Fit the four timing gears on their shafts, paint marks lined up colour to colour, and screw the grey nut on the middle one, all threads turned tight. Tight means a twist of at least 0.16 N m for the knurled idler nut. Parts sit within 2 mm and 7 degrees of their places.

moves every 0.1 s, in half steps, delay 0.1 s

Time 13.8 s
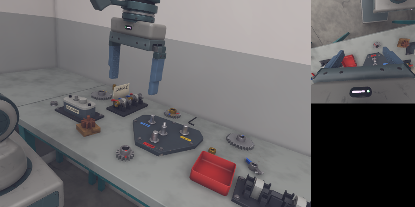C522 R494536356500600500421500561110e412466325

hold
R501502504
R505514515499500498500
R511534536496502495500e514494533
R518558559494502493500e523490558
R520584580494502493500e537490576
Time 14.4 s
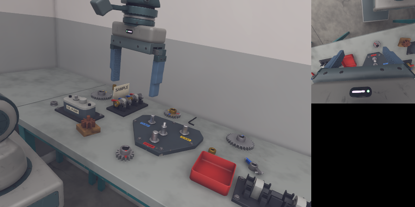C522 R495541361502600499422502562110e415465331

R518610589494502495500e552494585
R510632589497504497500
R498646584500506500500
R484646574504506501500e576512573
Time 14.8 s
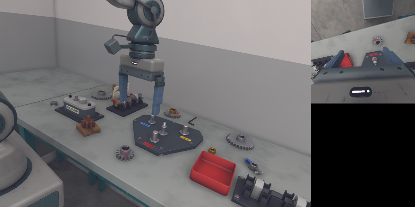C522 R498564378504600495423507564110e427465349

R476636559505506503500e573516557
R469616545507508504500e569518542
R470590534508506506500e553518532
R479554521506504505500e534512517
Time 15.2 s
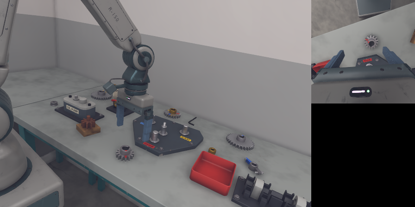C522 R494587388502600497426503567110e438467357

R488524508e516506506
R497506503502502499500e504500501
R500500500
hold
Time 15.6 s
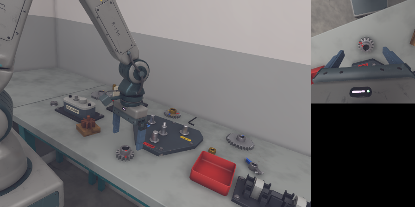C522 R491595391500600500427500569110e443469360

hold
R499512504500500500460
R498526509500500500460
R496542516500500500462
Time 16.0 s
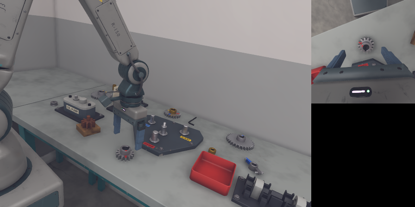C522 R490596392500600500427500569087e443469360

R496546516
R497544511
R499538504
R500528500
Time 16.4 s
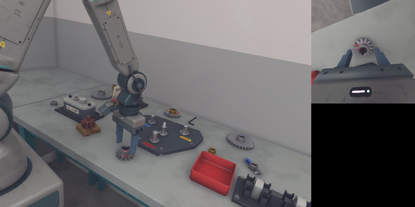C522 R490605394500600500428500569064e450472365

R499520498
hold
hold
hold
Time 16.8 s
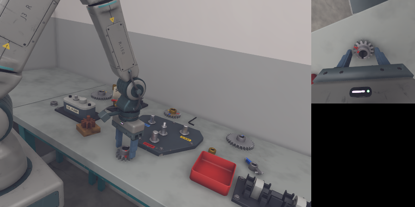C522 R490608394500600500428500569064e453474368

R500500500500500500460
R500500500500500500460
R500500500500500500460
R500500500500500500490
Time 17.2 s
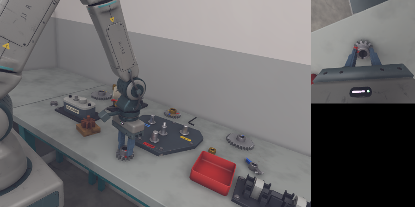C522 R490608394500600500428500569036e453474367

R500496500500498500490
R500472500500494500490
R502446501500484500500
R503426503500456500500
R508422506500428500500
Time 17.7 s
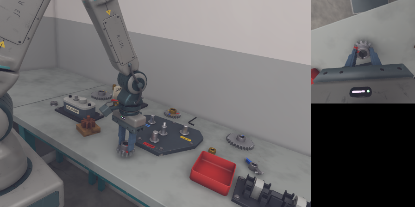C522 R490600394500600500419500558036e447471363

R517432514500410500500
R525446522500406500500
R531462528498406501500
R534470531498408501500
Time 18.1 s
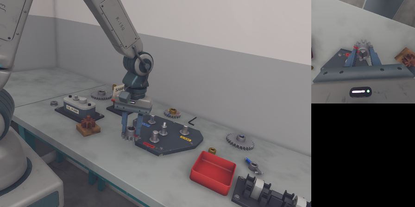C522 R494589397500600500400500506036e444469358

R537478533500408500500
R537484533500406500500
R539490534500406500500
R539494534500406500500
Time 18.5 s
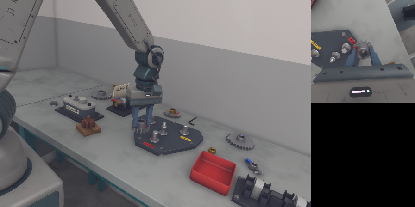C522 R502585405500600500422500438036e450471359

R542496537500408500500
R542498537500408500500
R543504539500414500500
R542512537500422500500
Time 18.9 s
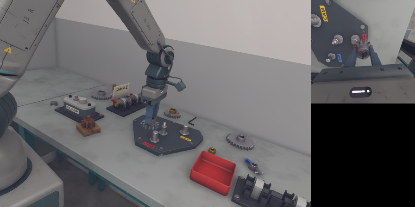C522 R510585413500600499474499404036e460476361

R531522526500442500500
R517530514500462500500
R503522503502480499500
hold
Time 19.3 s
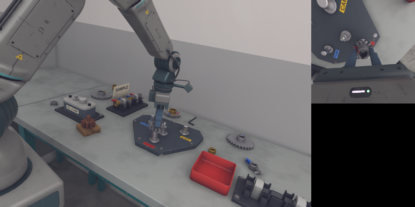C522 R515590416500600500504500400036e467480363

hold
R498496501
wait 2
R500502500
R500506500
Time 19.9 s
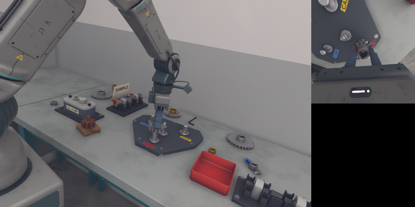C522 R515590416500600500505500400036e467480362

R498514501
R498520501
R500524500
R500522500
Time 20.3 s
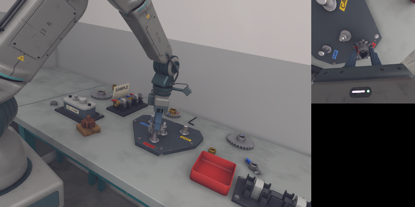C522 R514594417500600500504500400036e469482363

R500520500
R500518500
R500518500
R500516500
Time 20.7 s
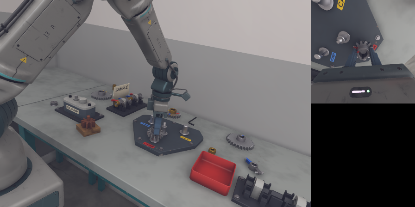C522 R515598417500600500504500400036e471483365

R500514500
R500512500
R500512500
R500512500
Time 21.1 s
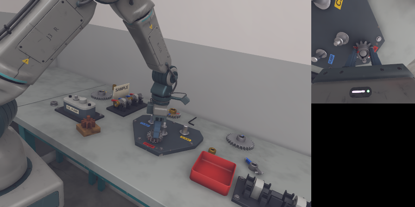C522 R515601417500600500504500400036e472484365

hold
hold
R500502500498500501530
hold
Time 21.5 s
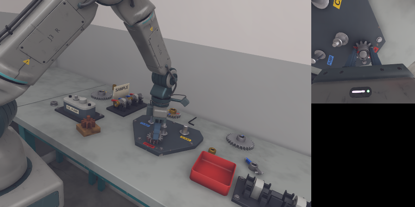C522 R515602417500600500504500400036e473485366

hold
hold
R499496498
R500474500
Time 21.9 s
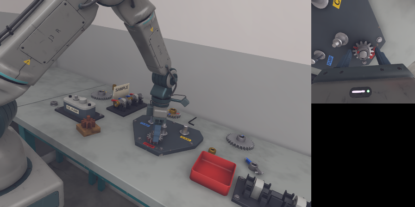C522 R515602416500600500504500400066e473485366

R498444501
R495416506502496499500
R488404514502490499500
R474410537500486500500
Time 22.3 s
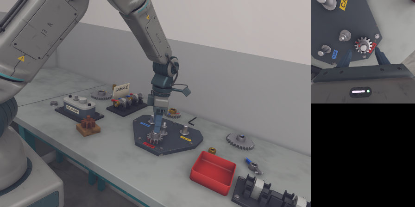C522 R514591417500600500506500400066e468481363

R457428559498484501500
R446452577498482501500
R438474585500480500500
R431490596501476502500
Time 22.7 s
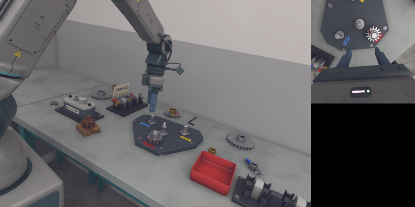C522 R505577429500600500518500402066e461477364

R423498606501474502500
R421500611500472500500
R419500612500472500500
R419500612500472500500
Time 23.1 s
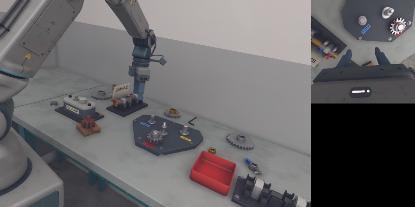C522 R489577450500600500536500407066e461480374

R419502612502470499500
R419500612502470499500
R419500612500472500500
R419500612500476500500
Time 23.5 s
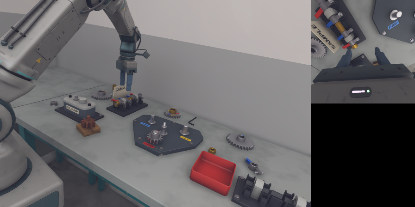C522 R471576475500600500556500417066e459489393

R419502612500478500500
R425500604502480499500
R433500591502484499500
R450500569502490499500
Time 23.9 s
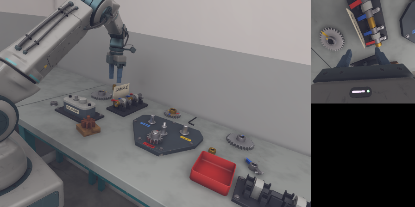C522 R455577496500600500567499426066e454501409

R466500546500494500500
R484500524
hold
hold
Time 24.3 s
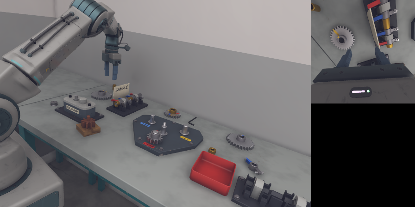C522 R450577502500600499569499428066e450506415

hold
hold
B504500505
B517500519
R499500502 B532501538
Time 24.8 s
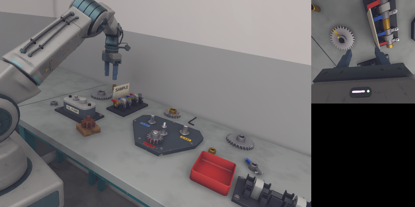C522 R450577502500600500569499428066e451506415

B542502551
R497504503 B540502549
B528501533
hold
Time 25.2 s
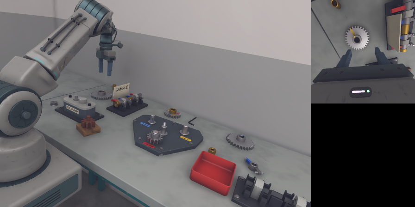C522 R437577518500600499577499436066e448506432

R503496497
R503496497
hold
hold
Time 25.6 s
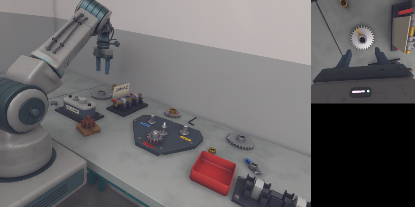C522 R435577521500600500578499438066e448506434

hold
R500530500
R500566500
R502594499
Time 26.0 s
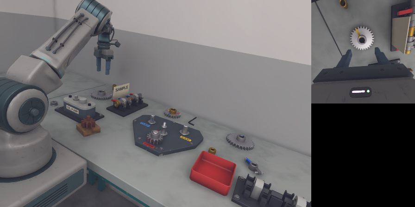C522 R436578521500600500578500438066e448506435

R500592500
R500576500
R500554500
R500526500
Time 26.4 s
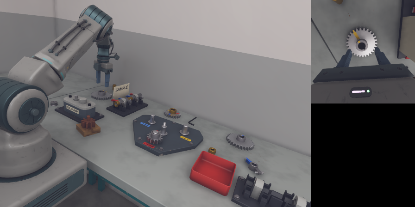C522 R436597521500600499578499438066e450513438

R500508500
hold
hold
R498512501
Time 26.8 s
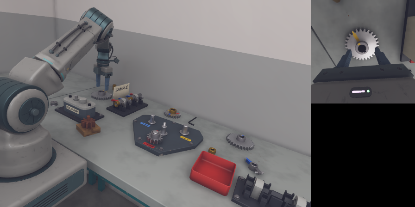C522 R436600521500600500578499438066e450513439

R496526501
R494536502
R496536501
R498530501
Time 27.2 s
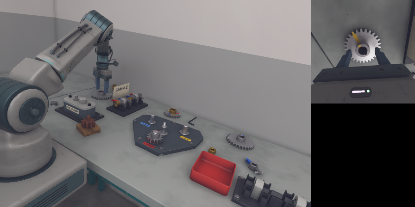C522 R435606521500600500578499438066e450516440

R500522500
hold
R500504500
hold
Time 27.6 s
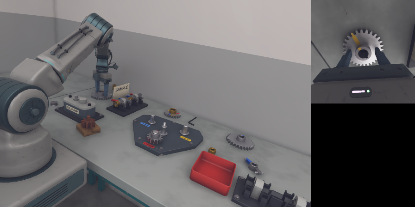C522 R435609521500600500578499438066e450517441

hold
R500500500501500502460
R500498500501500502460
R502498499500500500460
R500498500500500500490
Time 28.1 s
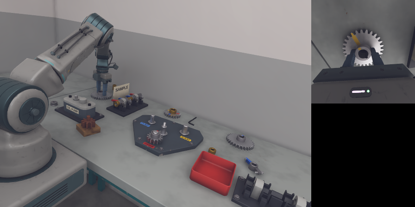C522 R435609521500600500578500438044e450517441

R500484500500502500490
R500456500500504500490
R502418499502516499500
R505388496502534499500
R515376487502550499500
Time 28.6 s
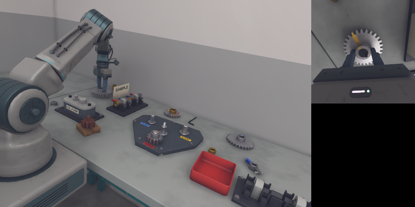C522 R435595521500600501571501429044e449511438

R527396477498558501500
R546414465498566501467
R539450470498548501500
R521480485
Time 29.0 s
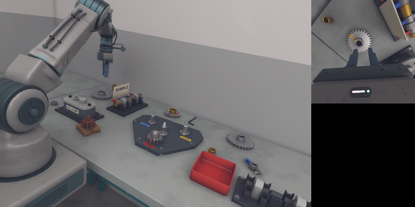C522 R442578516500600500537500407000e449500430

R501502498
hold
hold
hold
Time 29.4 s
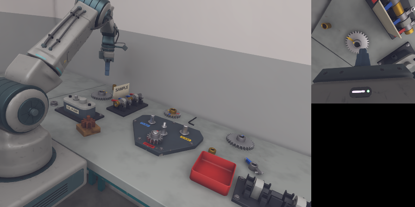C522 R442578516500600500537500407000e450500430

R499506502500500500540
R490530507500500500540
R479558515500500500540
R471584521500498500526
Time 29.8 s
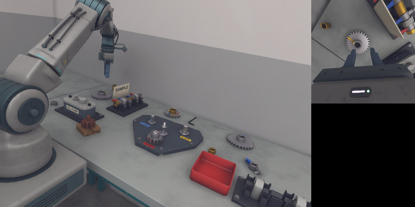C522 R441581516500600500536500407053e449501431

R470590524
R476576518
R481552514
R492524507
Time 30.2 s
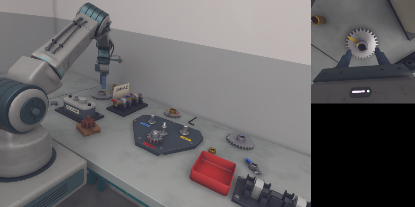C522 R435599521500600499537500407066e447511438

hold
hold
hold
hold
R500514500
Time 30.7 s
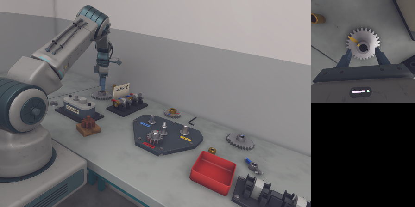C522 R435599521500600500537500407066e447511439

R500526500
R499538498
R500536500
R500530500
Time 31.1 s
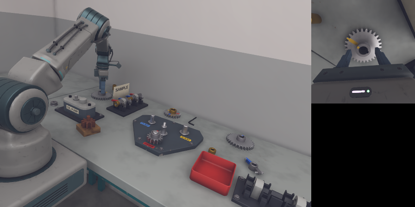C522 R435606521500600500537500407066e447514440

R502520499
R502510499
hold
R500500500
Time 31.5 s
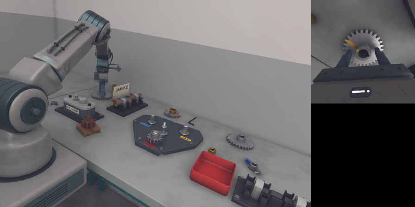C522 R435609521500600500537500407066e447515441

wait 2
R500500500500500500460
R500500500500500500460
R500500500500500500460
R500500500500500500490
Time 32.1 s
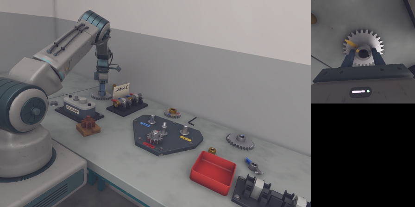C522 R435609521500600500537500407044e447515441

R500484500500502500490
R500456500500504500490
R502420499502516499500
R505390494502532499500
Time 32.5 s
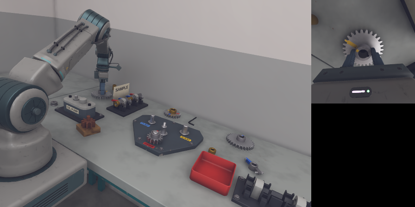C522 R435605521500600499535499406044e447514440

R513376488502548499500
R525378480502558499500
R545394468502564499500
R565418451500570500500
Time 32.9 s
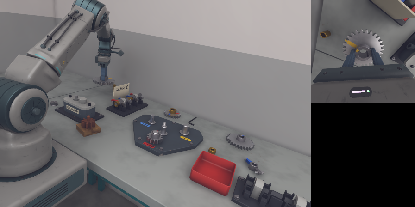C522 R439583518500600500501500400044e445504434

R580444441500576500500
R590466431500582500500
R593482428500588500500
R595490426500592500500
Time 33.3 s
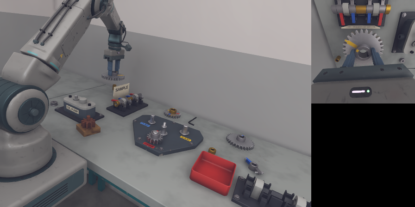C522 R455574507500600500449500414044e448492423

R593492428500594500500
R591490429500594500500
R590490431500594500500
R590492431499594498500
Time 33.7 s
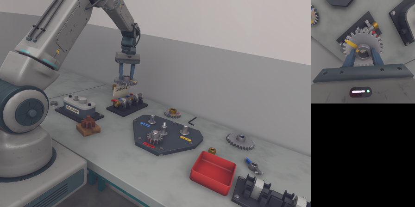C522 R474574493499600500407500464044e451485414

R588492432499596498500
R586492432500596500500
R586492432500594500500
R588492432500594500500
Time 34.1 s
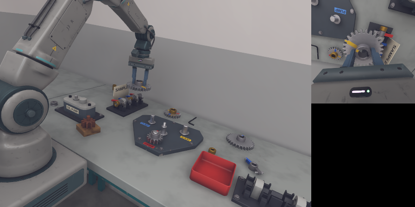C522 R492574480500600500404500530044e453482408

R590492429499594498500
R590494429499594498500
R593492428499594498500
R597492425502594499500
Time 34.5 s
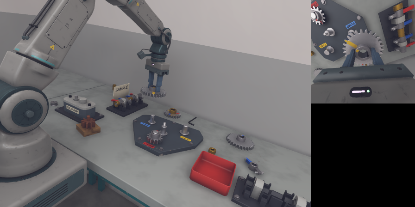C522 R512574464500600499450500587044e457482404

R600492422502592499500
R599494420500590500500
R599502425499584498500
R593518428499576498500
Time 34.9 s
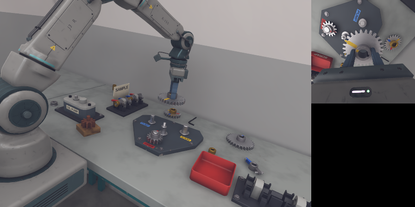C522 R530574451500600500504500600044e462483403

R580538439499564498500
R559560453500554500500
R534566473500540500500
R513556488500526500500
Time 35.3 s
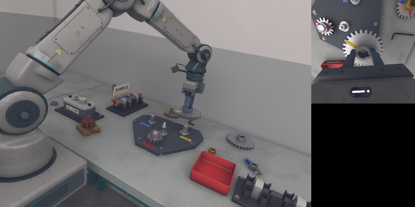C522 R546586439500600500549500587044e473491406

R501532498500514500500
R498510499
hold
hold
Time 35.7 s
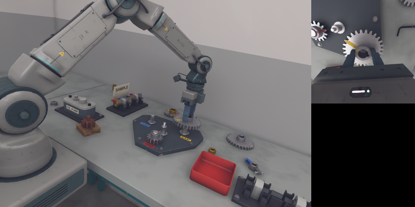C522 R547591439500600500554501584044e474494408

hold
R498492501
hold
R496492501
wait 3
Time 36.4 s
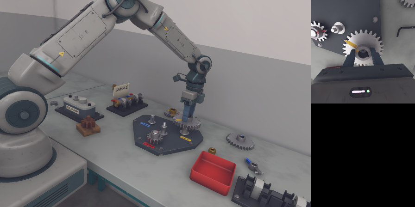C522 R546591439500600500554501584044e474493408

R501494498500502500500
R501498498500504500500
R501506498
R499512498502502499500
R498514499
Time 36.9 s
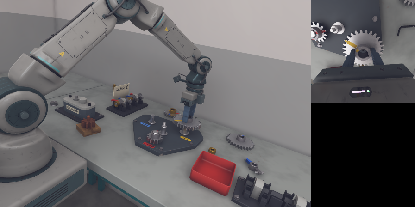C522 R547593439500600500556501583044e475494408

R498514499
R499514498
R499514498
R499512498
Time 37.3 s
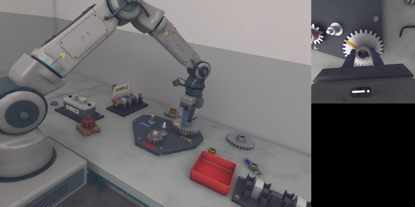C522 R547598439500600500556500583044e476496409

R499510498
R499508498
R499508498
R499508498
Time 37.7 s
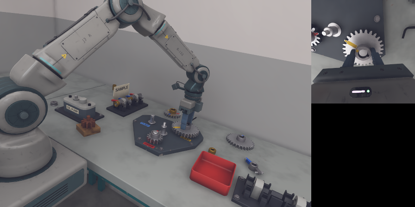C522 R547601439500600500556500583044e477497410

R499506498
hold
hold
R499502498500500500520
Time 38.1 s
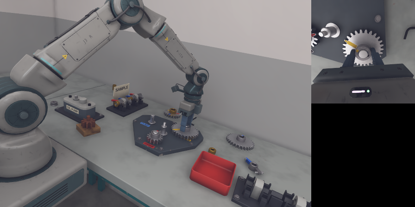C522 R547603439500600500556500583044e477498410

hold
hold
hold
R498496501
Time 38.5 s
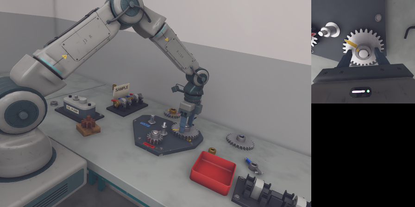C522 R547603439500600500556500583064e477498410

R498476501
R504450501498498499500
R521432500496488495500
R544432499493476492500
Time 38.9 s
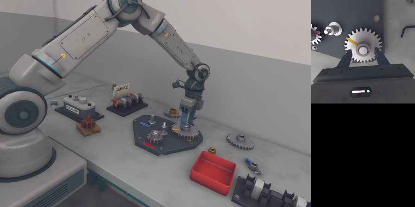C522 R548595439502600499554500584064e475495409

R580454501492466488500
R609480503490456482500
R628496503491448478500
R635498504494442475500
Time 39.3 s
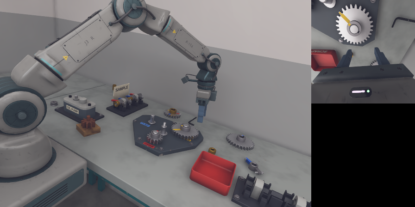C522 R568589439514599496527500596064e483502409

R639498504496440472500
R640500508500438471500
R633504510501444475500
R622508510504450478500
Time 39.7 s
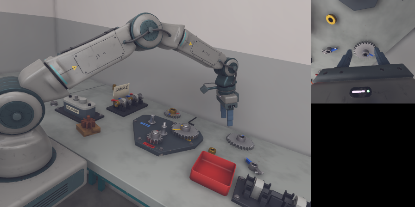C522 R595588441531595504487500599064e497515404

R602524507505460482500
R579538508504470484500
R546544507503480489500
R518542505502488493500
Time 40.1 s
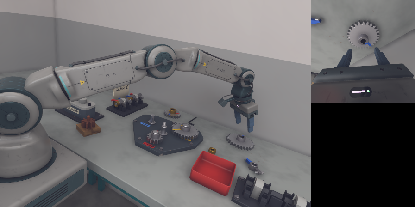C522 R610594442539591513466501594064e506529400

R502524501
R500510500502498499500
R501500502
hold
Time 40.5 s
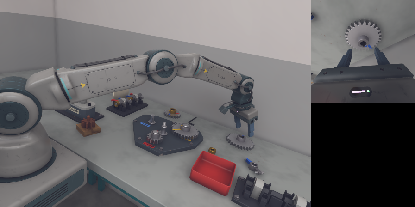C522 R612598442540590516463500593064e508533399

hold
R499514502
R499528504
R500540506
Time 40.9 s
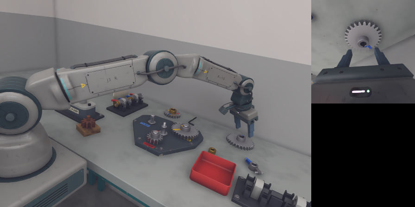C522 R612600443540590516463500593064e508533399

R502538506
R501532502
R500520500
R499510498
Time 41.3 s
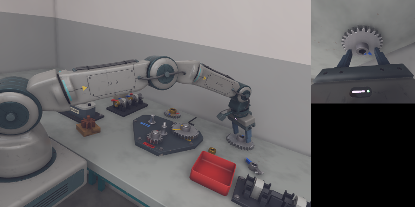C522 R612607443540590516463500593064e509537400

hold
R500502500
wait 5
R502500499
hold
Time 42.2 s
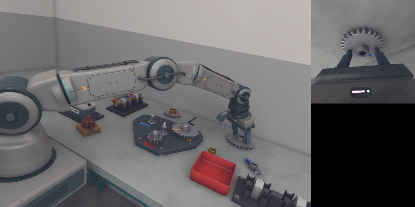C522 R612608443540590516463500593064e509538400

hold
hold
R498498501500500500460
R500498500500500500460
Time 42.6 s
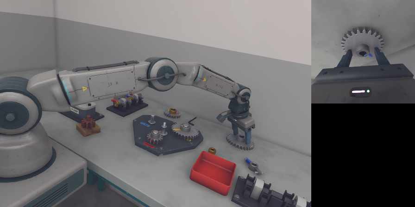C522 R612608443540590516463500593049e509538400

R500500500500500500460
R500500500500500500490
R500496500500500500490
R500474500500502500490
R498446501500506500500
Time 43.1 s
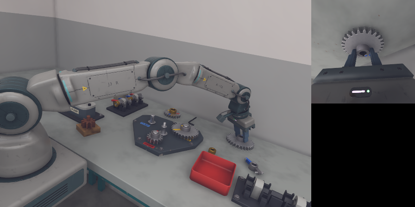C522 R612608443539591516463500593037e509538400

R492408500501516498500
R477384501501528498500
R451396502501538498500
R425422506499544498500
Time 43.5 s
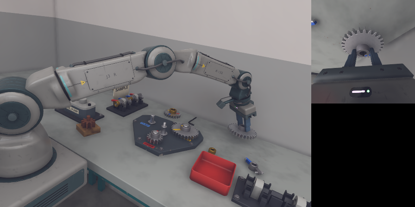C522 R608590443541591509480500598037e503526403

R404452506499550498500
R393466507499556498500
R381484506502564499500
R371490507502572499500
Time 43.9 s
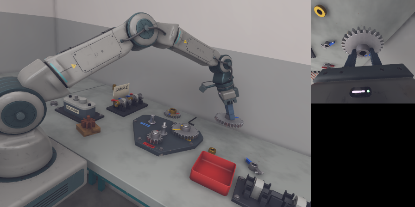C522 R590584445542590494512500599037e490512411

R362492508500578500500
R361490508499582498500
R359492511499582498500
R359494511499582498500e417500550
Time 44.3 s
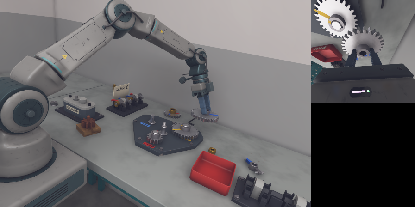C522 R560584447532591472567500574037e466505426

R357494511500580500500
R357494511500576500500
R358494513500570500500
R362496512498562501500
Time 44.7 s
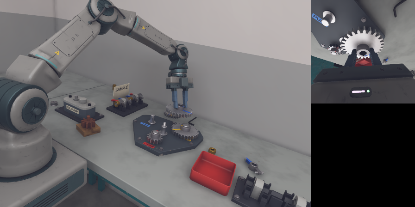C522 R532584449513591460595500530037e451504432

R378504511498550501500
R402514508498538499500
R441524505499524498500
R471530502500514500500
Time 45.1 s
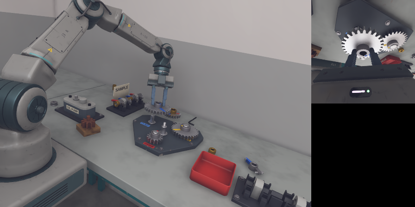C522 R513586451502590457600500504037e442502433

R494520500
R499506498498504501500
hold
hold
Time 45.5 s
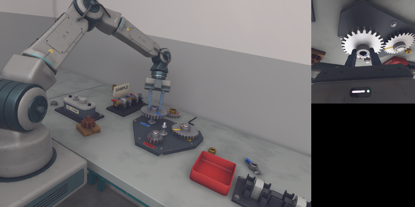C522 R511591451500590457600500499037e441504435

hold
R498496501500498500500
R494498502
R494504502
R498510501
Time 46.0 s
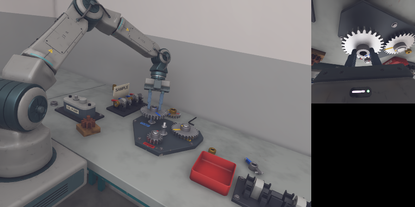C522 R510592451500591458600500500037e441504435

R500514500
R500516500
R499516498
R499514498
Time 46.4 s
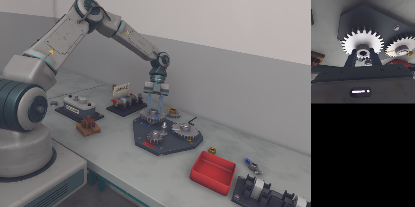C522 R511596451500591458600500500037e441505436

R500512500
R498510501
R498510501
R498508501
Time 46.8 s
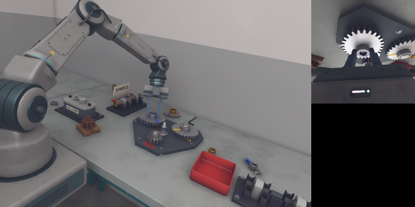C522 R511600451500591457600500500037e442507437

R500508500
R500506500
hold
R498496501
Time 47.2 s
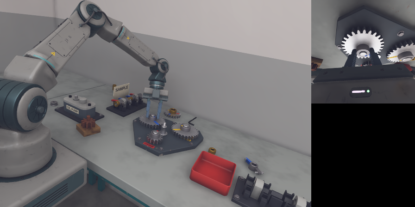C522 R511602451500590457600500500037e442509438

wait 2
R498502499500500500527
hold
R500502500
hold
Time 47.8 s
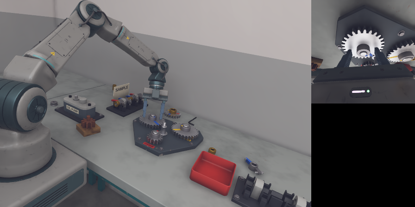C522 R510602451500590457600500500064e442509438

R500486500500498500500
R500462500500496500500
R507440508504480501500
R522434525511454501500
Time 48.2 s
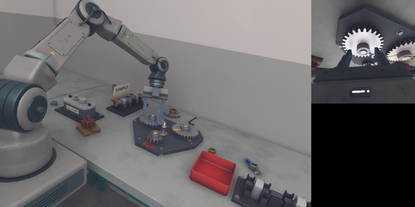C522 R510599451501591457600500501064e442507437

R535446542514430504500
R544472556516420506500
R548492563515418508500
R546500563516418510500
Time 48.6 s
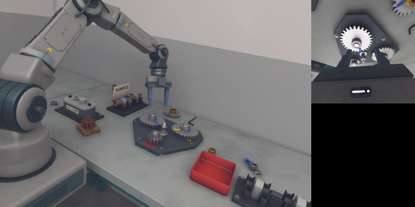C522 R516589459514594469591501542064e442499431

R543500560514416512500
R541502559512416513500
R538502558508418514500
R536502558507418517500
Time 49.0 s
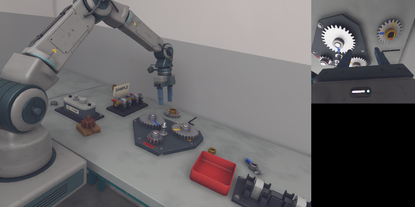C522 R526589473518598490547500588064e454498426

R538504558503418518500
R541508559501416518500
R536520556499420519500
R532534551499428517500
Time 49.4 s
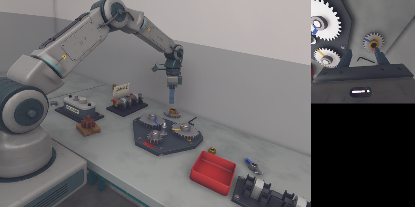C522 R533590483510599499498501600064e466504426

R525544536498442513500
R512546519498462507500
R502536508499480504500
R498516501501492502500
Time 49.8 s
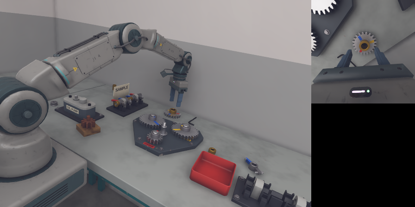C522 R538597491501600500458500591064e478520428

hold
hold
hold
R499514502499496498500
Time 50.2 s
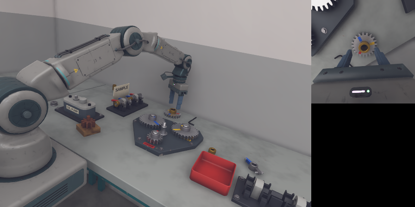C522 R537599491500600500455500589064e479521428

R497528505500494500500
R495538506500492500500
R497536503500492500500
R498530501500492500500
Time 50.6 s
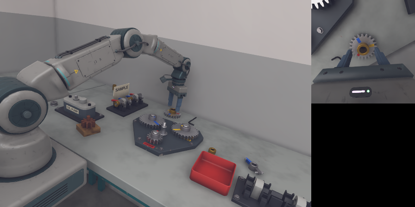C522 R537605492500600500451500587064e479524430

R500522500500492500500
hold
R500504500
hold
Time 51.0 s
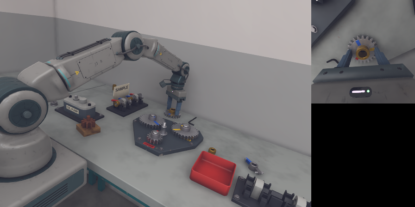C522 R537609492500600500447500585064e479525430

R500500500
hold
R500498500500500500460
R500500500500500500460
R500500500500500500460
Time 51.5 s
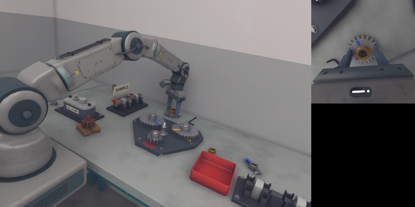C522 R537609492500600500447500585047e479525430

R500500500500500500490
R500486500500500500490
R500462500500502500490
R499430496500514500500
R497406489501534498500
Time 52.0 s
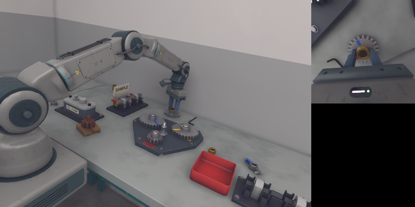C522 R537607492500600500448500585038e479524430

R493402469501556498500
R487416443500570500500
R480440420501578502500
R479464408500582500500
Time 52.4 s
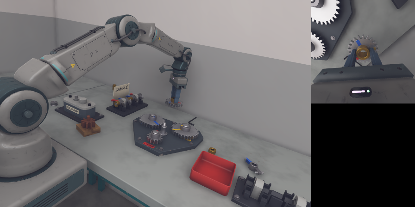C522 R535590486500600500479500598038e474511425

R476478405500586500500e447426468
R476488405500588500500e450438473
R476494407500588500500
R476496407500586500500
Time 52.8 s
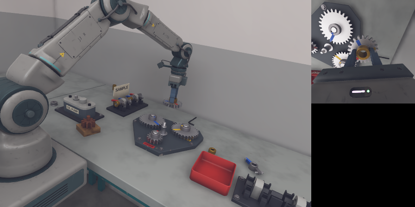C522 R531585468500600500538500593038e465496419

R477496401500586500500
R473494395500588500500
R473496395500582500500
R475498401500568500500
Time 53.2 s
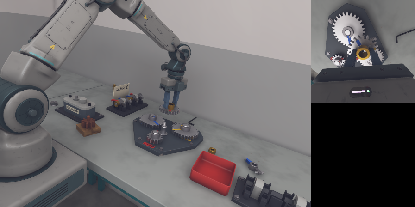C522 R526585445500600500588500547038e455484410

R482506424500550500500
R489518455498530501500
R495522483498514501500
hold
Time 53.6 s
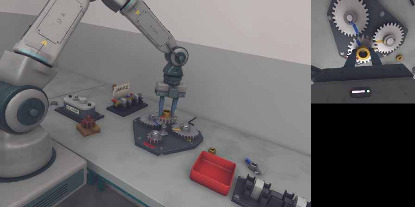C522 R523588432500600500598500518038e453482408

hold
hold
hold
R501500502500502500500
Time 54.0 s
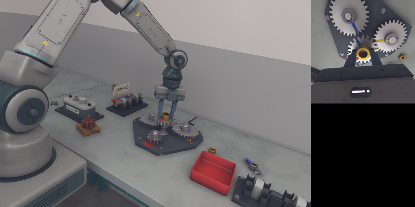C522 R523589432500600500599500517038e453482408

R502502501
R502508501
R500512500
R498516501
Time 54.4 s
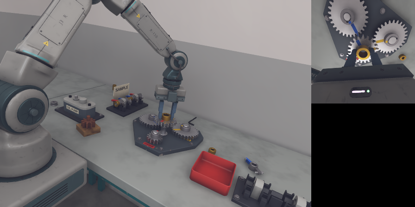C522 R523591432500600500599500516038e454483409

R500518500
R500520500
R499520498
R499518498
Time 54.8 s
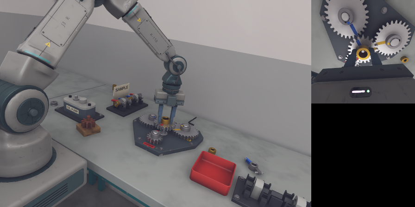C522 R523595432500600499599500516038e456485411

R500516500
R500514500
R500512500
R500512500
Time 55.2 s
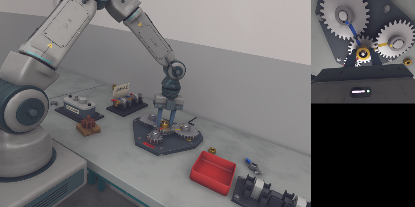C522 R523599432500600500599500516038e457486412

R500512500
R500510500
R500508500
hold
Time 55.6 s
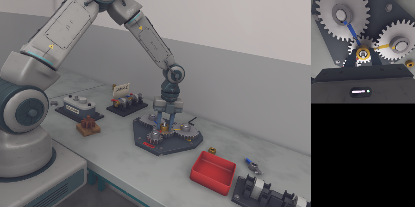C522 R523602432500600500599500516038e458488413

hold
R500504500500500500523
hold
hold
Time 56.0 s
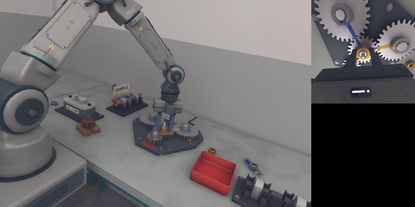C522 R523603432500600500599500516038e458488413

R500500500
R498494501
R500472500500498500500
R498444501500494500500
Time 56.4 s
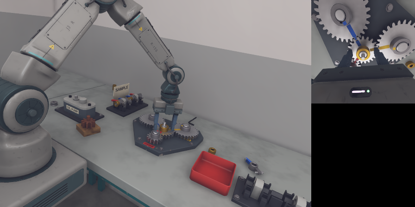C522 R523603432500600500599500516061e458488413

R492416502500478500500
R477404507500462500500
R452412514500448500500
R428432524500442500500
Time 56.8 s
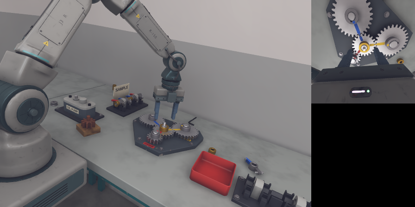C522 R520586433500600500594500534061e450479404

R407458532498436501500
R398478535498430501500
R388492538499418502500
R383496541501410502500
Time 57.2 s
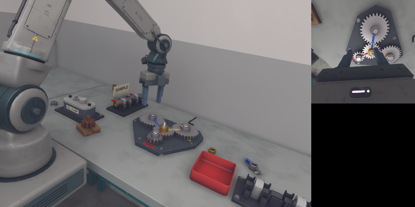C522 R504578438501600500573500568061e442473396

R388500552501406502500
R395500561500406500500
R399500561498406501500
R398500556500406500500
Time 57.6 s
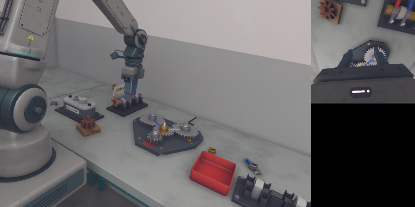C522 R482578448500600500518500598061e436470391

R396500550501406502500
R392500545501406502500
R389500540500406500500
R387500534500406500500
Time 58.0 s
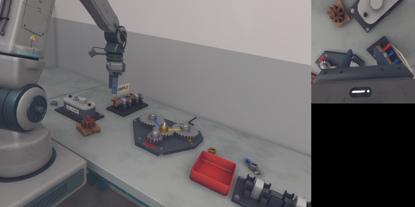C522 R457578459500600500446500584061e431470391

R387500526500406500500
R387500519498406501500
R383500514501406502500
R381500515501406502500
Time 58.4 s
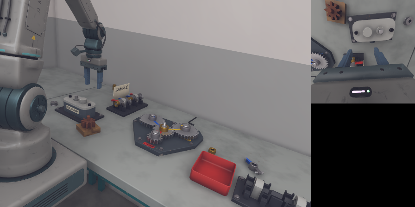C522 R437578463501600500409501541061e428469391

R382500523500408500500
R381500534500410500500
R382508539498416501500
R388518538498424501500
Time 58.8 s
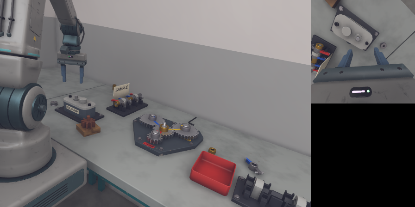C522 R413578467500600500403501477061e423471394

R403542533500432500500
R420566526501438502500e470536561
R452586514501450502500e478538561
R481592508500462500500
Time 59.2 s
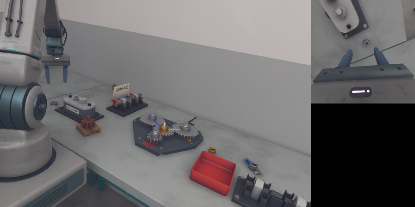C522 R391588474500600500429500430061e417479409

R498578501500480500500
R502556499
R499528498
R500510500
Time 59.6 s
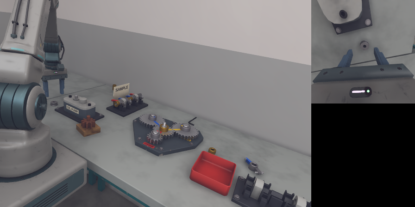C522 R390602475500600500438500421061e416483416

hold
R502500499
hold
R499506498
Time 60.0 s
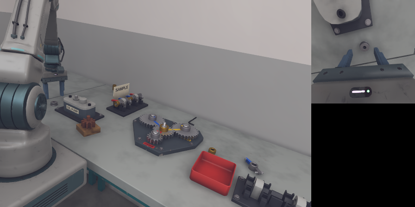C522 R390603475500600500438500422061e416484416

R497518497
R496530495
R498536494
R499532496
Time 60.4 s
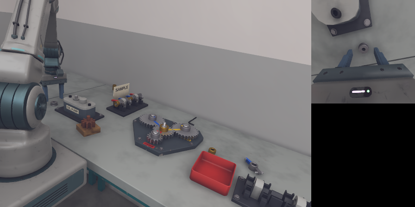C522 R390607474500600500438500422061e415485417

R499526498
R500516500
hold
hold
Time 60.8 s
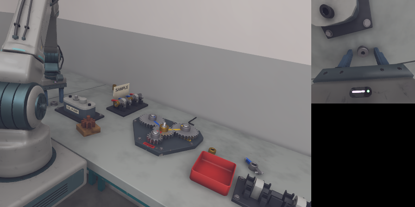C522 R390611474500600500438500422061e414487420

hold
R499500498500500500460
R500500500500500500460
R500500500500500500460
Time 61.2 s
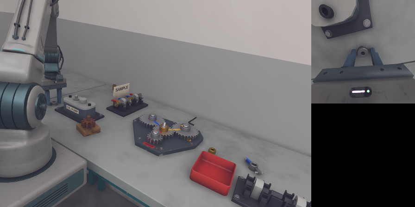C522 R390612473500600500438500422029e414487420

hold
R502484499
R502456499
R500424500502498499500
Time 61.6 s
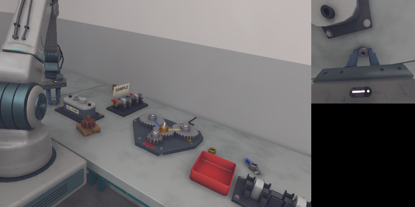C522 R390610474500600500438500422029e415487420

R500402500500496500500
R506392498500490500500
R513390496500484500500
R536404487500480500500
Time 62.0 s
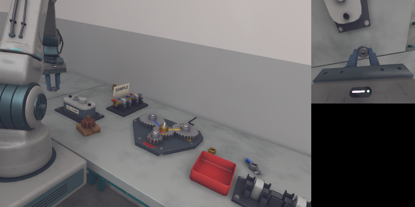C522 R390590473500600500442500419029e418479410

R565426479500478500500
R591454471498476501500
R604476465498472501500
R615490466500468500500
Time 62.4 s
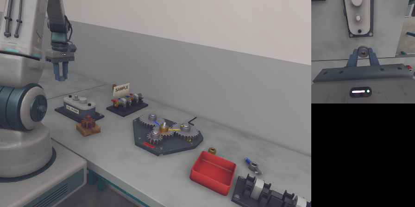C522 R404577469500600500455500410029e424472398

R627498470500464500500
R635500476499460498500
R639500483499458498500
R641498483499456498500
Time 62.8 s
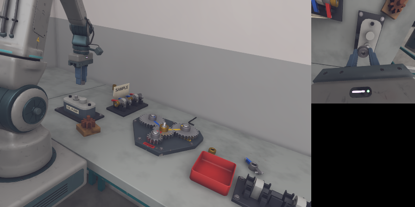C522 R430576464500600500480500402029e431470390

R639498475500456500500
R638500465500456500500
R634500458500456500500
R631500448499456498500
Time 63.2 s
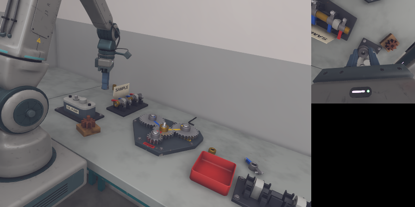C522 R461576457499600500514500401029e441469387

R626500439499456498500
R624500432499458498500
R621498430500458500500
R623500436498460501500
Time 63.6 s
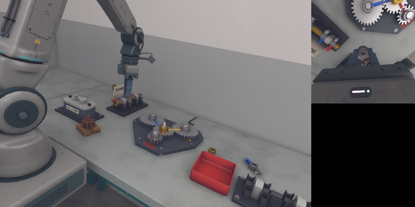C522 R487576445500600500542500409029e447470382

R624500446498462501500
R615504459499468498500
R597510467499474498500e555518496
R580518474500480500500e572522476
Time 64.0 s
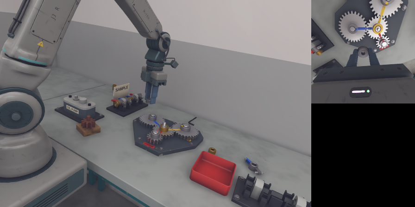C522 R510577436500600500561500421029e458473382

R570532477500482500500e587530464
R566552478500484500500e593538462
R545562484502486499500e578538475
R521558494502490499500e557532483
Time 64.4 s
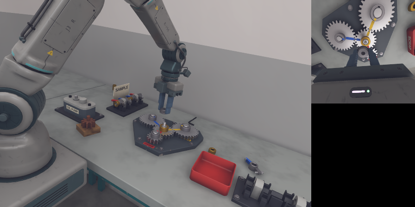C522 R523587432499600500570500429029e475480375

R504538499e533520490
hold
hold
hold
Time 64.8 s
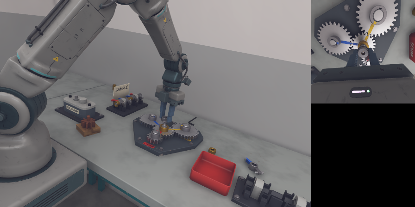C522 R523591432500600500572500430029e480482374

R500500500
hold
R500502500
R501506498e508506493
R501512498e514510492
R501514498e516510491
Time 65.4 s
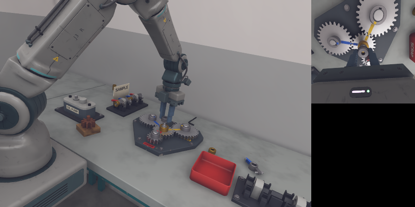C522 R523592432500600500572500430029e481483373

R498514501e515510495
R498514501e515510494
R500514500e515510494
R500510500e513508494
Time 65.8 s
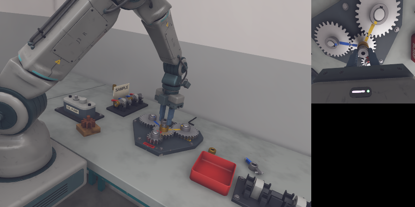C522 R523595432500600500572500430029e484485372

Re507504496
hold
hold
R500504500500548500500
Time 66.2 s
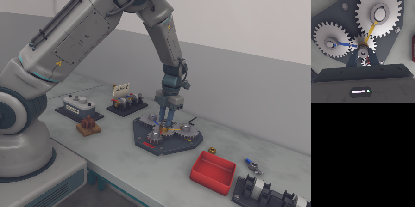C522 R523596432500600500572500430029e485485371

R500502500500598500500
R500502500500628500500
R500502500500630500500
R500502500500630500500
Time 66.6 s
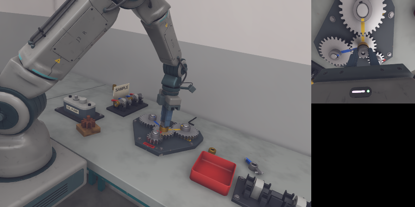C522 R523596432500600501526501403029e481484375

R500502500500630500500
R500500500500630500500
R500500500500630500500
R500500500500630500500
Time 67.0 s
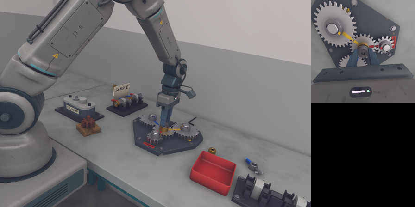C522 R523596432500600500432500427029e475481383

R500500500500630500500
R500500500499630498500
R500500500499628498500
R500500500500628500500
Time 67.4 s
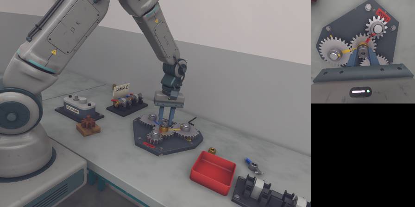C522 R523596432500600500400500497029e472481387

R502500499500628500500
R502500499499630498500
R502500499499630498500
R502500499499630498500
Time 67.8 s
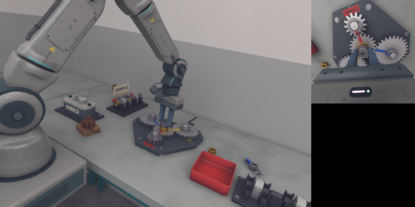C522 R523596432500600500444500583029e466481395

R502500499499628498500
R502500499499628498500
R502498499499628498500
R502498499499630498500
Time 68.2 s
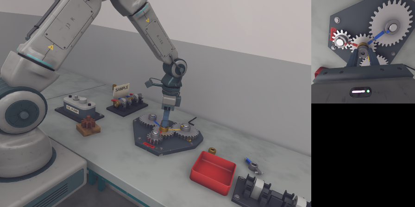C522 R523596432500600500530500596029e462482401

R502498499499630498500
R502498499499630498500
R500498500499628498500
R500498500499628498500
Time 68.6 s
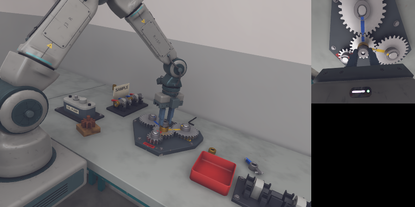C522 R523596432499600500589501546029e459484406

R499498498499628498500
R499498498499630498500
R499498498499630498500
R499498498499630498500
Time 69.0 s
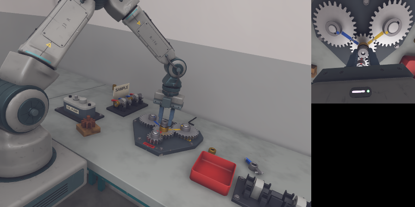C522 R523596432499600500592501460029e454487413

R499498498499620498500
R500498500499578498500
R500496500499532498500
hold
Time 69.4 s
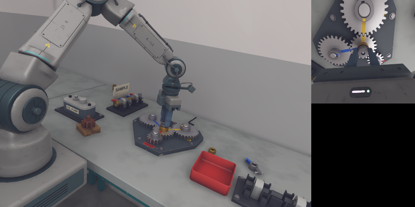C522 R523597432500600500537500407029e450491420

hold
R499498498500500500523
hold
hold
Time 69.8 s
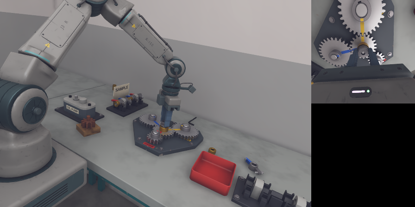C522 R523597432500600500535500406034e450491421

R500500500
R500500500500492500500
R500500500500450500500
R500502500498404501500
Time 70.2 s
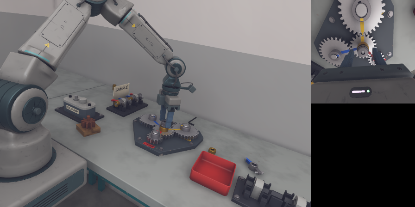C522 R523596432500600500536500407052e450491420

R502500499498378501500
R500500500500372500500
R500500500500370500500
R499500498500370500500
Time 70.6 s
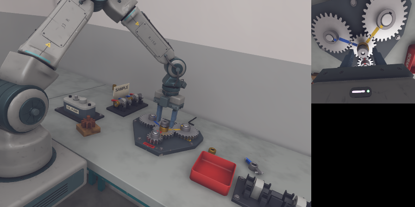C522 R523596432500600500590500457052e454487414

R500500500499372502500
R500498500501372502500
R500500500500372500500
R500500500500372500500
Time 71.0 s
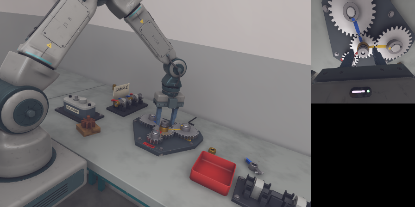C522 R523596432500600500590500543052e459484406

R500500500498372501500
R500500500499370502500
R500500500501370502500
R500500500500372500500
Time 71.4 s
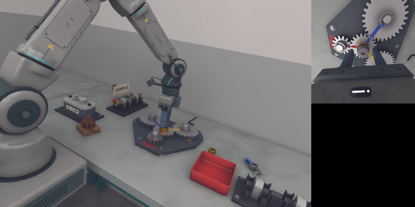C522 R523596432500600499522500598052e463482400

R500500500500372500500
R500500500500372500500
R502498499500372500500
R500498500498370501500
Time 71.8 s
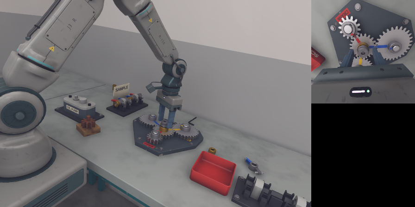C522 R523596432500600500429500571052e468481392

R498500501498370501500
R500502500498372501500
R499500498501372502500
R500500500501372502500
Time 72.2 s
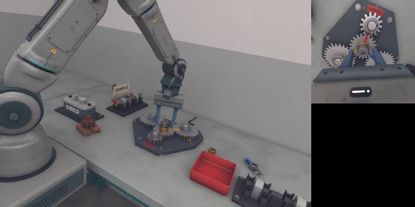C522 R523596432500600500401500489052e473481386

R500500500500372500500
R500500500500370500500
R500500500500370500500
R500500500500372500500
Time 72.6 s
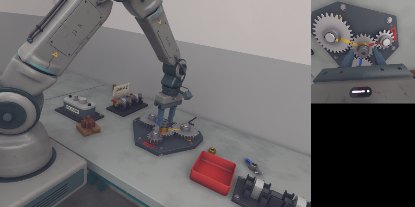C522 R523596432500600500438500422052e476482382

R500500500498372501500
R500500500498372501500
R500500500501372502500
R499500498501380502500e532518459
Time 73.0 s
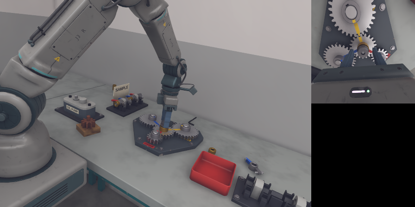C522 R523596432500600500522500402052e481484376

R500500500500420500500
R500500500500466500500
hold
hold
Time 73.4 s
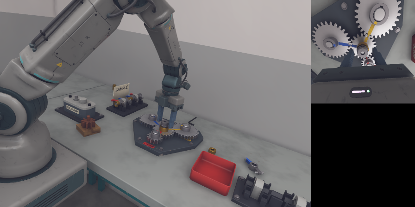C522 R523596431500600500572500431052e485486371

hold
R500500500500502500460
R500500500500500500460
R500500500500500500465
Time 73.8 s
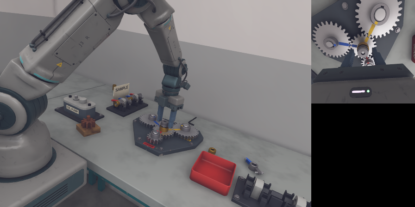C522 R523596432500600500572500430029e485486371

hold
R500500500500528500500
R500502500500574500500
R499502498500612500500
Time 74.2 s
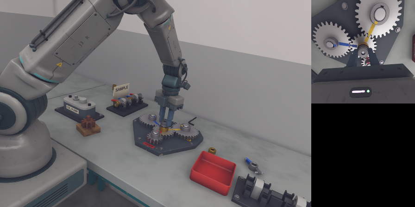C522 R523596432500600500568500427029e485486371

R499502498499628498500
R499502498499630498500
R499502498500630500500
R499502498500628500500
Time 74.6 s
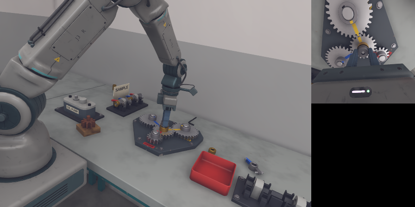C522 R523596432500600500492500400029e480483377

R502502499500628500500
R502502499500630500500
R502502499499630498500
R502502499499628498500
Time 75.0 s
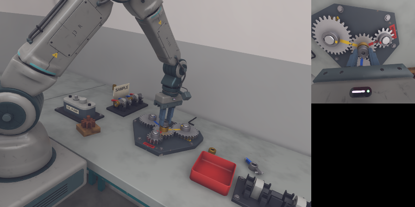C522 R523596432499600500417500444029e475482383

R501502498499628498500
R501502498499630498500
R499502498499630498500
R500502500499630498500
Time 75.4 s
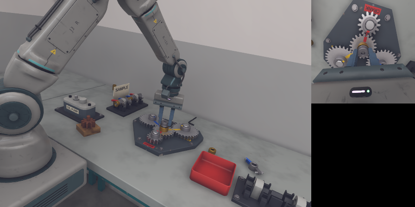C522 R523596432500600500409500540029e470481391

R500502500500628500500
R502502499500628500500
R502502499499628498500
R501502498499630498500
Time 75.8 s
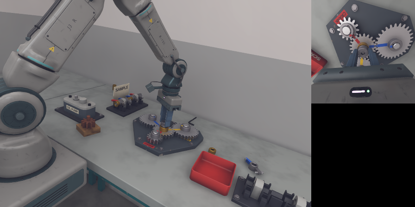C522 R523596432500600500474500597029e465481397

R501502498499630498500
R501502498500630500500
R500502500500628500500
R500500500499628498500
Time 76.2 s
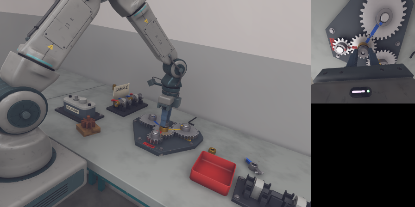C522 R523597432500600500550500586029e462482401

R500500500499628498500
R500500500499630498500
R502500499500630500500
R502500499499630498500
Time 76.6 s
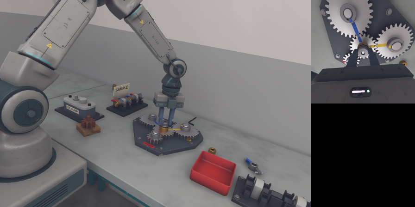C522 R523597432499600500600501503029e456485410

R500500500499628498500
R500500500499628498500
R500500500499628498500e479518535
R500500500499602498500
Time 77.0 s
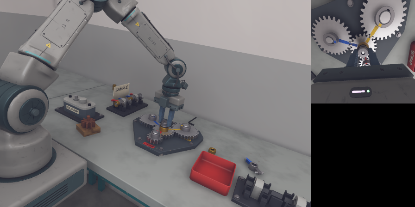C522 R523597432499600500565501424029e452489418

R500500500499554498500
hold
R500500500500502500500
hold
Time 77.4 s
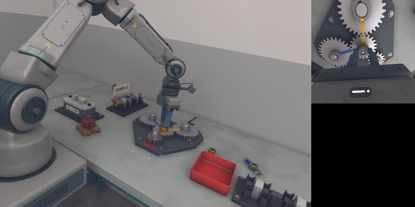C522 R523597432500600500535500406029e451490419

R500500500500500500523
hold
hold
hold
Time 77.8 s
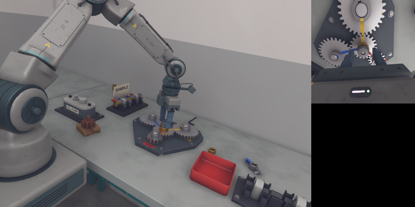C522 R523597432500600500535500406052e451490420

R500500500500492500500
R500500500500450500500
R499500498500404500500
R501500498500378500500
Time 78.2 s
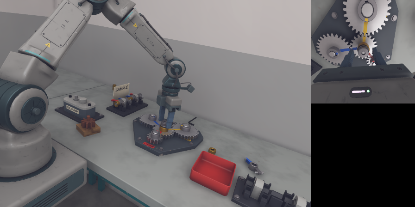C522 R523597432500600500554500416052e451489418

R502500499500372500500
R500500500500370500500
R500498500500370500500
R499500498500372500500
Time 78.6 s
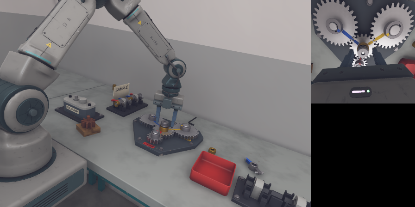C522 R523597431500600500600500500052e457484409

R500500500498372501500
R500500500498372501500
R501498502500372500500
R500500500501372502500
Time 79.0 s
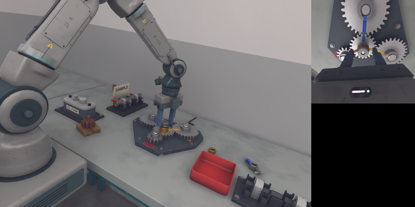C522 R523597432501600500562500578052e462482402

R500500500501370502500
R500500500500370500500
R500500500500372500500
R499500498498372501500
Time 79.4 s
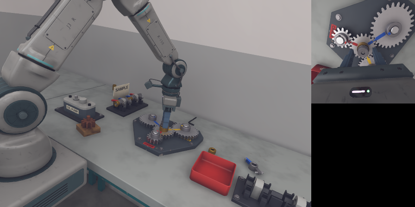C522 R523597432500600500488500599052e465481397

R500500500498372501500
R500500500500372500500
R500500500500372500500
R500500500500370500500
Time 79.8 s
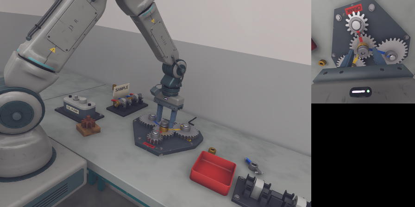C522 R523597432500600500415500553052e469481391

R500500500498370501500
R500500500498372501500
R500500500499372502500
R500500500501372502500
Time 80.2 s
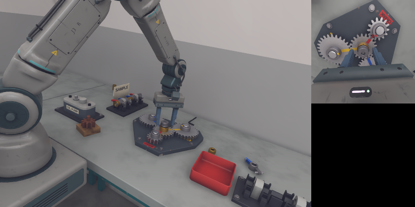C522 R523597432500600500406500467052e473481386

R500500500500370500500
R499500498500370500500
R500500500500372500500
R500502500500372500500
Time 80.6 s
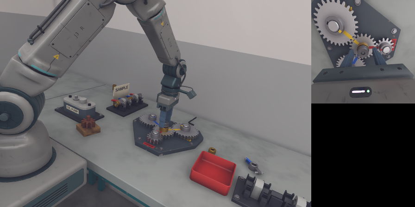C522 R523597431500600500478500402052e480483378

R500502500500372500500
R500500500498372501500
R500498500499380502500
R500500500501420502500
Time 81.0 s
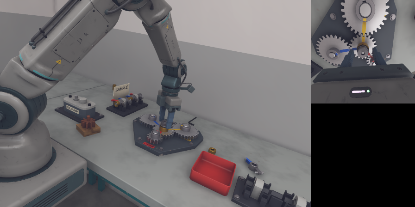C522 R523597432500600499561500421052e485486372

hold
hold
R498500501500500500500
R500500500
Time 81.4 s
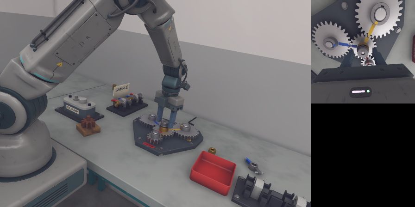C522 R523597431500600500572500431052e486486371

hold
R500500500500502500460
R500500500500502500460
R500500500500500500460
hold
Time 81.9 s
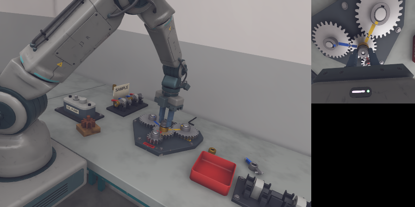C522 R523597432500600500572500430029e486486371

R500500500500526500500
R500500500500574500500
R500500500499612498500
R500500500499628498500
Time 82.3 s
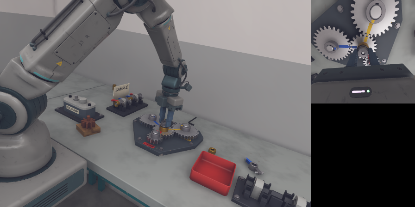C522 R523597432500600500555500417029e485485372

R500500500500630500500
R500500500500630500500
R502500499500628500500
R502500499499628498500
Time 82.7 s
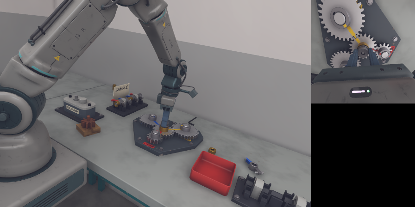C522 R523597432500600500470500405029e479483379

R502500499499628498500
R502500499499630498500
R500500500500630500500
R500500500500628500500
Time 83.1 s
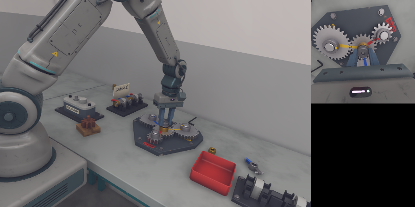C522 R523597432500600500407500464029e474481385

R500500500499628498500
R500500500499630498500
R500500500499630498500
R499500498499628498500
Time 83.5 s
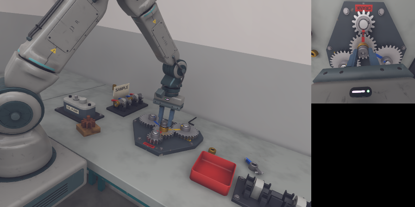C522 R523597432500600500414500551029e470481391

R499500498499628498500
R499500498499628498500
R499500498499630498500
R500500500500630500500
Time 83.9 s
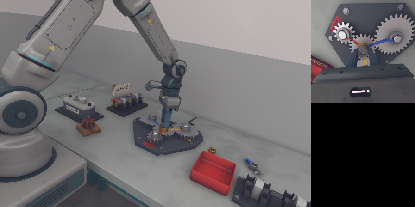C522 R523597432500600500485500599029e465481397

R500500500500630500500
R500500500500628500500
R500500500499628498500
R500500500499628498500
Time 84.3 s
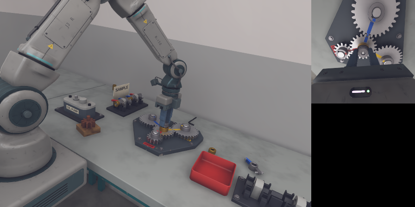C522 R523597432500600500576500565029e460483405

R500500500499630498500
R500500500502630499500
R500500500501628498500
R500500500499628498500e478516532
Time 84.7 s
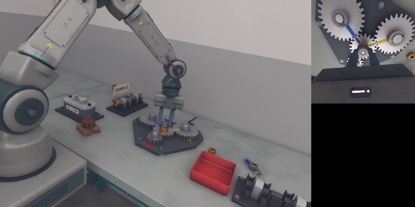C522 R523597432499600500598501481029e455486412

R500500500500628500500
R500500500500630500500
R500500500499602498500
R500500500499554498500
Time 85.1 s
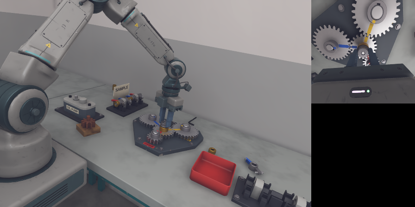C522 R523597432499600500556501417029e452489417

R500500500500516500500
hold
hold
R500500500500500500523
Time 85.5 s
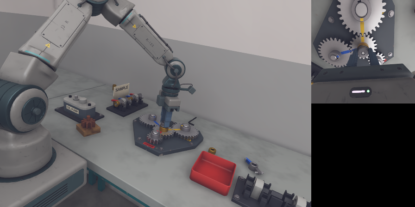C522 R523597432500600500535500406029e451490420

hold
hold
hold
R500498500500492500500
R500498500500450500500
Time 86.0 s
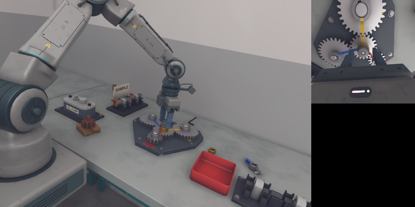C522 R523597432500600500535500406052e451490420

R502498499498404501500
R501500498498376501500
R500500500500372500500
R500500500501372502500
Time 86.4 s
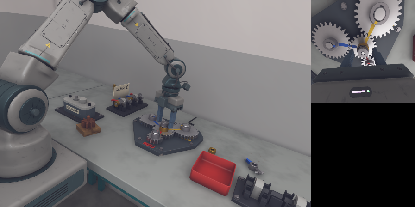C522 R523597432500600499578500438052e454488415

R500500500500372500500
R502500499500370500500
R500498500500370500500
R500498500501372502500
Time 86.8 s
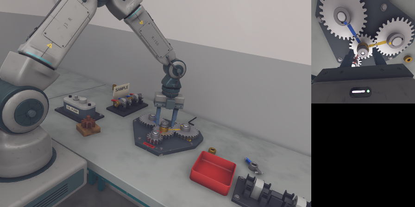C522 R523597432500600500597500522052e458484407

R500500500498372501500
R500500500498372501500
R500500500500370500500
R500500500501370502500
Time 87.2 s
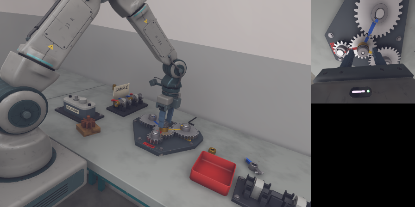C522 R523597432500600499533500594052e464482399

R499500498501372502500
R500500500498372501500
R500500500500372500500
R500500500500372500500
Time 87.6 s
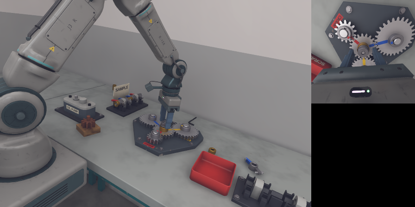C522 R523597432500600500457500590052e467481394

R499500498500372500500
R500500500498370501500
R500500500498370501500
R500500500500372500500
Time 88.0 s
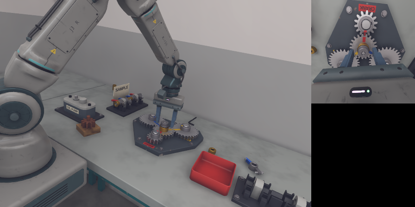C522 R523597432500600500401500511052e473481387

R500500500501372502500
R500500500500372500500
R500502500498370501500
R499500498500370500500
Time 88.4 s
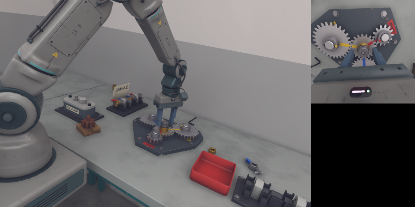C522 R523597432500600500422500438052e476482383

R500500500500372500500
R500500500500372500500
R498500501498372501500
R500500500499372502500
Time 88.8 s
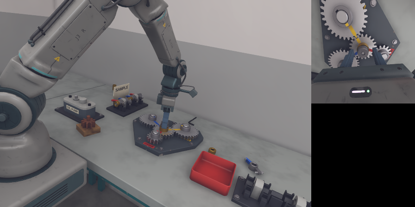C522 R523597432500600500511500401052e482484375

R500500500501380502500
R502500499500420500500
R500500500500466500500
hold
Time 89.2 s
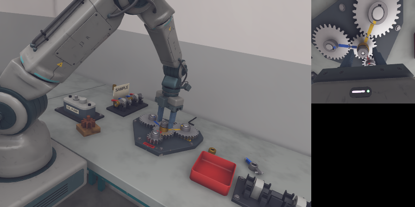C522 R523597431500600500570500429052e486486371

hold
hold
R500500500500502500460
R500500500500502500460
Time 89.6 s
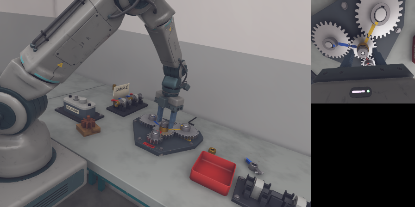C522 R523597431500600500572500431052e486486371

R500500500500500500462
hold
R499500498500526500500
R499500498500574500500
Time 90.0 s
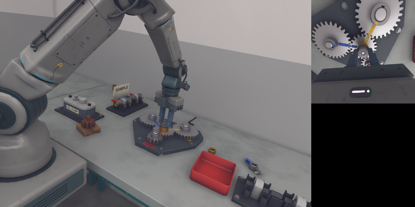C522 R523597432500600500571500430029e486486371

R499500498500612500500
R499500498499628498500
R499500498499628498500
R499500498500628500500
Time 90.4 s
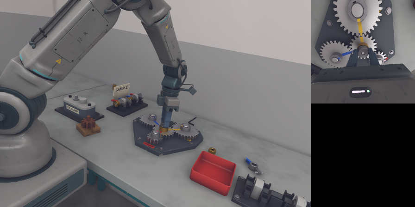C522 R523597432500600500504500400029e480484377

R499500498500628500500
R499500498500628500500
R500500500499628498500
R500500500499630498500
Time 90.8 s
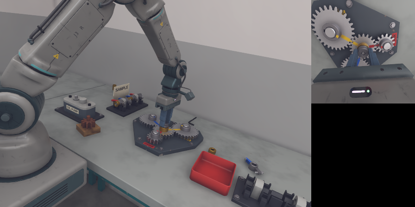C522 R523597432499600500425500434029e476482383

R500500500499630498500
R500500500500628500500
R500500500502628499500
R502500499501628498500
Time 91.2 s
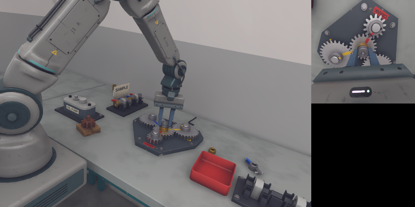C522 R523597432499600500402500518029e471481389

R502500499499628498500
R502500499500628500500
R502500499500628500500
R502500499499628498500
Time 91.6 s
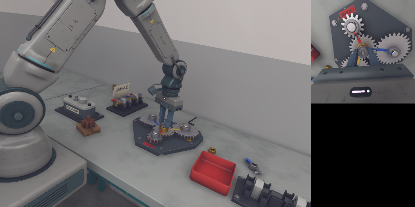C522 R523597432500600500452500588029e467481395

R502500499499628498500
R502500499499628498500
R502500499500628500500
R502500499500628500500
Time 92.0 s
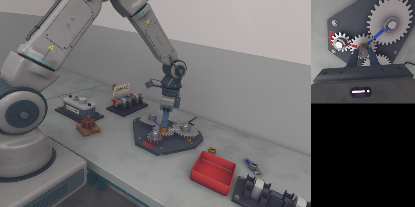C522 R523597432500600500527500596029e463482400

R502498499499628498500
R502498499499628498500
R500500500499630498500
R500500500500630500500
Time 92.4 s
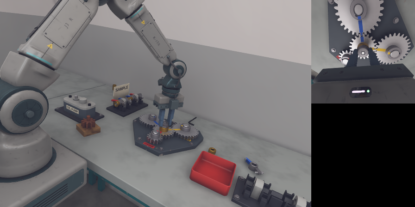C522 R523597431500600500592500540030e459484407

R501500502502630499500
R501500502501630498500
R502500499499630498500e479518535
R500502500500630500500
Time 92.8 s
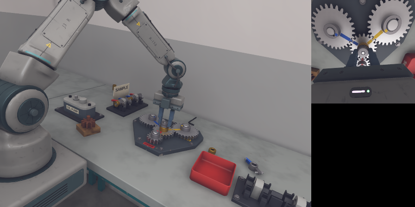C522 R523597432500600500583500444030e453488416

R500502500500604500500
R500502500499556498500
hold
hold
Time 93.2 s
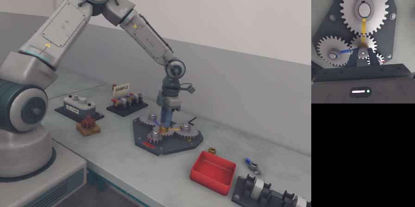C522 R523597432500600500539500408029e451490420

hold
R499500498500500500539
hold
hold
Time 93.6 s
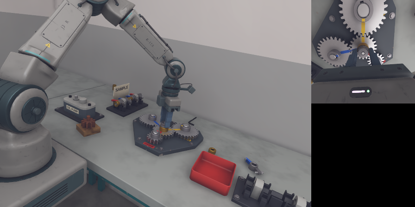C522 R523597432500600500539500408049e451490420

R500500500
R500484500
R500456500
R498424499
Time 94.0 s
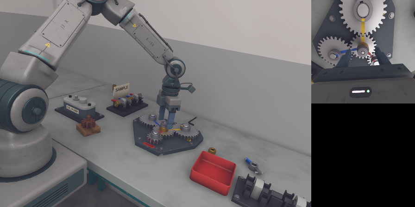C522 R523594432500600500539500408068e450489418

R494402495e463470475
R484398488e452472479
R471406479e442474482
R461432474e445478483
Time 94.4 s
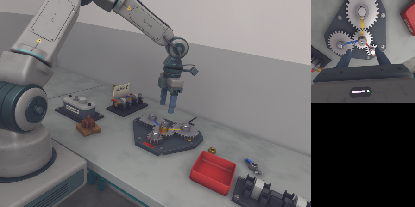C522 R521577430501600500539500408068e443484415

R460464470e451486490
R468490476499502502500e468494497
Re486500502
hold
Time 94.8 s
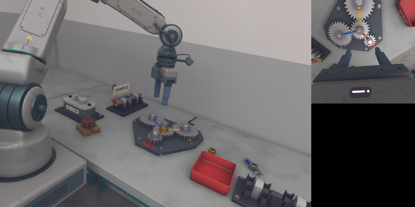C522 R514570425500600500538500407068e433480412

hold
hold
hold
hold
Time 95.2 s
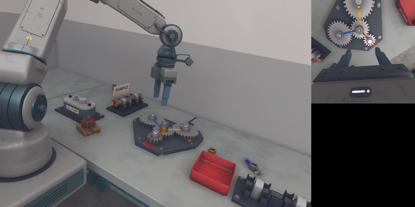C522 R514570425500600500538500407068e433481412

hold
hold
hold
hold
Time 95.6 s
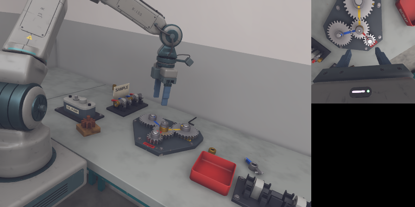C522 R514570425500600500538500407068e433481412

hold
hold
hold
hold
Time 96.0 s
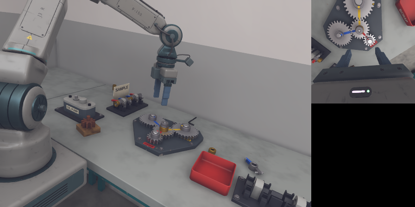C522 R514570425500600500538500407068e433481412

done
